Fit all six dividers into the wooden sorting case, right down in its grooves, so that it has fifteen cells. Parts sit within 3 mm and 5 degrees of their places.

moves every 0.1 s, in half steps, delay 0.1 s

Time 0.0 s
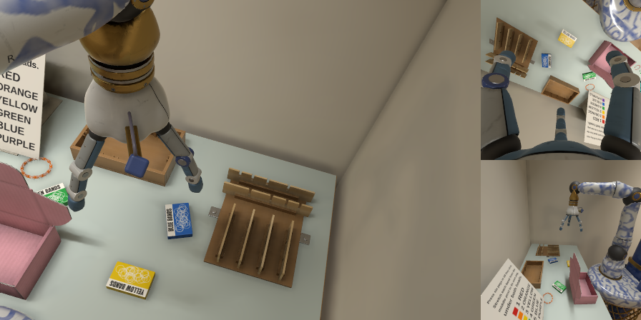C551 R479605327500600499403500524142t500418647i571541647m429541647e433547259

hold
R500494500
R500482500e500482500
R500466500e500464500
R500452500e500454500
R500446500e500456503
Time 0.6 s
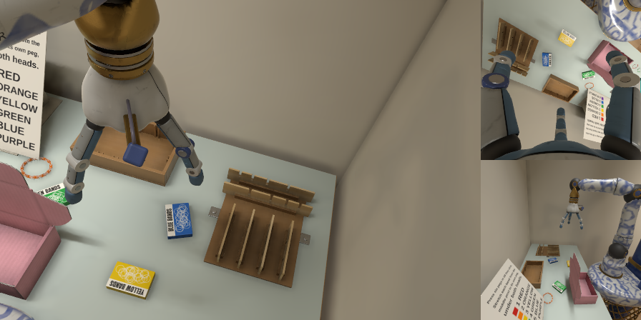C551 R479599327500600499403500524142t500418647i571541647m429541647e433544259

R500448500e500458503
R500456500e500458500
R500462500e500458500
R500462500e500458500
R500470500e502458499
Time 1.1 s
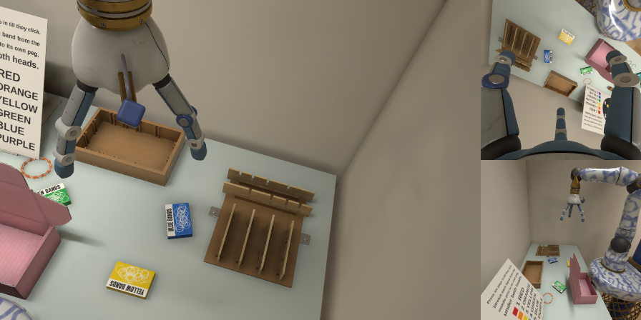C551 R479587327500600499403500524142t500418647i571541647m429541647e433532260

Re500472497
hold
hold
hold
hold
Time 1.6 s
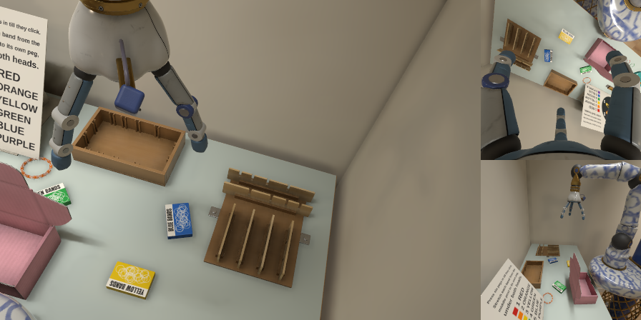C551 R479584327500600499403500524142t500418647i571541647m429541647e433526259

R500498500
B501493500
B502480500
B504468500
B504464500
B503471500
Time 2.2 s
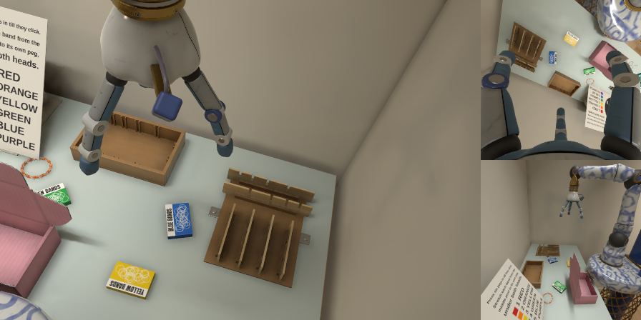C551 R489584325500600499403500524142t500418647i571541647m429541647e441527258

B502484500
hold
hold
hold
hold
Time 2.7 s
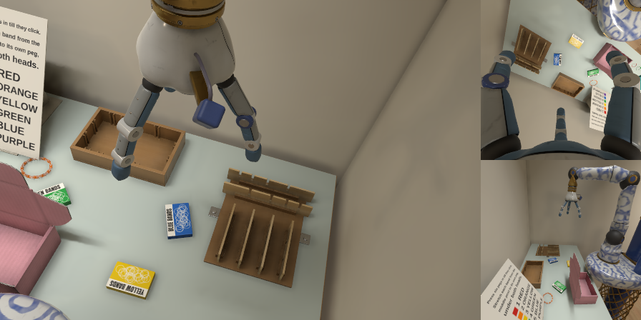C551 R494584325500600499403500524142t500418647i571541647m429541647e449526258

hold
hold
R513522515500508500500t500504500i497498500m503498500
R531546532500518500500t500509500i492495500m508495500
R542564548500528500500t500512500i490494500m510494500
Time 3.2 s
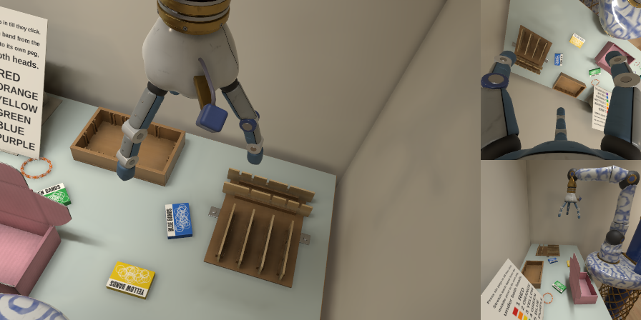C551 R496587326499600499404500528142t500421647i569540647m431540647e448526260

R546572553500536500500t500510500i491495500m509495500
R549576554502542499500t500507500i491495500m509495500
R551578557502548499500t500505500i491495500m509495500
R551578557502554499500t500505500i491495500m509495500
R551580557502556499500t500506500i491495500m509495500
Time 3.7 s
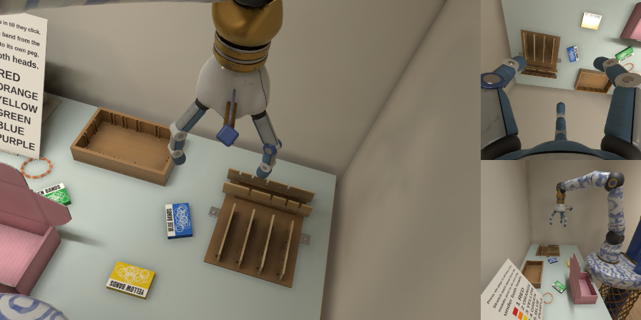C551 R509607340499600499421500561110t500435647i554531647m446531647e447531287

R550578555502556499500t500507500i491495500m509495500
R551578557502558499500t500508500i491495500m509495500
R550578555503560498500t500508500i490494500m510494500
R550580555503560498500t500508500i490494500m510494500e531570577
R547580555502556499500t500508500i490494500m510494500
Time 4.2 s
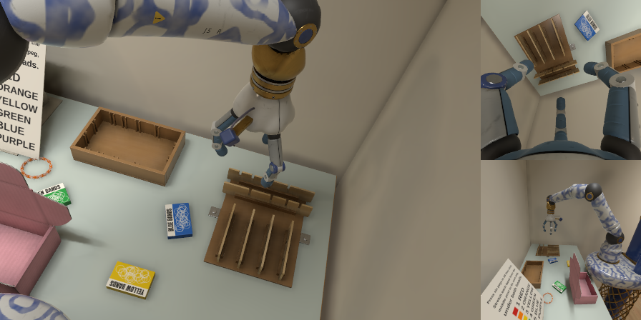C551 R523628354499600499463500593082t500446647i540523647m460523647e454546311

R548580556502554499500t500508500i489494500m511494500
R550580555502552499500t500510500i489494500m511494500
R549580554502548499500t500512499i489493499m511494499
R547580552502540499500t500512499i489493499m511493499
R545576549503534498500t500513500i495497500m505497500
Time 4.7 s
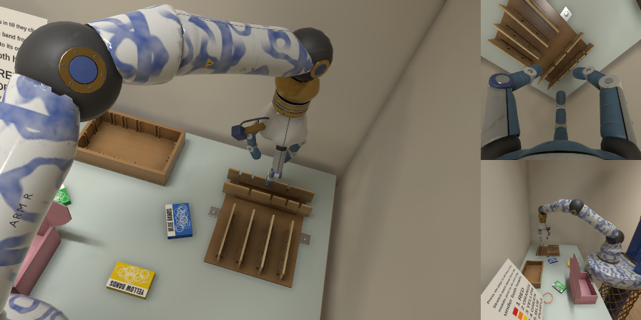C551 R536650368499600499509501600048t500461647i525514647m475515647e467568326

R536566540503522498500t500512500i496498500m504497500
R525558531502512499500t500511500i497499500m503498500
R514546519502506499500t500502499i494497498m506497498
R507536510t500510496i483490492m517491492
R500518503t500504500i500499500m501500500
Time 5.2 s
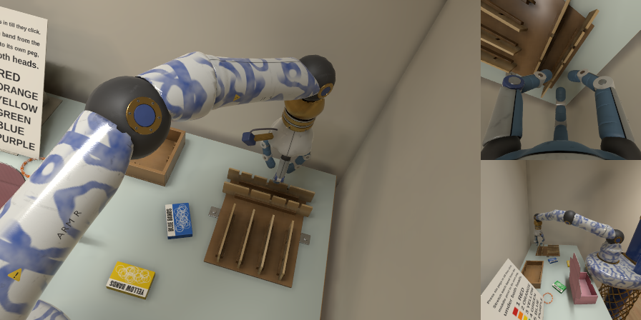C551 R544667376500600499524501597022t500476645i514508644m486508644e478587330

R500506500t500509497i492495496m508495496
Rt500496502i508505504m492504504
Rt500498502
hold
hold
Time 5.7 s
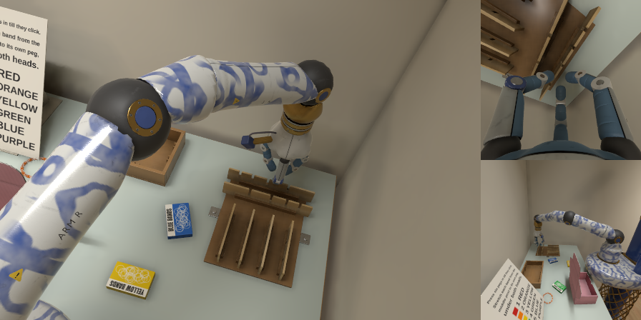C551 R544668376500600500524500597023t500479646i516509646m484509646e478587330

hold
R503514498m499501500
R505528494
R504532495e502518506
R502526499e499518506
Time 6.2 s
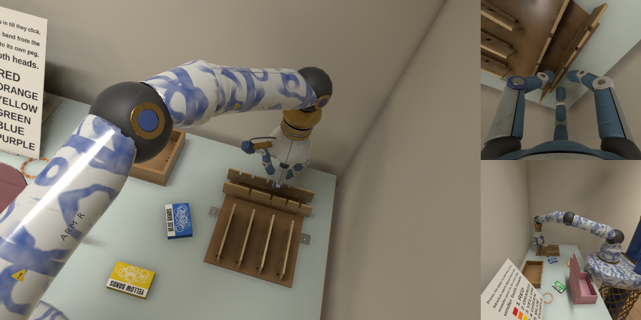C551 R544672375500600500524500597026t500479647i518510647m482510646e479589330

R500522500
R500516500
hold
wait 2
R502500499t500506500i496498500m504498500
R502502499
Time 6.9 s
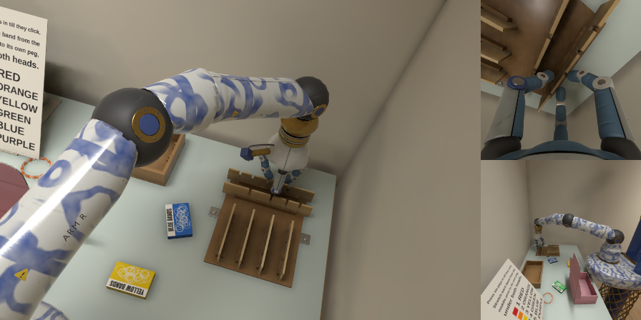C551 R544676375500600500524500597026t500479647i518510647m482511646e479591331

R500502500t500506500i496497500m504498500
Rt500506500i496497500m504497500
Rt500506500i496497500m504497500
Rt500506500i495498500m504497500
Rt500502500i495497500m505498500
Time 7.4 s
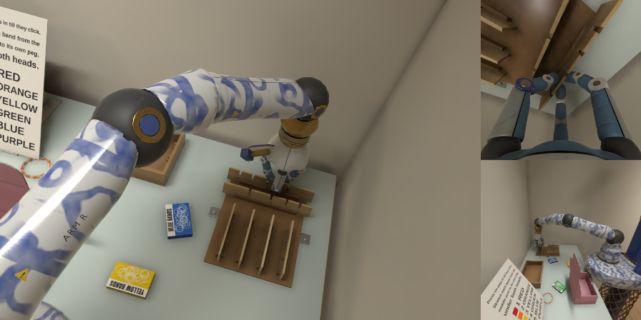C551 R545676375500600500524500597010t500489647i512507647m488507647e479591331

Rt500500499i495497500m501500500
Ri495496499
Ri494496499
Rt500513494i487492491m513492492
R500496500t500523488i477486481m525485482
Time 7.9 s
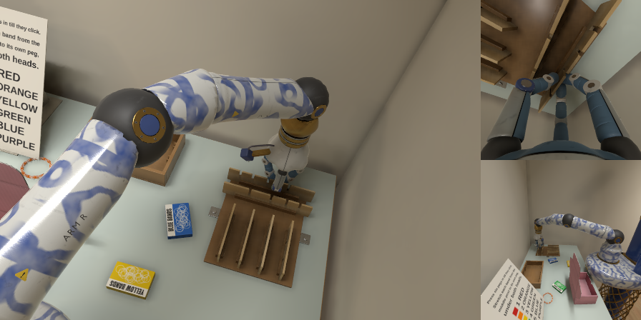C551 R545676375500600500524500597007t500488647i507505648m489507647e479591331

R500474500t500529481i471481470m531481473
R497448500i472481472m529482474
R487424502
R469416508i472482473m528483475
R437434518500502503500
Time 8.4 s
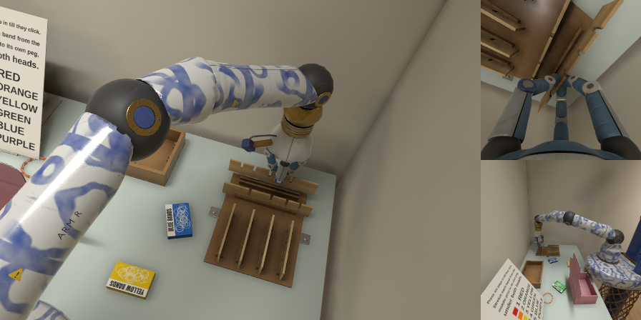C551 R544667375500600500524500597000t500491646i504505645m494505645e477586330

R408464527e427460511
R393484530500500503500t500526482e416468514
R390492532
R392496531500498503500
R390498532501498504500
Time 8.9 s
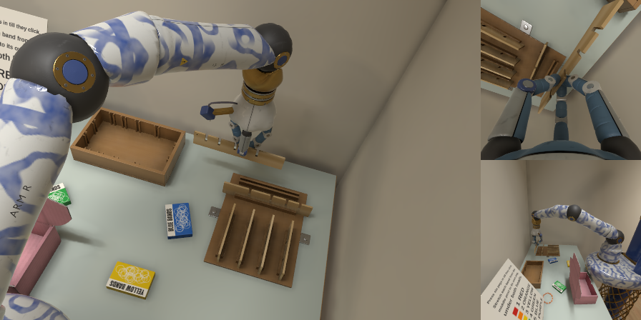C551 R521657382499600500525500597000t500491646i504505646m494505645e459575332

R392500531501500504500
R390500532e434492501
R390500532500500503500e436496500
R392500531501500504500e442498498
R396500530
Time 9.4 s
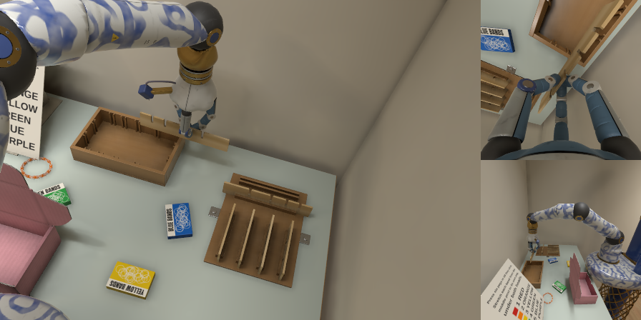C551 R491657392497600501524500597000t500491646i504505646m494505645e441571332

R398504529
R410506526
R429508522
R456516514500500503500
R477524506
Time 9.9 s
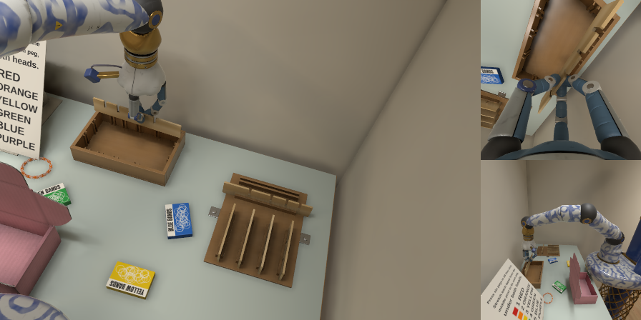C551 R466658400496600501524500597000t500491646i504505646m494505645e428572332

R494518502
hold
hold
hold
hold
R505502496
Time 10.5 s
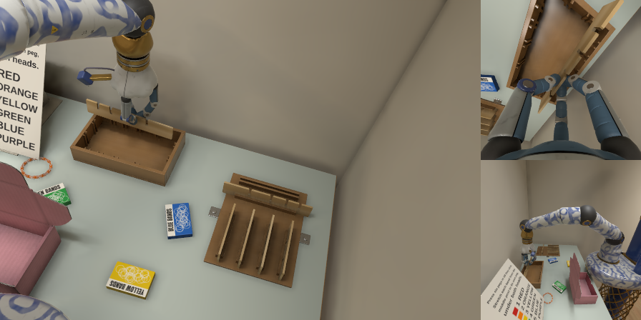C551 R464661400495600501524500597000t500491646i504505646m494505645e428573332

R508506497500498500500
R508512497
R504516499
R502516499
R502514499
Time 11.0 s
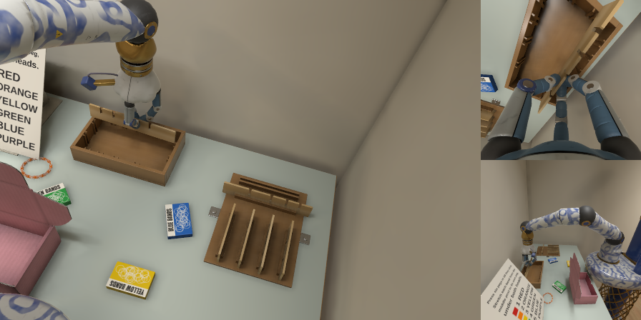C551 R465664400495600501523500597000t500491646i504505646m494505645e429574333

R503510498e494510505
R504506499e495508504
R503504500499500498500
R504504499499500496500
R500506500498500494500
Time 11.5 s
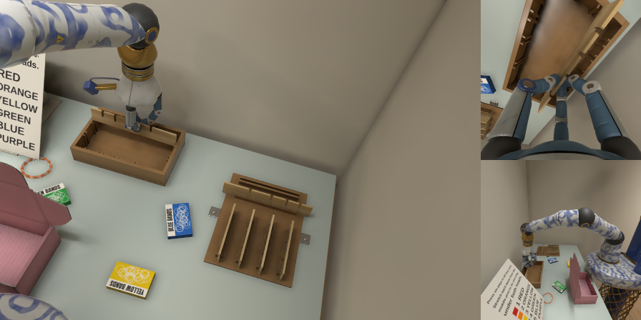C551 R466666400495600500523501597000t500491646i504505646m494505645e429576334

R499510498498500494500
R498518501498500494500
R498524501
R498530501
R499532498
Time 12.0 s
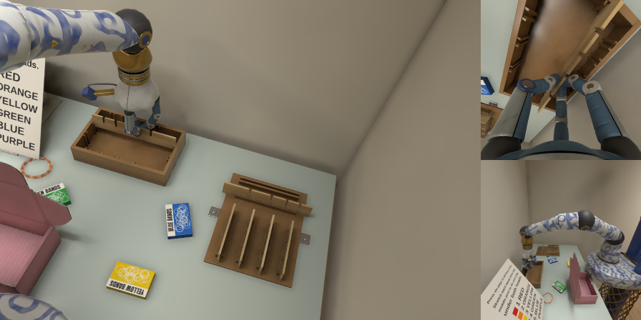C551 R466671400500600499523501597000t500491646i504505645m494505645e427578334

R500526500
R500516500
hold
hold
hold
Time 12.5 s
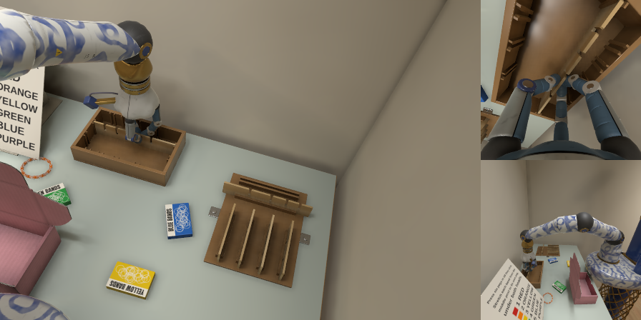C551 R466676400500600499523501597000t500491646i504505646m494505645e427581335

R500500500t500514492i484490488m515490489
R500502500t500499500i499500500m501500500
Ri501500500m499500500
Rt500499500i501500500m499501500
Rt500499499i501500499m499501499
R500494500t500498499i502501499m498501499
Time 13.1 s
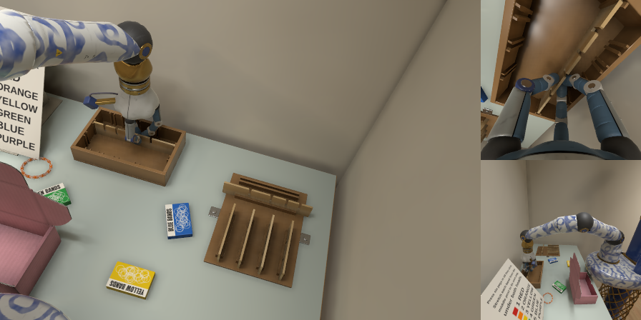C551 R466676400500600499523501597004t500488647i506506646m492506645e427581336

R502472499t500492499i510505499m492504500
R506448495t500491500i514506500m492503501
R534442483t500493501i511504501m493503502
R568452471i505501501m496501501e523468488
R590470460e533476494
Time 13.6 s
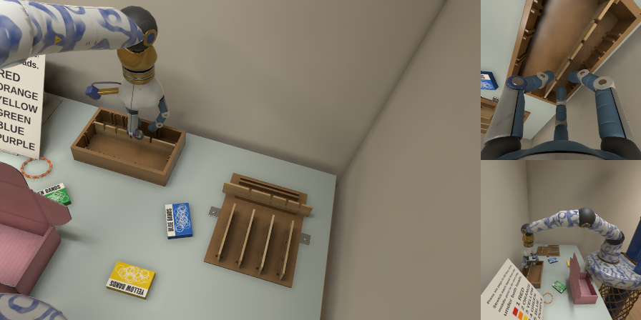C551 R470666397500600499523501597025t500479646i518511646m484510646e428576333

R597486457500500500500e542484497
R600494457e549488499
R600498455m499500501e552492500
R600498455t500501500e554496500
R600500455500502500500
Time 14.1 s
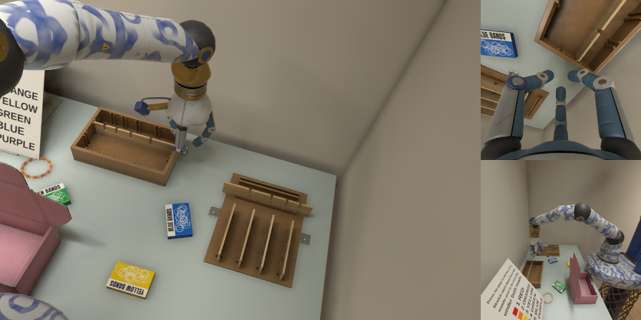C551 R496663385500600500523500597026t500478647i518511646m482510647e440571332

R599500456
R599502456
R599502456500500497500
R599506456e560518498
R588516461
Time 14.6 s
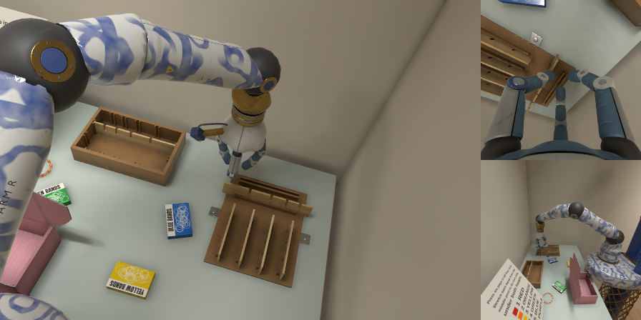C551 R523663373500600500524500597026t500479647i518511646m482510647e457572331

R575530468
R549542479
R523548491
R506540498
R502528499
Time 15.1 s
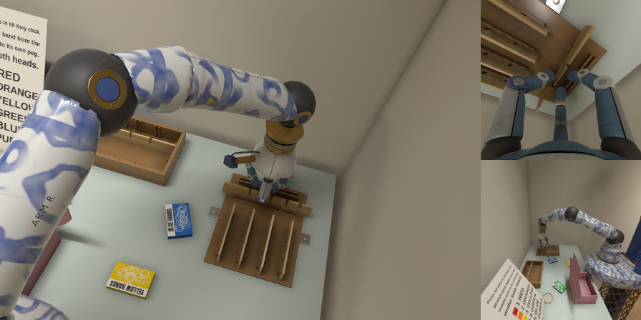C551 R536673366500600500524500597026t500479647i518511646m482510647e469579331

R500514500
hold
hold
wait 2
R500500500t500503500i498499501m503498500
Rt500506500i496498501m505497500
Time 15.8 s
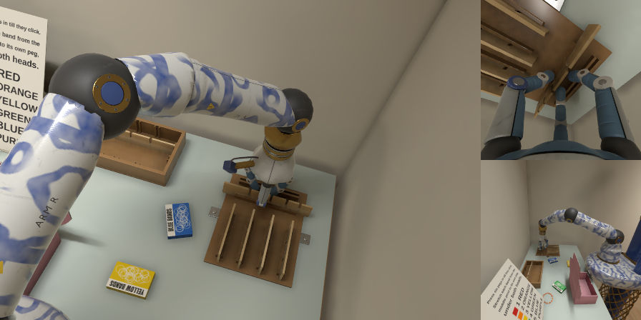C551 R536676366500600500524500597026t500479647i518511646m482510647e469581332

Ri496498500m505497500
R500500500t500506500i495497500m506497500
Rt500506500i495497500m506497500
Rt500506500i495497500m506497500
Rt500506499i495497499m506497499
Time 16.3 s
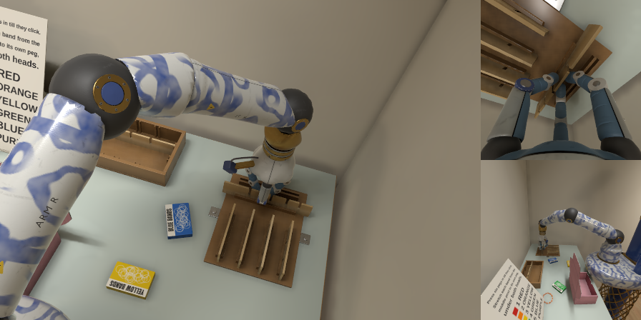C551 R536676366500600500524500597010t500488647i512507647m489506648e470581332

Rt500500499i494497499m501499499
Ri495496499
Ri495496499
Rt500502499i499498499m502498499
R500496500t500513494i488492491m515491491
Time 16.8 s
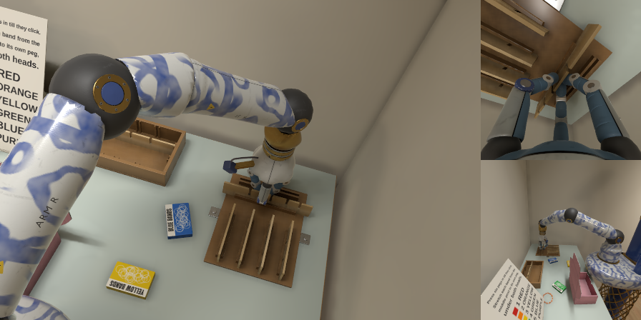C551 R536676367500600500524500597005t500487647i507505647m491506647e470581332

R499476498t500523487i477486480m526485480
R499450498500498500500t500528482i470482472m530482473
R488424501500490500500m529482473e480464490
R475414506500476500500
R452434512499452498500t500525483
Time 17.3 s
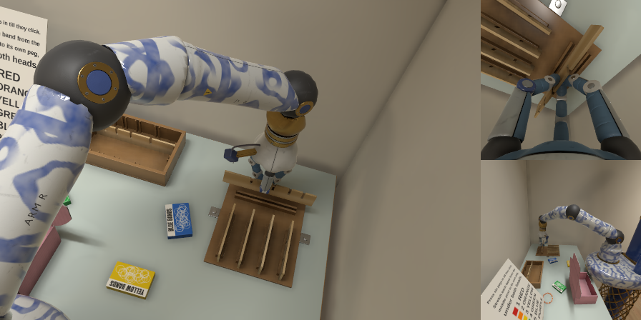C551 R535664367500600500519500598000t500491646i505504645m495504645e467576330

R436464517499432498500
R431486520499422498500
R437494518499420498500
R442498515499420498500e471476491
R445498515500422500500e473478490
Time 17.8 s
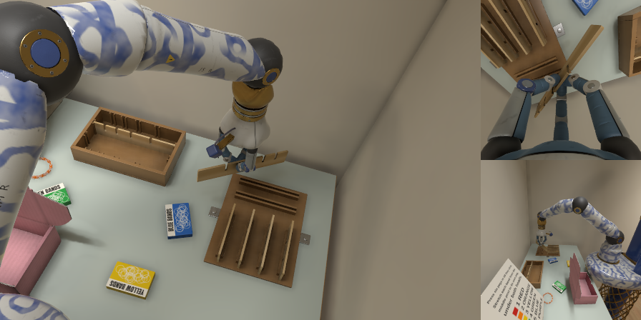C551 R519657372502600501456500590000t500491646i505504645m495504645e457564326

R445498515500422500500
R449498515500422500500
R451498513502422499500
R451498513502422499500
R451498513502422499500e489484488
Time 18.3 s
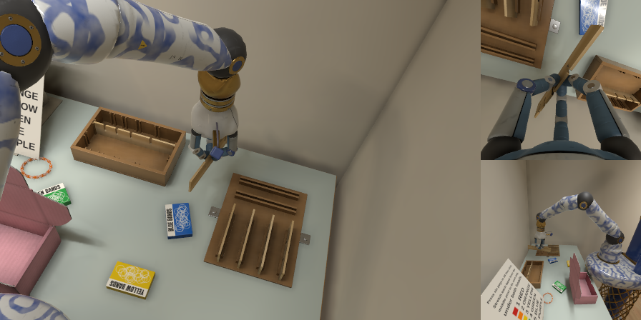C551 R505657376501600502407500537000t500491646i505504645m495504645e453558323

R452500512500422500500e490486490
R452500515500420500500e495486489
R451498513503420500500e497488490
R449500515503422500500
R447500516500422500500
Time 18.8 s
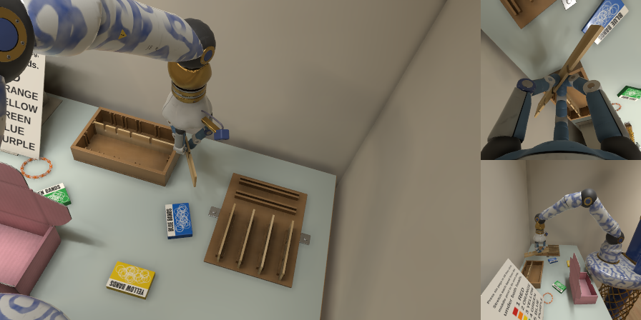C551 R490657380498600504409500459000t500491646i505504645m495504645e450554319

R445500515500422500500e516490488
R440502516501422502500e535488484
R435502520501422502500e539494486
R430502523501424502500e546502492
R429506522500444500500e533508498
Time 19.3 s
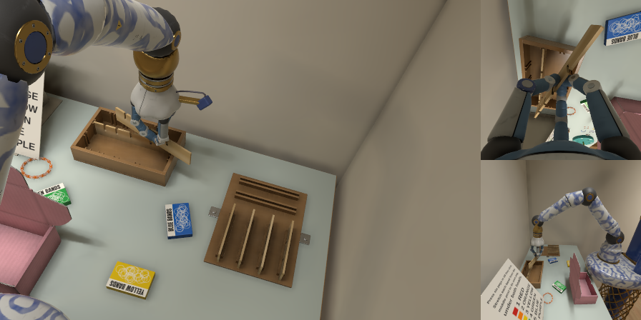C551 R475657385496600502453500412000t500491646i505504645m495504645e456552317

R435510520503464500500e515510507
R453520514501482502500e510514510
R477524506e514516509
R494518502e511510505
Re504502502
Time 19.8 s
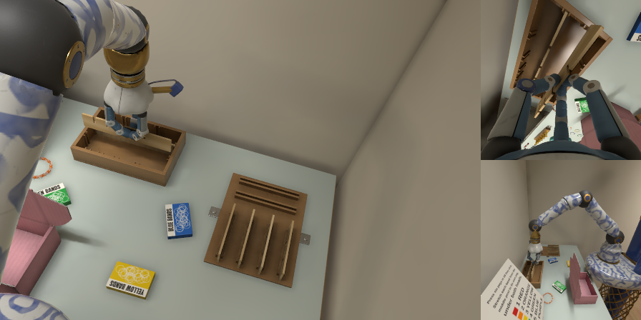C551 R463662389495600501476500403000t500491646i505504645m495504645e461555318

hold
hold
hold
R499508498502500503500
R496516495502498506500e522508499
R498518497502498506500e524510500
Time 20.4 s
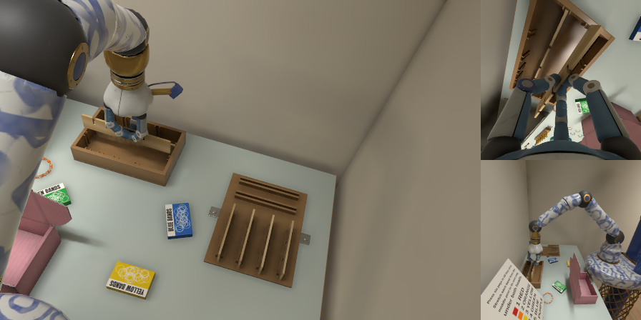C551 R463663389494600502475500403000t500491646i505504645m495504645e462556319

R499516498e517510503
R502510499e514508502
R504506499e513506501
R506504498499500498500e510506500
R502504499e507506503
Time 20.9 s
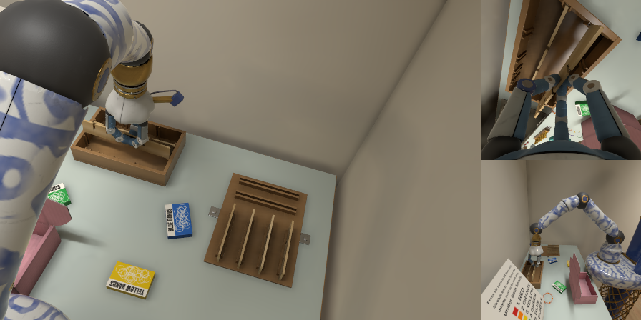C551 R463666388491600502476500403000t500491646i505504645m495504645e467558319

R503506500498500494500e501506504
R500510500499500491500e497506507
R498518501e499510508
R498524501e503514510
R498530501e504516512
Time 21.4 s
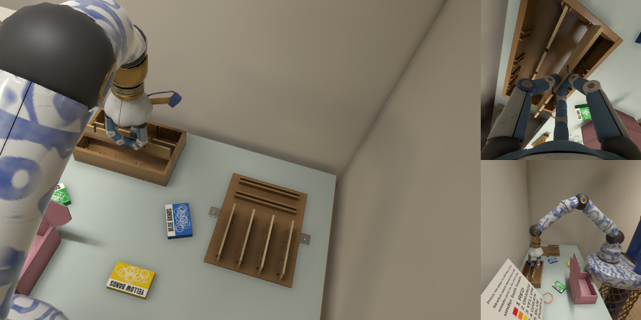C551 R463669388496600501476500403000t500491646i505504645m495504645e467560320

R500532500e504516512
R500526500e503514510
R500516500e502508506
Re500504503
hold
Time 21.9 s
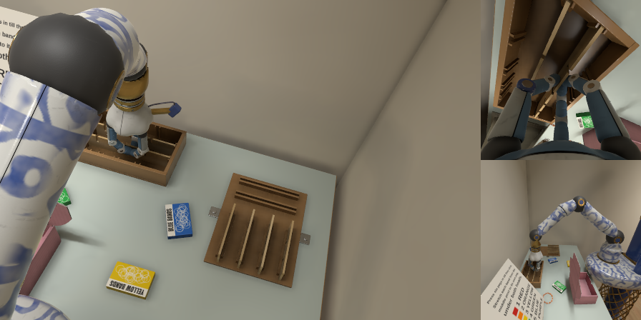C551 R462676388495600501476500403000t500491646i505504645m495504645e468563322

hold
R500498500499500498500
hold
hold
R500502500t500520488i477486481m523486481
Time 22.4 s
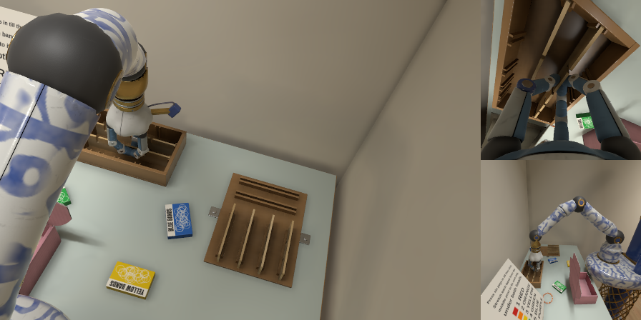C551 R462676388496600501476500403000t500491646i505504645m495504645e468563323

Rt500507497i492495495m509495495
R500502500t500499500i501500500m499500500
Rt500499500i501500500m499500500
Rt500498499i501500499m499500499
R500494500t500498499i501500499m498500499
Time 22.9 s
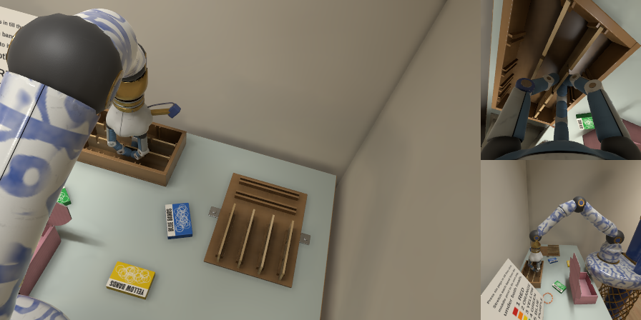C551 R462676388496600501476500403004t500488647i507506646m493506646e468564323

R500470500t500495500i506503500m494502500
R505446496500502500500t500491500i511505500m489505500
R527436483500514500500t500493501i512505501m488505501
R554438466500528500500t500496500i507503501m493503501
R579460453500540500500i502501501m498501501
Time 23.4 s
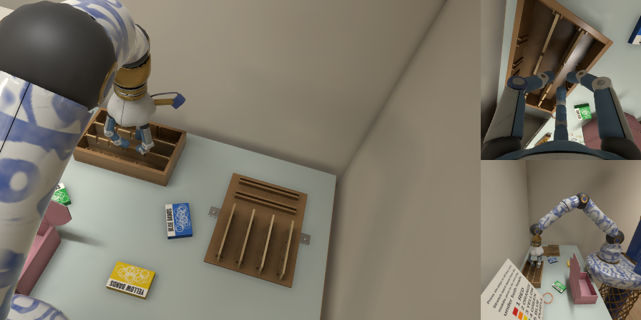C551 R466665386496600501470500405025t500480647i517511646m482510646e468558318

R589484446500546500500
R595494444499552498500
R595496441497556500500
R595498441497558500500
R597498443499560498500
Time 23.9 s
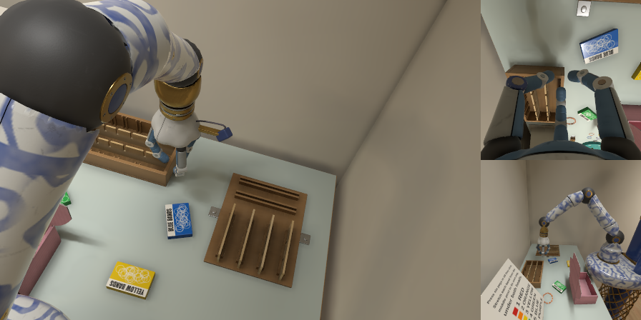C551 R493661369498600502426500433026t500479646i518511647m482511647e475549305

R595498444499562498500
R595500441499564498500
R597500443497562500500
R597500443497560500500
R595502444499556498500
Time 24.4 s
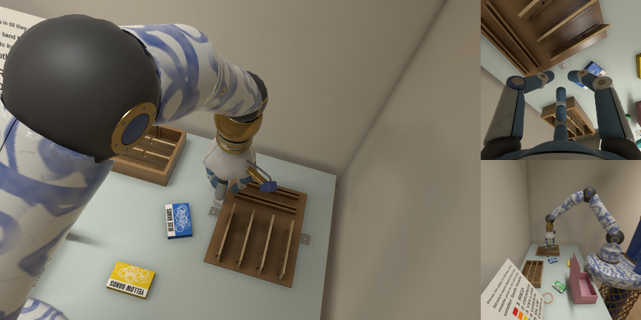C551 R516661355499600501402500479026t500479646i518511647m482511647e480548300

R595502444499552498500
R592504443500544500500
R590504447500538500500
R579508453499526498500
R562514463499514498500
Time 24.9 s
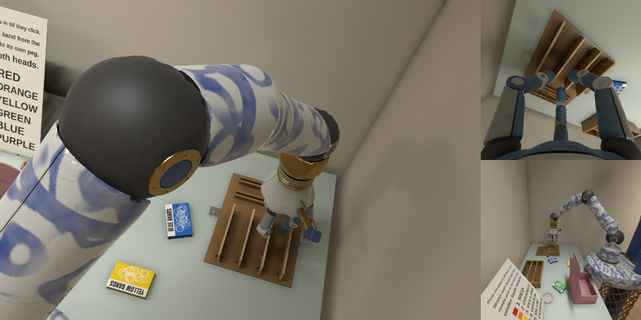C551 R540662340500600500402500521026t500479646i518511647m482511647e488552296

R538522477
R516526491
R503518498500500500500
hold
hold
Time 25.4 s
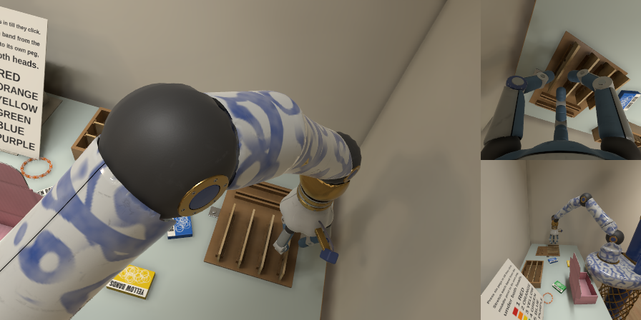C551 R547667336500600500403500525026t500479646i518511647m482511647e494556295

hold
R500500500
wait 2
R497514502
R494528505
R495532504
R497526500
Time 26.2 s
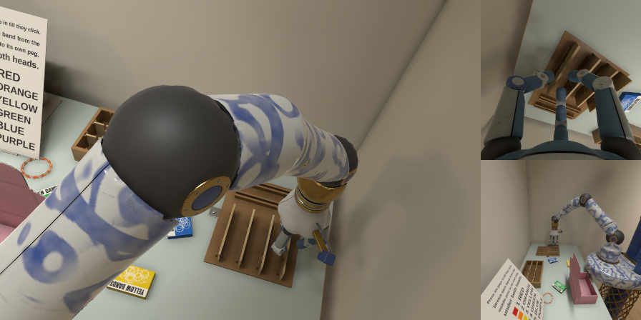C551 R546670336500600500403500525026t500479646i518511647m482511647e495557296

R499520498e501508512
R498514501
R498508501
hold
hold
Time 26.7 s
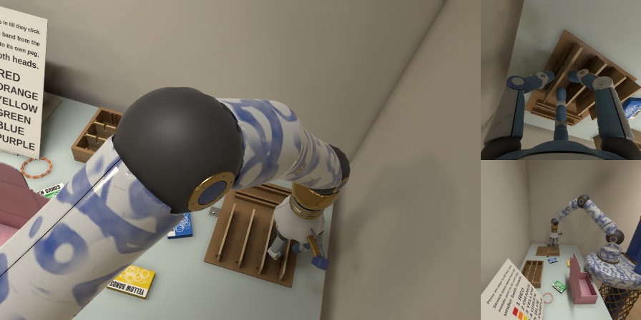C551 R546675336500600500403500525026t500479646i518511647m482511647e496559298

hold
Rt500502500i498498500m502498500
R500502500t500504500i496497500m504497500
Rt500504500i496497500m504497500
Rt500504500i496497500m505497500
Rt500504500i495497500m505498500
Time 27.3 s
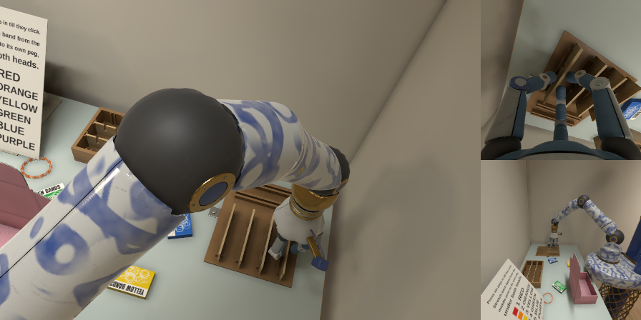C551 R546675336500600500403500525018t500483646i515508647m485508647e496560298

Rt500504500i495497500m505498500
Rt500504501i495497500m505497500
Rt500504501i495497500m505497500
Rt500499500i495497500m505497500
Rt500499499i500500499m505497499
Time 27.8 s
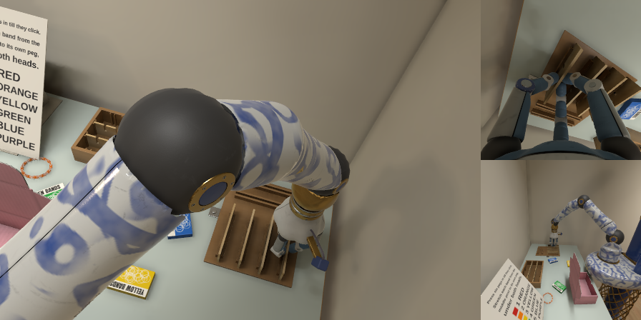C551 R546675336500600500403500525005t500487648i508505648m492505648e496560298

Rt500513493i487492491m512492491
R500496500t500523487i476486480m523486480
R500474500t500529482i468482471m530482471
R497448502i470482472
R485426506
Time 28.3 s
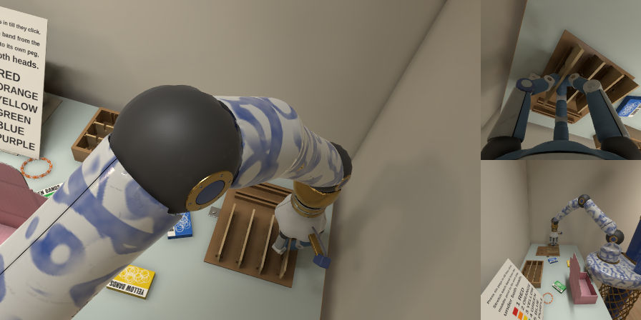C551 R546672336500600500403500525000t500490646i506504645m495504645e495558297

R467418516
R440440533
R416470548500500500500
R403488557503500500500
R401494557
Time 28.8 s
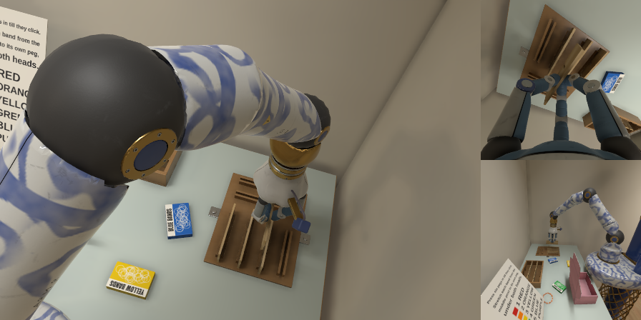C551 R532657345501600501403501525000t500490646i506504645m496504645e484549296

R401496557503500500500
R401498557
R401498557503500500500
R402498556503500500500
R402498556503500500500
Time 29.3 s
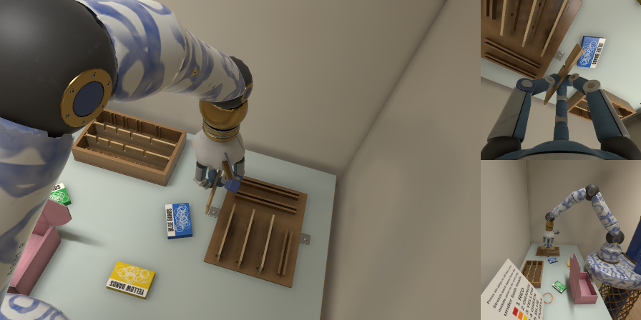C551 R505656360501600503403501525000t500490646i506504645m496504645e472545301

R401498557504498499500
R403498557
R401500557504500502500
R401502557504500502500e454510528
R402500556504500499500
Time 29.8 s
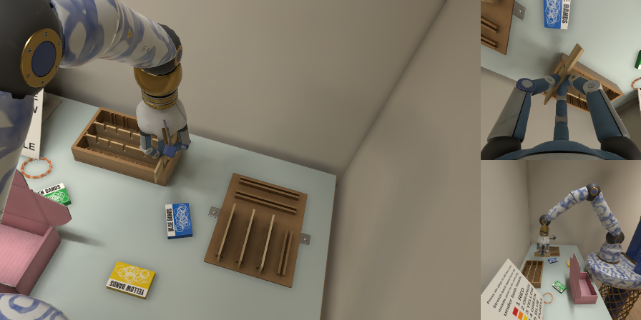C551 R479656376502600506403500524000t500490646i506504645m496504645e461545307

R401500557
R402500556503500500500
R405502553
R409502551503500500500
R420504546
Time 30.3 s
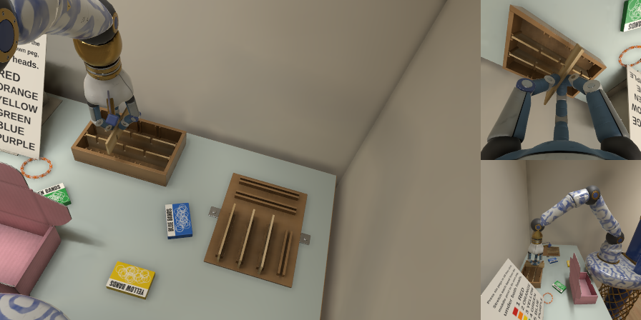C551 R454657391502600507403501524000t500490646i506504645m496504645e449550316

R435508537503500500500
R460518524
R481522511
R494516505
hold
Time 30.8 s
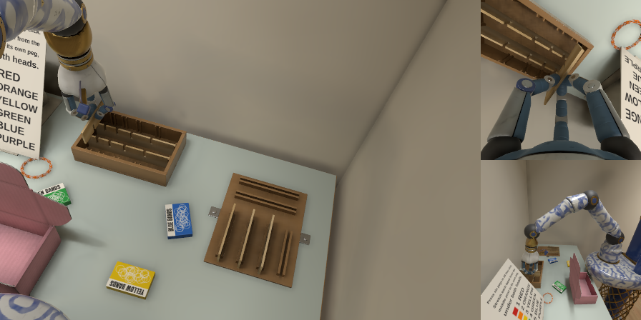C551 R442661399503600508403501524000t500490646i506504645m496504645e443556322

hold
hold
hold
R504510499
R510518500502502499500
R507520500
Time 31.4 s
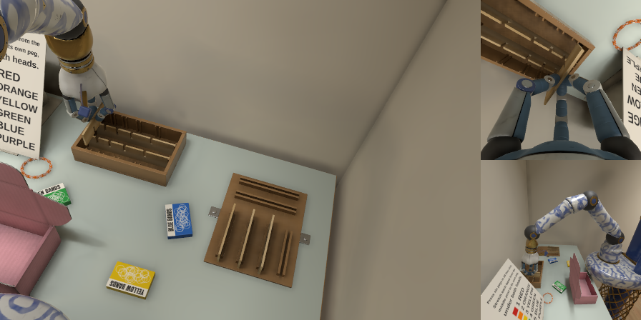C551 R442663399502600509403500524000t500490646i506504645m496504645e443557323

R502514499
R500510497
R499506496
R499504496498500501500
R499504498496500501500
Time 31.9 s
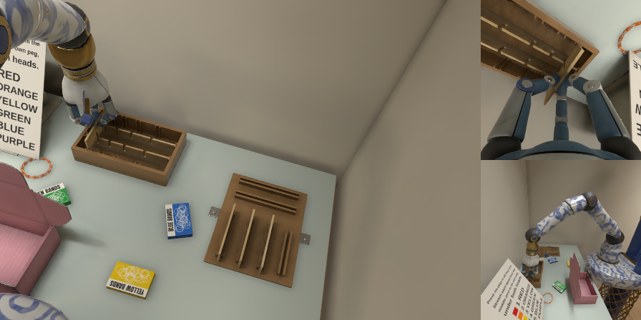C551 R443666398503600509403501525000t500490646i506504645m496504645e443558324

R501508502491500501500
R501512504488500504500
R501518504490500503500
R501524502494500502500
R501524502
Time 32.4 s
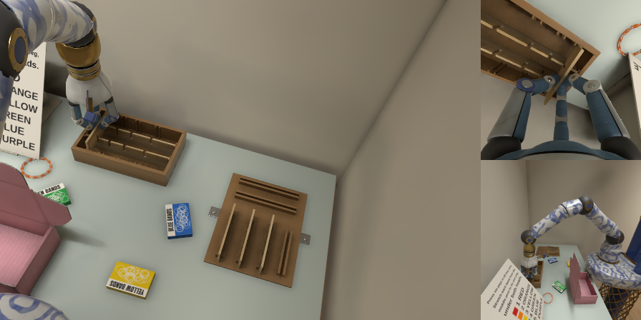C551 R443670399501600501403501525000t500490646i505504645m496504645e444564328

R500522500
R500516500
R500512500
R500506500
R500502500
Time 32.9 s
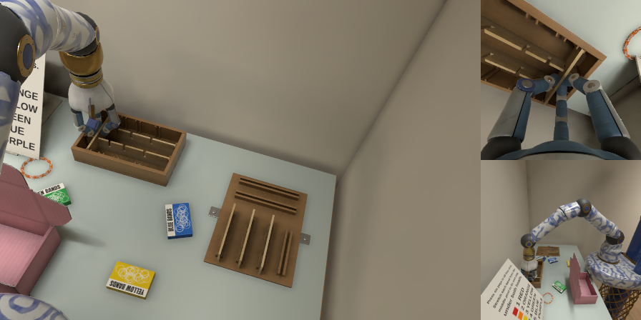C551 R443674399500600501403500525000t500490646i506504645m496504645e444566329

hold
hold
Rt500514492i484490488m516490488
R500502500t500499500i499500500m501500500
Ri501500500m499500500
Rt500499500i501501500m499501500
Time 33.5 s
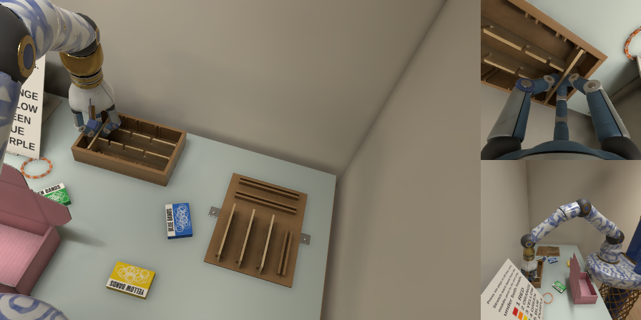C551 R443674399500600501403500525002t500488646i506505646m494505646e444566330

Rt500499499i502501499m499501499
R502494499t500498500i503501500m498501500
R506470495t500491500i511505501m490505501
R516450488t500490500i511505501m490505500
R547452469t500494500i511505501m489504500
R575468451t500499500i505502500m494502500
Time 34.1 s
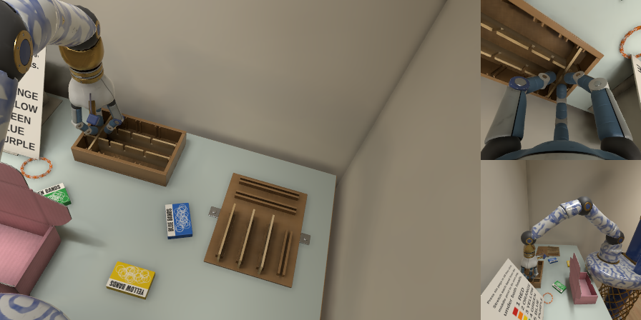C551 R445667397500600501403500525022t500479646i516509646m486510646e447560325

R594482442i501500500
R597492440m500500501
R595496441497500500500
R595498441
R595498441e535480470
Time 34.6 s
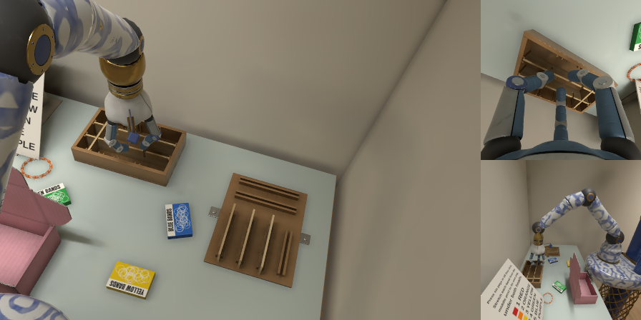C551 R467664383500600501403500525026t500479646i518510646m481511647e457552317

R597498440
R597498440
R597500440
R597500440499498498500
R594500439
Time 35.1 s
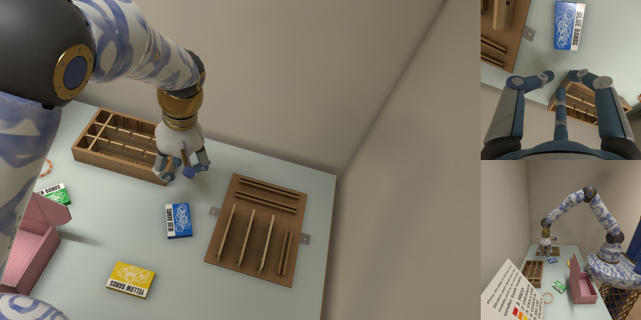C551 R493663366500600501403500525026t500479646i518510646m482511647e467548308

R597502440
R597502440
R597502440
R594504439497500500500
R589510443
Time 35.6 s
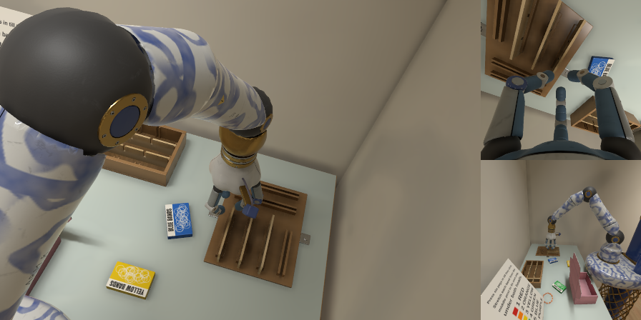C551 R518664350500600501403500524026t500479646i518510646m482511647e479548300

R580520450
R554536466
R532546482
R513540493
R502528499
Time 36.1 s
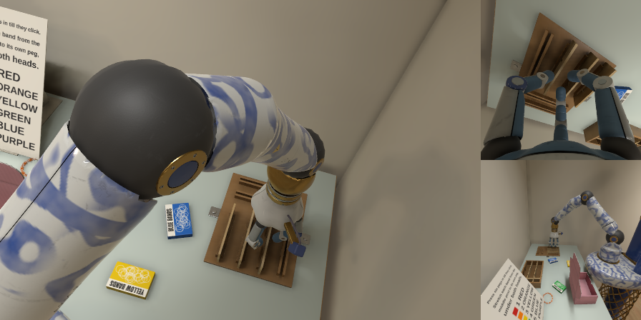C551 R536672338500600500403500524026t500479646i518510646m482511647e491555297

R498516501
hold
hold
R499498498
hold
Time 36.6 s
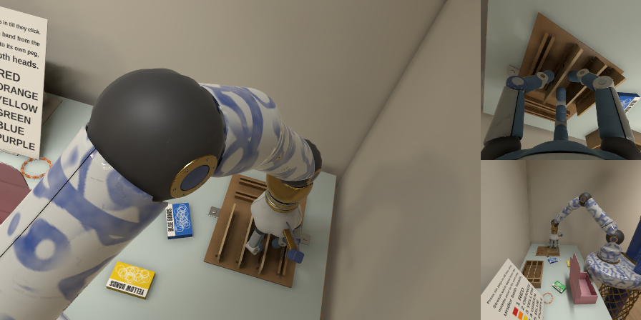C551 R536675338500600500403500524026t500479646i518510646m482511647e492556298

hold
Rt500502500i498499500m503498499
R500502500t500504500i497498500m505497499
Rt500504500i496498500
Rt500504500i496498500m504498500
Rt500504500i496498500m504498500
Rt500504500i496498500m504498500
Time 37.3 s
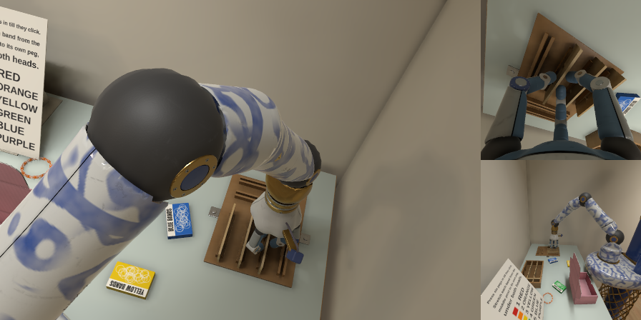C551 R536675338500600500403500524017t500483646i515508646m486508646e492556298

Rt500504500i496498500m504498500
Rt500504500i496498500m504498500
Rt500505500i496498500m504497500
Rt500499500i496497500m500499500
Ri496497500
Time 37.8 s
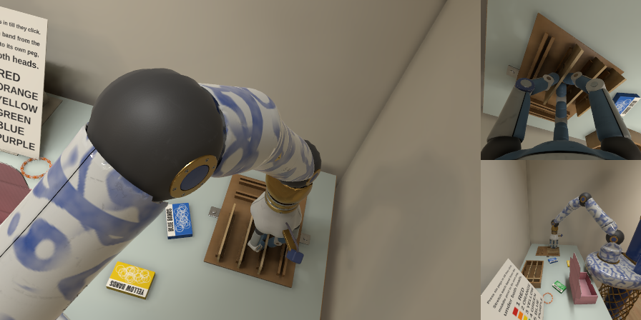C551 R536675338500600500403500524006t500488647i510506647m491506647e492556298

R500496500i495496499
R500476500t500507497i494496496m507496496
R498452501t500518491i483490487m519489487
R487430507t500526484i474484476m529483476
R473420517t500527482i472482473m530482473
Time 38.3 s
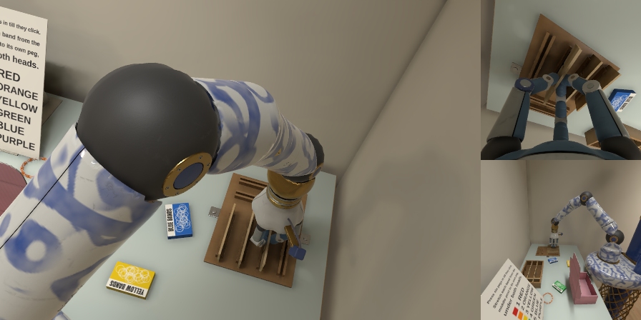C551 R535670339500600500403500524001t500489646i505504646m493504646e490553297

R446438534503500500500t500526483i471482473
R422466549t500525483e449476512
R412486559
R408494561502500499500
R410498560503500500500
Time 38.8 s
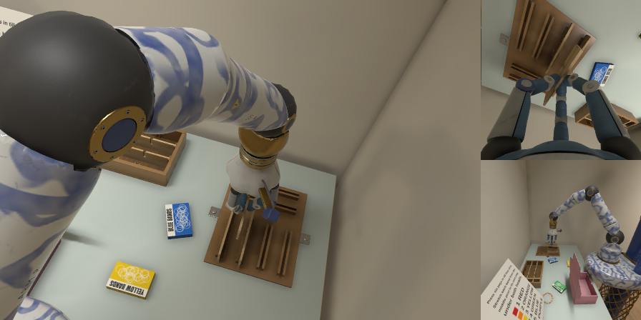C551 R520657349501600501403500524000t500490646i505504645m495504645e478545297

R407496560503500500500
R408496561504500499500
R407498560
R409498558504500502500
R408500561506500501500
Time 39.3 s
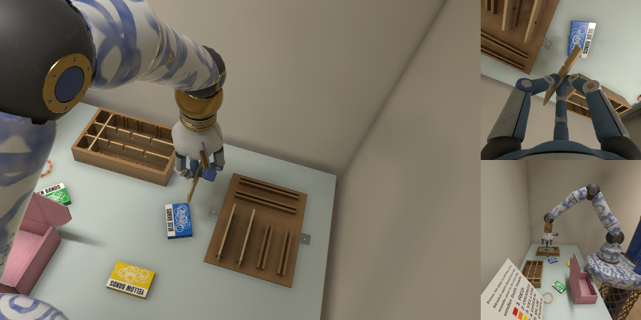C551 R496657365502600503403501524000t500490646i505504645m495504645e467544303

R410500560
R409500558503500500500
R409500558503498500500
R409502558504500499500
R412502556504500499500
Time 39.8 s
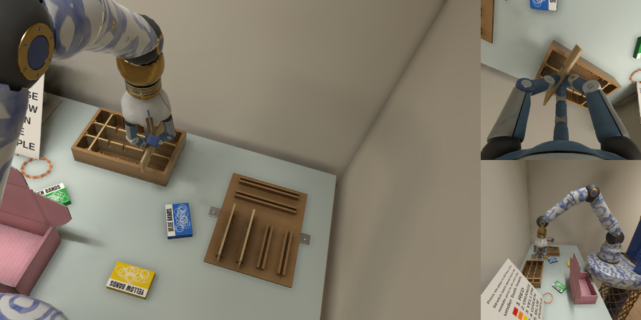C551 R472657382502600506403500524000t500490646i505504645m495504645e458547311

R417502555
R428504547
R441508538503500500500
R463516524
R484522512
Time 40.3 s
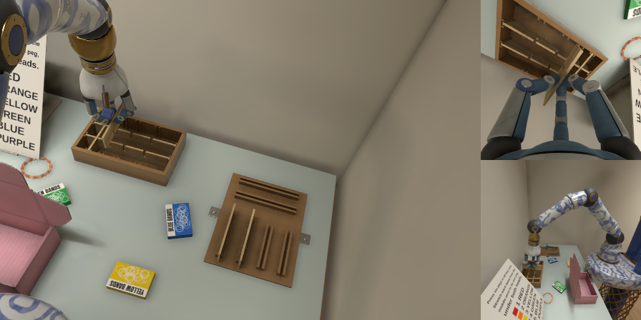C551 R452658396503600508403501524000t500490646i505504645m495504645e449554320

R495516504
R500506500
hold
hold
hold
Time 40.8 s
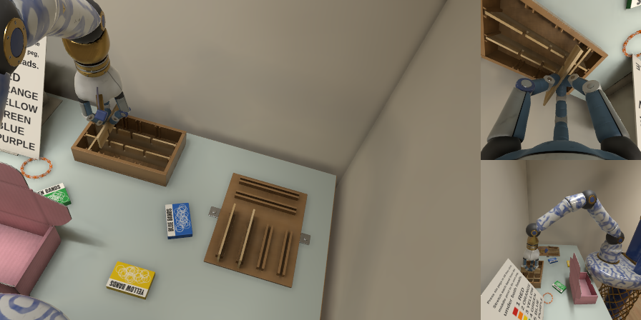C551 R450661397503600509403500524000t500490646i505504645m495504645e448556322

R500508497498500501500
R500516497496500501500
R502518499
R500516497e492506506
R499510496
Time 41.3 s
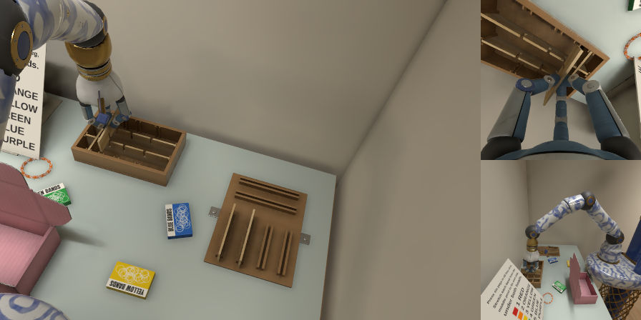C551 R450665397502600507403501524000t500490646i505504645m495504645e448557323

R499504496
R499502496
R499504498496500501500
R500508503491500501500
R501512504487500502500
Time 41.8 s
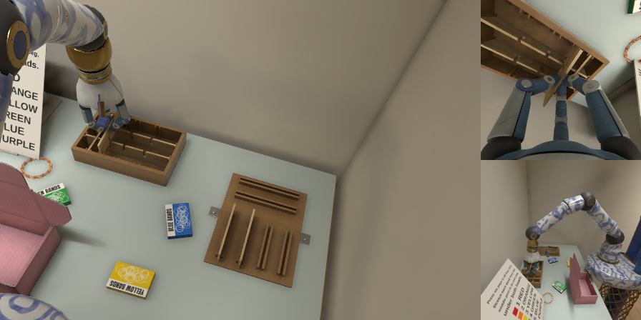C551 R450666396502600505403501524000t500490646i505504645m495504645e447558324

R502518503490500503500
R501524502494500502500
R500526500
R500524500
R500516500
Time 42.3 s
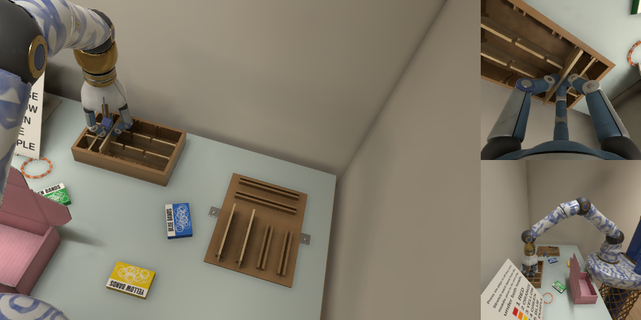C551 R450672397500600498403501524000t500490646i505504645m495504645e448564328

R500512500
hold
hold
hold
R500500500t500513493i484490489m516490489
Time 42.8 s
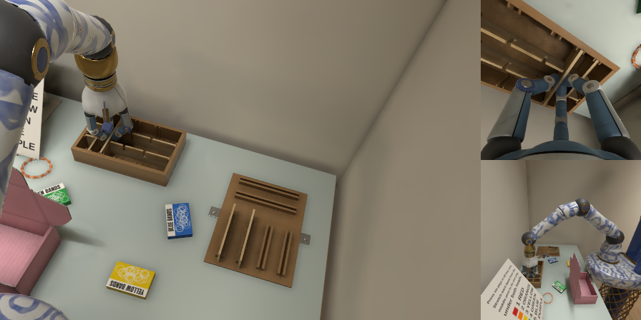C551 R450674397500600498403501524000t500490646i505504645m495504645e448566329

R500502500t500499500i499500500m501500500
Ri501500500m499500500
Rt500499500i501501500m499501500
Rt500499499i502501499m499501499
R502494499t500498499i503501500m499501499
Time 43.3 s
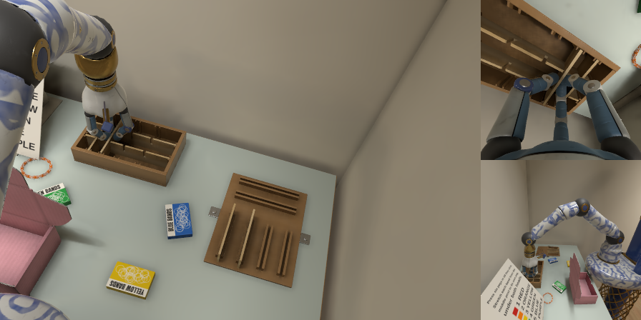C551 R450674397500600498403501524003t500487646i505505646m492505646e448566329

R506472495t500491499i513506500m492504500
R515450489t500491501i514506501m491504501
R542452470t500495501i513505501m491504501
R568466451i505502501
R584482439i500500501
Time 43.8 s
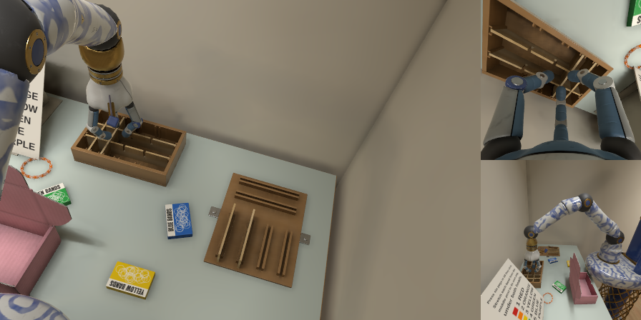C551 R456666392500600499403501524026t500479646i520511646m483510646e450560325

R588492437i498499500
R590496437
R592496436
R589498436
R589500436
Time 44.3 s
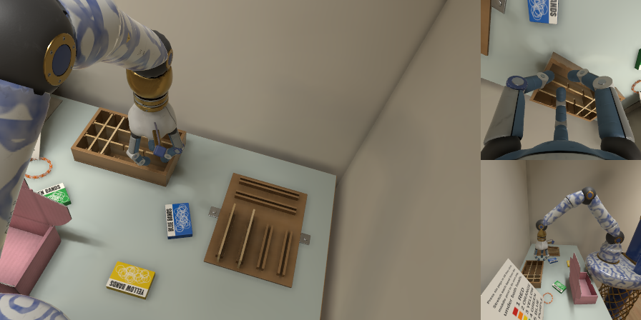C551 R481663373500600499403500524026t500479646i518510646m482511646e463550312

R590500437
R590500437
R589502436
R588502437502500499500
R589504438
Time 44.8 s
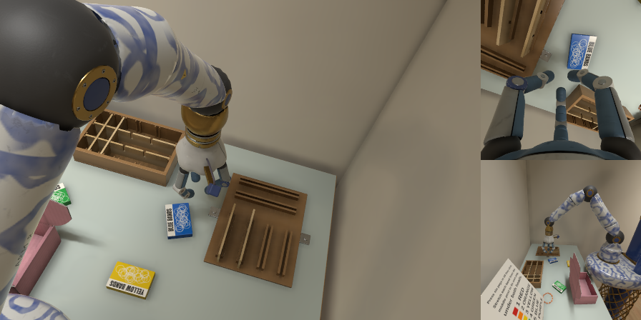C551 R503664358500600499403500524026t500479646i518510646m482511646e472547304

R589504438
R583512440
R571522448
R548536468
R525544484
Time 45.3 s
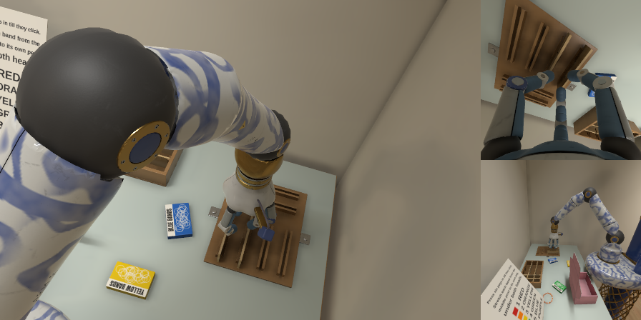C551 R523667342500600500403500524026t500479646i518510646m482511646e483548297

R508540494
R502528499e502512516
Re497506512
R498504501
hold
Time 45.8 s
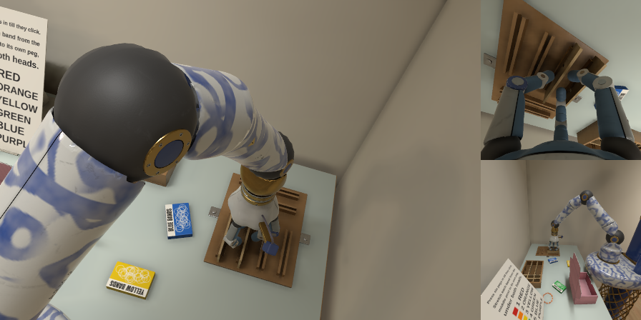C551 R525675341500600500403500524026t500479646i518510646m482511646e486553300

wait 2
Rt500505500i496498500m504498500
R500500500
Rt500505500i496498500m504498500
Rt500505500i496498500m504497500
Rt500505500i496498500m504497500
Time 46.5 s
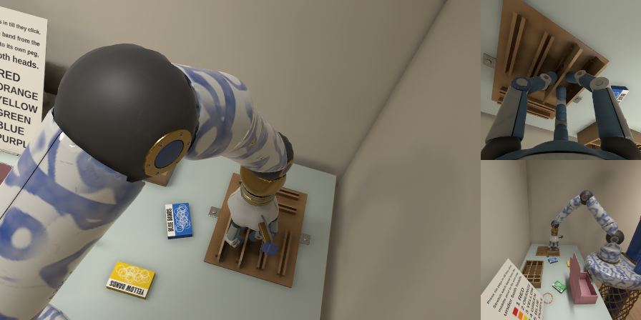C551 R525675341500600500403500524017t500485646i515508647m485509646e486553300

Rt500505500i496498500m504497500
Rt500505500i496497500m504498500
Rt500499500i496497500m504498500
Rt500499500i495497500m499500500
Ri495496499
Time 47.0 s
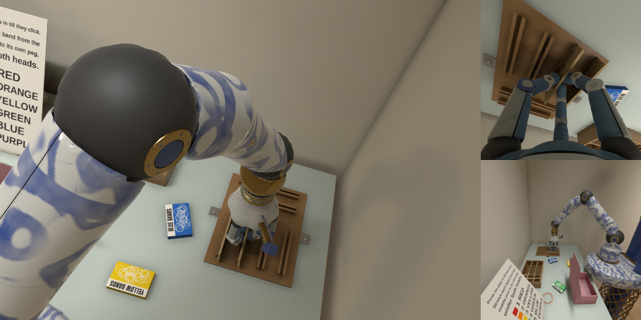C551 R525675341500600500403500524007t500488647i510506647m490506647e486553300

Ri494496499
R500496500t500511495i488492492m513492493
R500476500t500521487i478486481m526485482
R496450501t500528481i472482472m532482473
R484426509i473482474
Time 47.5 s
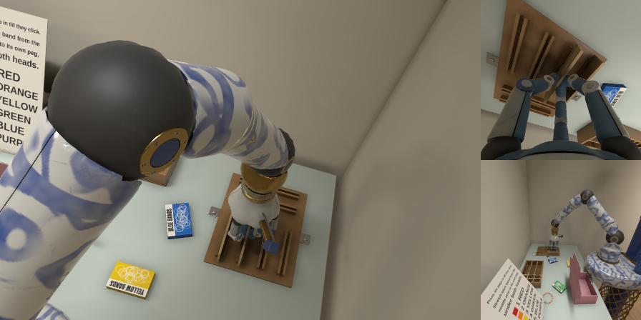C551 R525670341500600500403500524000t500490646i504504645m494504645e484550298

R469420522t500526483i472483473
R444440543500500500500t500525483m528483475
R423468561503500500500
R410488570503500500500
R408494571504500499500
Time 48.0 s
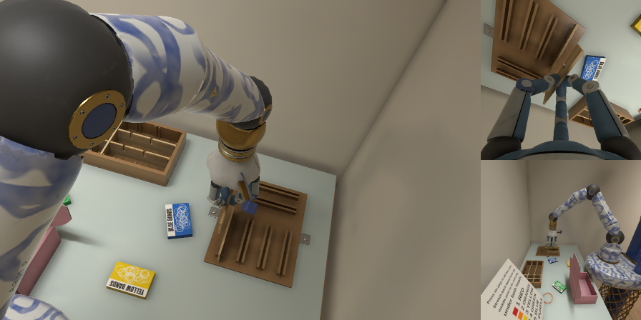C551 R512657352501600501403500524000t500490646i504504645m494504644e476544297

R410496570504500499500
R409496568504500499500
R409500568506498501500
R409500568506498501500
R412500569504500499500
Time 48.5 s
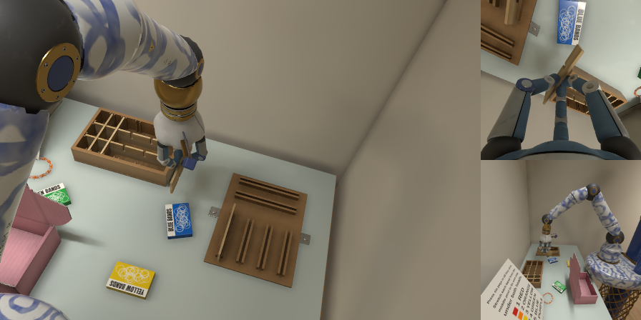C551 R488657371502600505403500524000t500490646i504504645m494504644e466545305

R410500570504500499500
R412502569
R415502564504500499500
R427504555
R440508546503500500500
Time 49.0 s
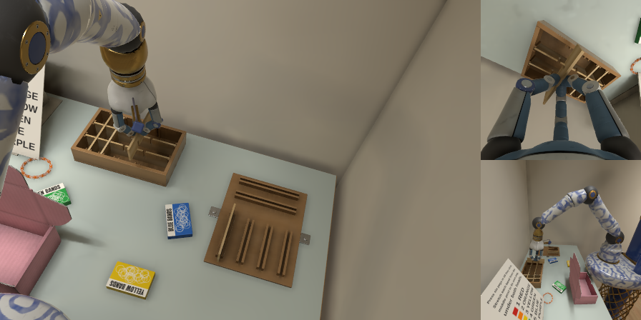C551 R465657389503600507403501524000t500490646i504504645m494504644e456550315

R462518530
R482524513
R495516504
hold
R500500500501500502500
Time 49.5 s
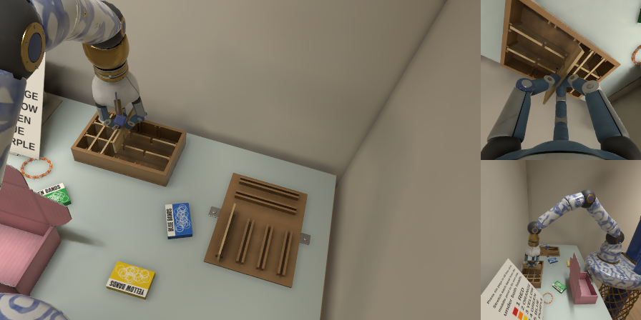C551 R458661395503600508403501524000t500490646i504504645m494504644e452555320

hold
hold
R500508497503498500500
R500514497506496501500
R500516497
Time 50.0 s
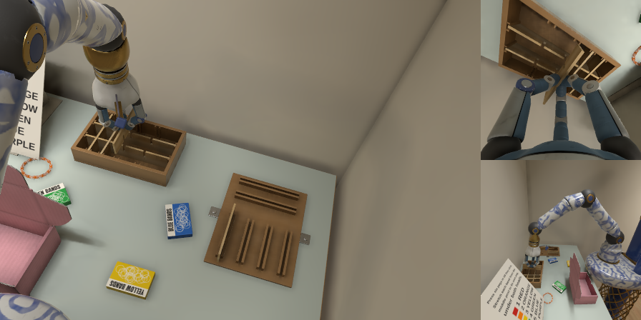C551 R458663395502600510403500523000t500490646i504504645m494504644e453555320

R502514499
R499510498
R499506496
R499504496497500500500
R500504497496500501500
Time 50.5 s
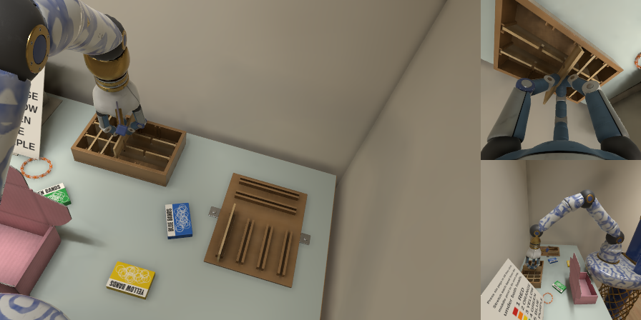C551 R458665394502599511403499522000t500490646i504504645m494504644e453555320

R501508502491500501500
R501512504487500502500
R501520504490500503500
R500524503
R500524500498500501500
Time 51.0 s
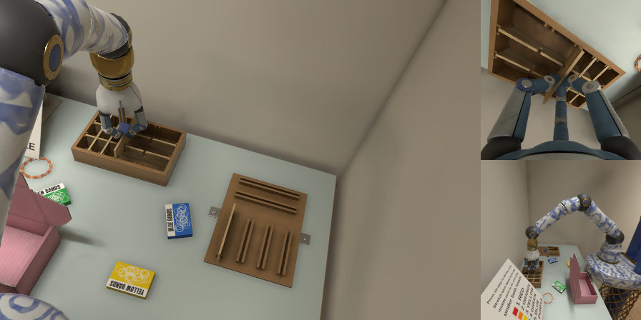C551 R458669395500600503403499522000t500490646i504504645m494504644e454560324

R500522500e493512510
R500518500e493510507
R500512500
hold
R500502500
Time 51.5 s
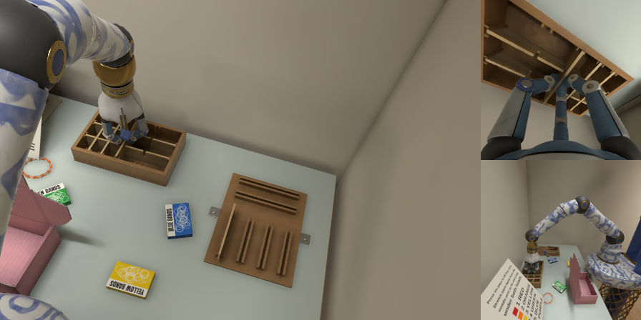C551 R458674395500600502403499522000t500490646i504504645m494504644e453563326

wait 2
R500500500t500513492i484490488m515491489
R500502500t500501500i499500500m501500500
Rt500499500i501500500m499500500
R500502500t500499500i501501500m499501500
R499500498t500499499i502501499m499500499
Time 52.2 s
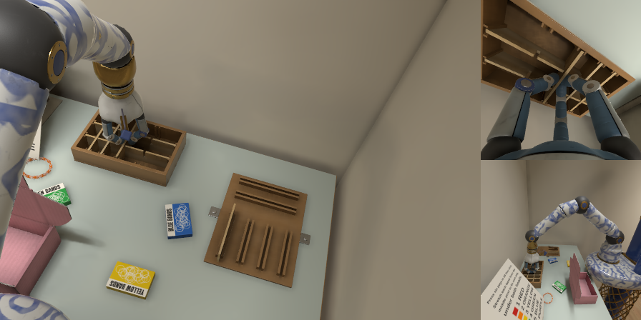C551 R458674395500600502403499522003t500488647i505505646m492505645e454563327

R500494497t500498499i503501499m499501499
R504474495t500491500i513506501m493504501
R512452489t500490500i514506501m492504501
R535450470t500495500i512505501m492504501
R560464449t500499500i505502501
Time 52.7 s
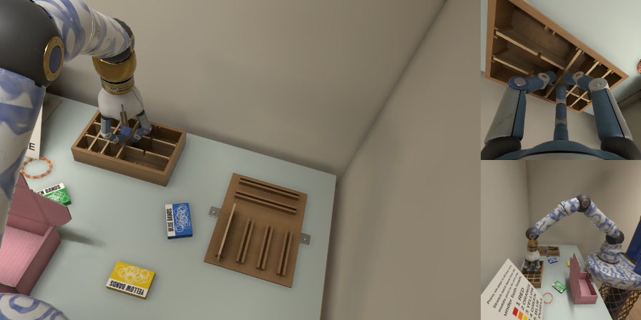C551 R459669394500600502403499522019t500480646i514509646m487508646e454560324

R575480436499502498500i501500501m498501501
R580490433
R580496433
R580498433497500500500
R580498430
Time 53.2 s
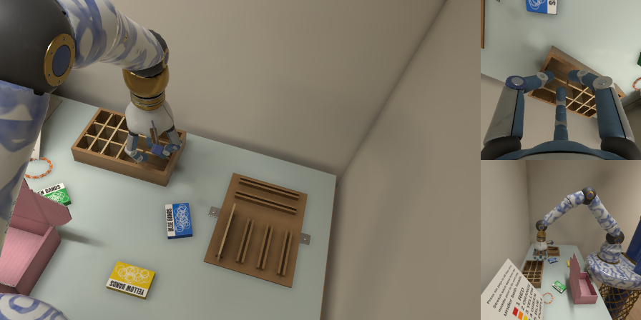C551 R477664377500600503403500523026t500479646i519511647m482510647e462550313

R580500430497502500500
R581502431497502500500
R580504433
R580502433497500500500
R577504432
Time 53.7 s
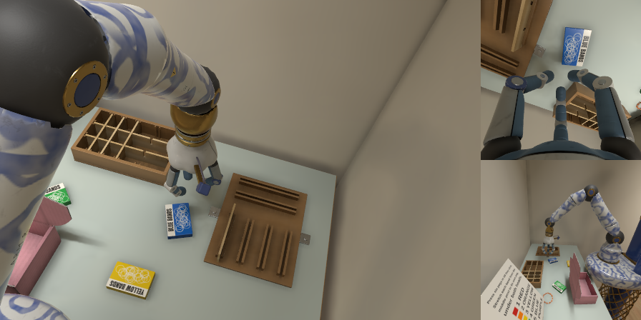C551 R500664357500600501403500524026t500479646i518511647m482510647e473546301

R569516438
R560526449
R539538469
R518544484
R505538496
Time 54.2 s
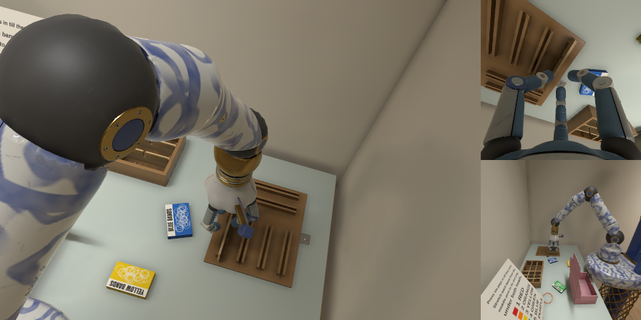C551 R515669344500600501403500524026t500479646i518511647m482510647e480547298

R500524500
R500512500
R500504500
hold
hold
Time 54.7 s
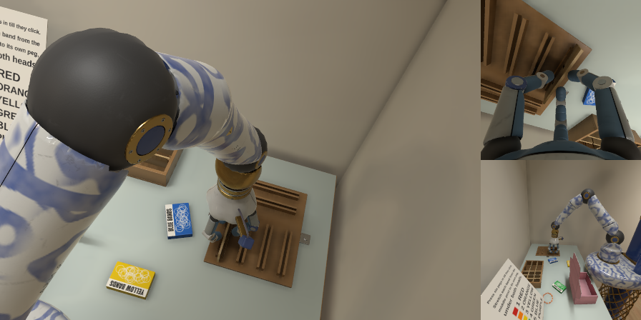C551 R515675343500600500403500524026t500479646i518511647m482510647e483550300

Rt500502500i497498500m503499500
R500500503t500504500i495497500m504497500
Rm505497500
R500502500t500504501i495497500m505497500
Rt500504501i495497500m505497500
Rt500505500i495497500m505497500
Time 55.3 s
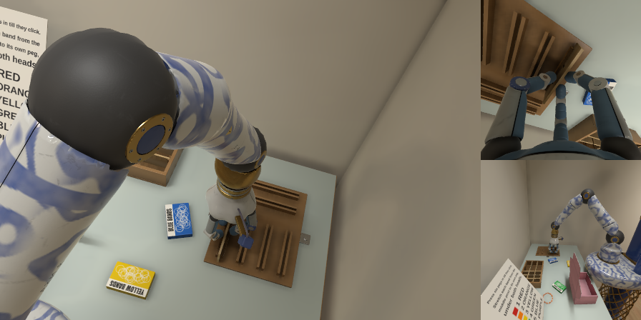C551 R515675344500600500403500524015t500483647i513507647m488507647e483551300

Rt500506500i495497500m505497500
Rt500506500i495497500m505497500
Rt500500499i495497499m501499499
Rt500506497i493496496m507495496
Rt500517490i482488486m519488486
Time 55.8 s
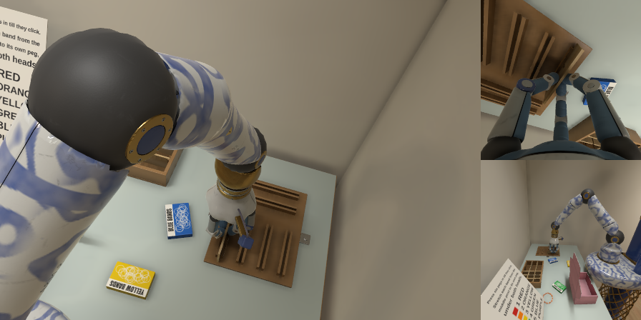C551 R515675344500600500403500524004t500487647i507504647m492505647e483551300

R500496500t500526484i473483476m529483475
R500476500t500528482i471482473m531482472
R498452501t500526482i471482472m530482472
R490430507
R478420518
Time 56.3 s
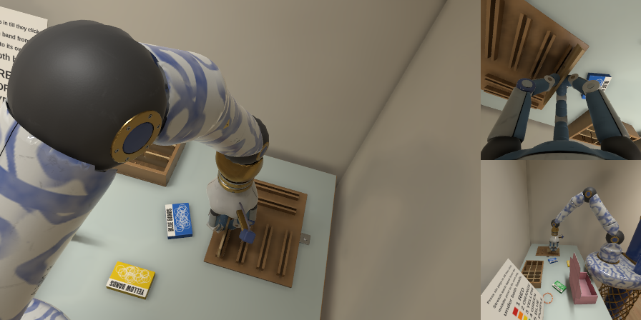C551 R515669344500600501403500524000t500490646i505504646m495504646e481548298

R458436540t500525483
R438462562502502499500
R428484574504500499500e462500530
R425492577506500501500
R425496577506500501500
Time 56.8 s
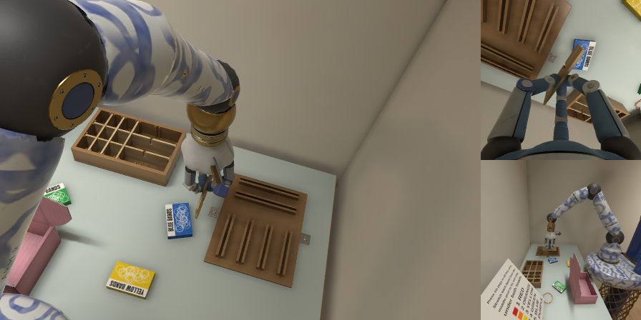C551 R501657358501600502403500524000t500490646i505504645m495504646e471543299

R425498577506500498500
R425500577506500498500
R425500574507500500500
R428502572
R432502569504498499500
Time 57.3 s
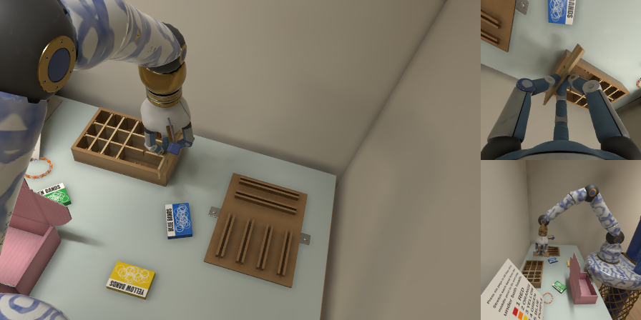C551 R482657379502600507403500524000t500490646i505504645m495504646e463547308

R442506559
R452510547503500500500
R472516530
R488522514
R497516502
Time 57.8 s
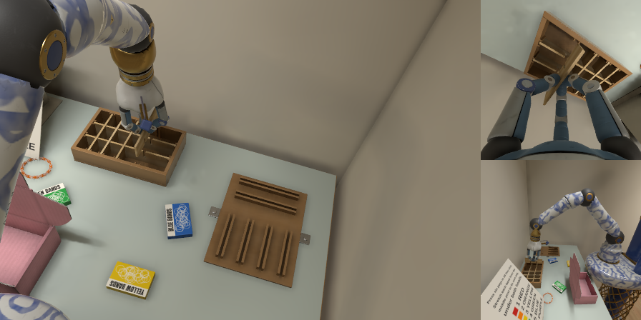C551 R470660392502600508403500524000t500490646i505504645m495504646e458553317

hold
R500500500
hold
hold
hold
R502510499
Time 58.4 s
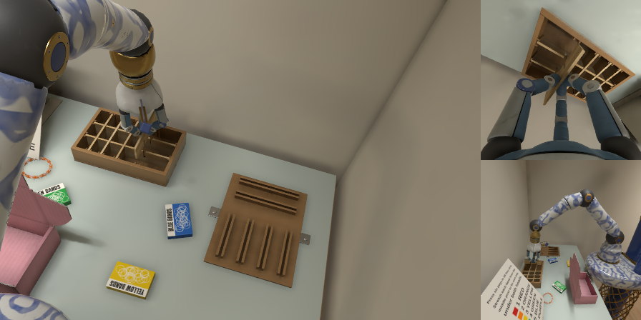C551 R470661392502600508403500524000t500490646i505504645m495504646e458554318

R502518499503498500500
R503520500
R502516499
R500510497
R499504496
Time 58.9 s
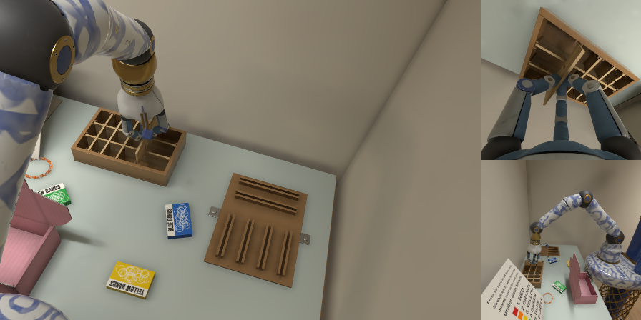C551 R470665392502600510403500523000t500490646i505504645m495504646e459555319

R499502496
R499504498496500501500
R501508502490500503500
R501512504487500502500
R501520504491500501500
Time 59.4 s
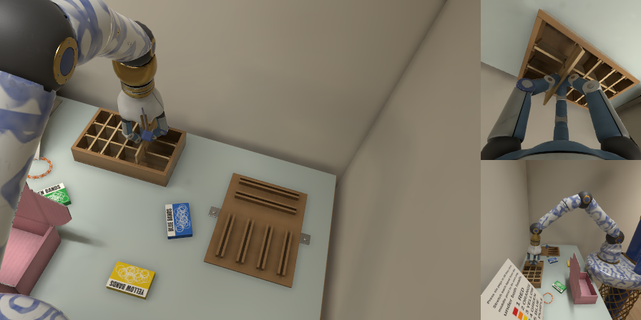C551 R470667391501600506403500523000t500490646i505504645m495504646e459557321

R500524503496500501500i471482473
R501522502
R501520502
R500516500
R500512500
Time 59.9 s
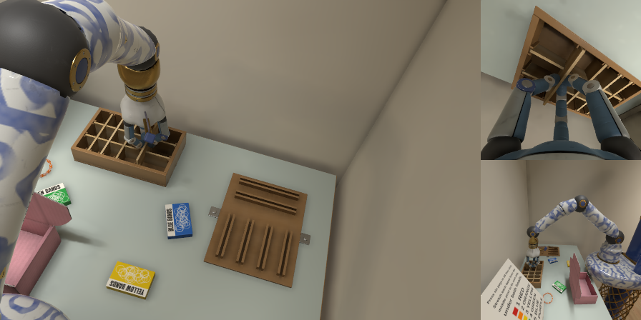C551 R470672392500600502403500523000t500490646i505504645m495504646e460562324

hold
R500502500
hold
hold
Rt500520488i477486481m524486481
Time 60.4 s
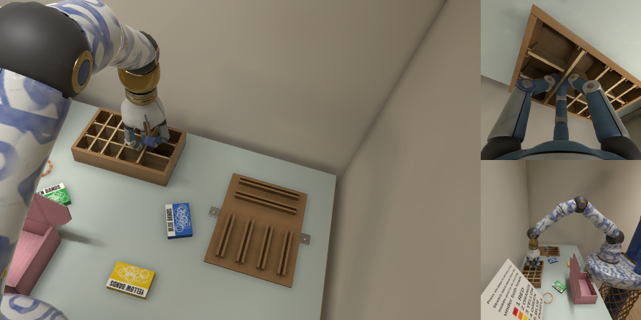C551 R470674392500600502403500523000t500490646i505504645m495504646e460563325

R500502500t500507497i491495495m509495495
Rt500499500i501500500m499500500
R500502500t500499500i501501500m499500500
Rt500499499i502501499m499501499
R500496500t500499499i502501500m498501500
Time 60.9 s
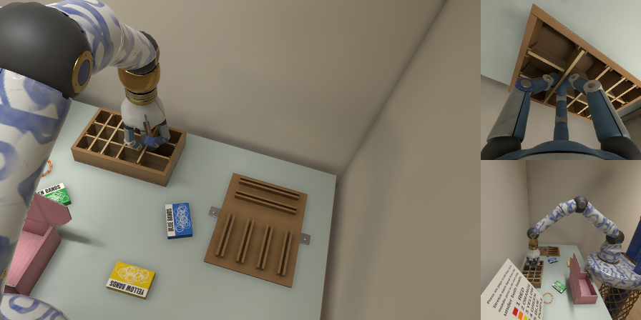C551 R470674392500600502403500523003t500488647i506505646m494505646e460563325

R500486500t500495499i507504500m493503500
R500472497t500488500i512506501m488506501
R500454497498500501500t500483501i516508501m484508501
R500440493t500489501
R496430481
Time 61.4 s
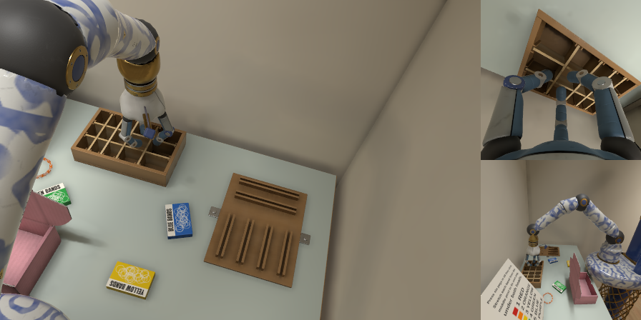C551 R470667392500600501403500523032t500473647i519512646m481512647e460560323

R494424467497500500500
R492430459
R491444457i501500500
R492458461
R495468469
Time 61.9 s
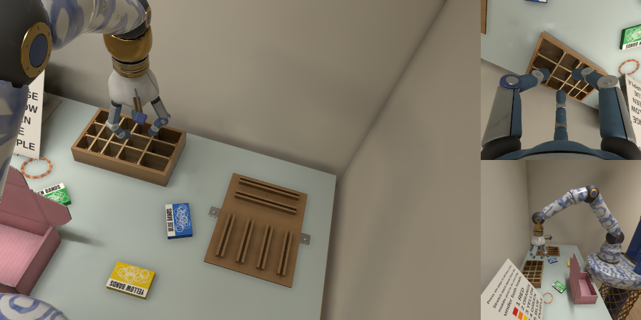C551 R468650383500600501403500523041t500471647i524514647m476514647e457548312

R498484484
R499496496
hold
hold
hold
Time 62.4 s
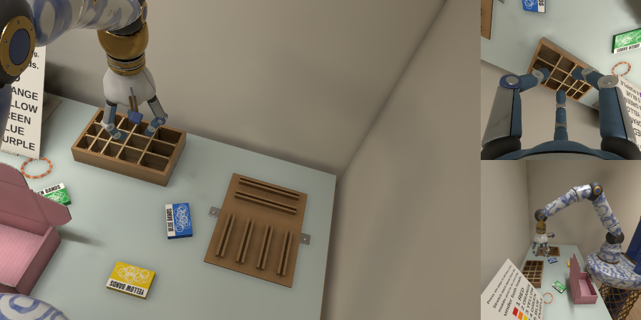C551 R467647380500600500403500523041t500471647i524514647m476514647e457545308

hold
hold
hold
hold
hold
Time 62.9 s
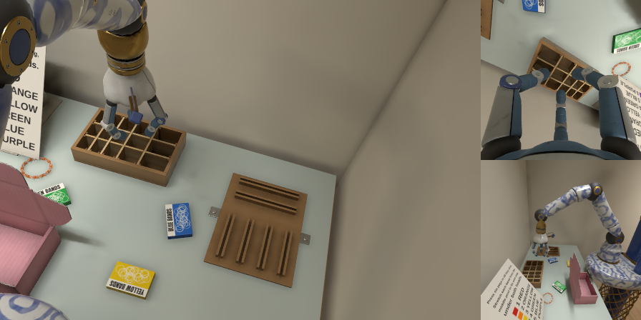C551 R467647380500600500403500523041t500471647i524514647m476514647e457545308

hold
hold
hold
hold
hold
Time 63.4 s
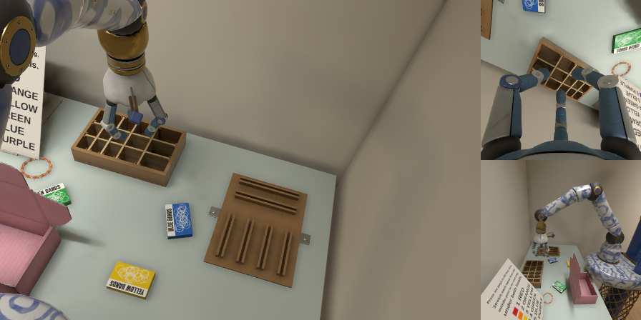C551 R467647380500600500403500523041t500471647i524514647m476514647e457545308

done
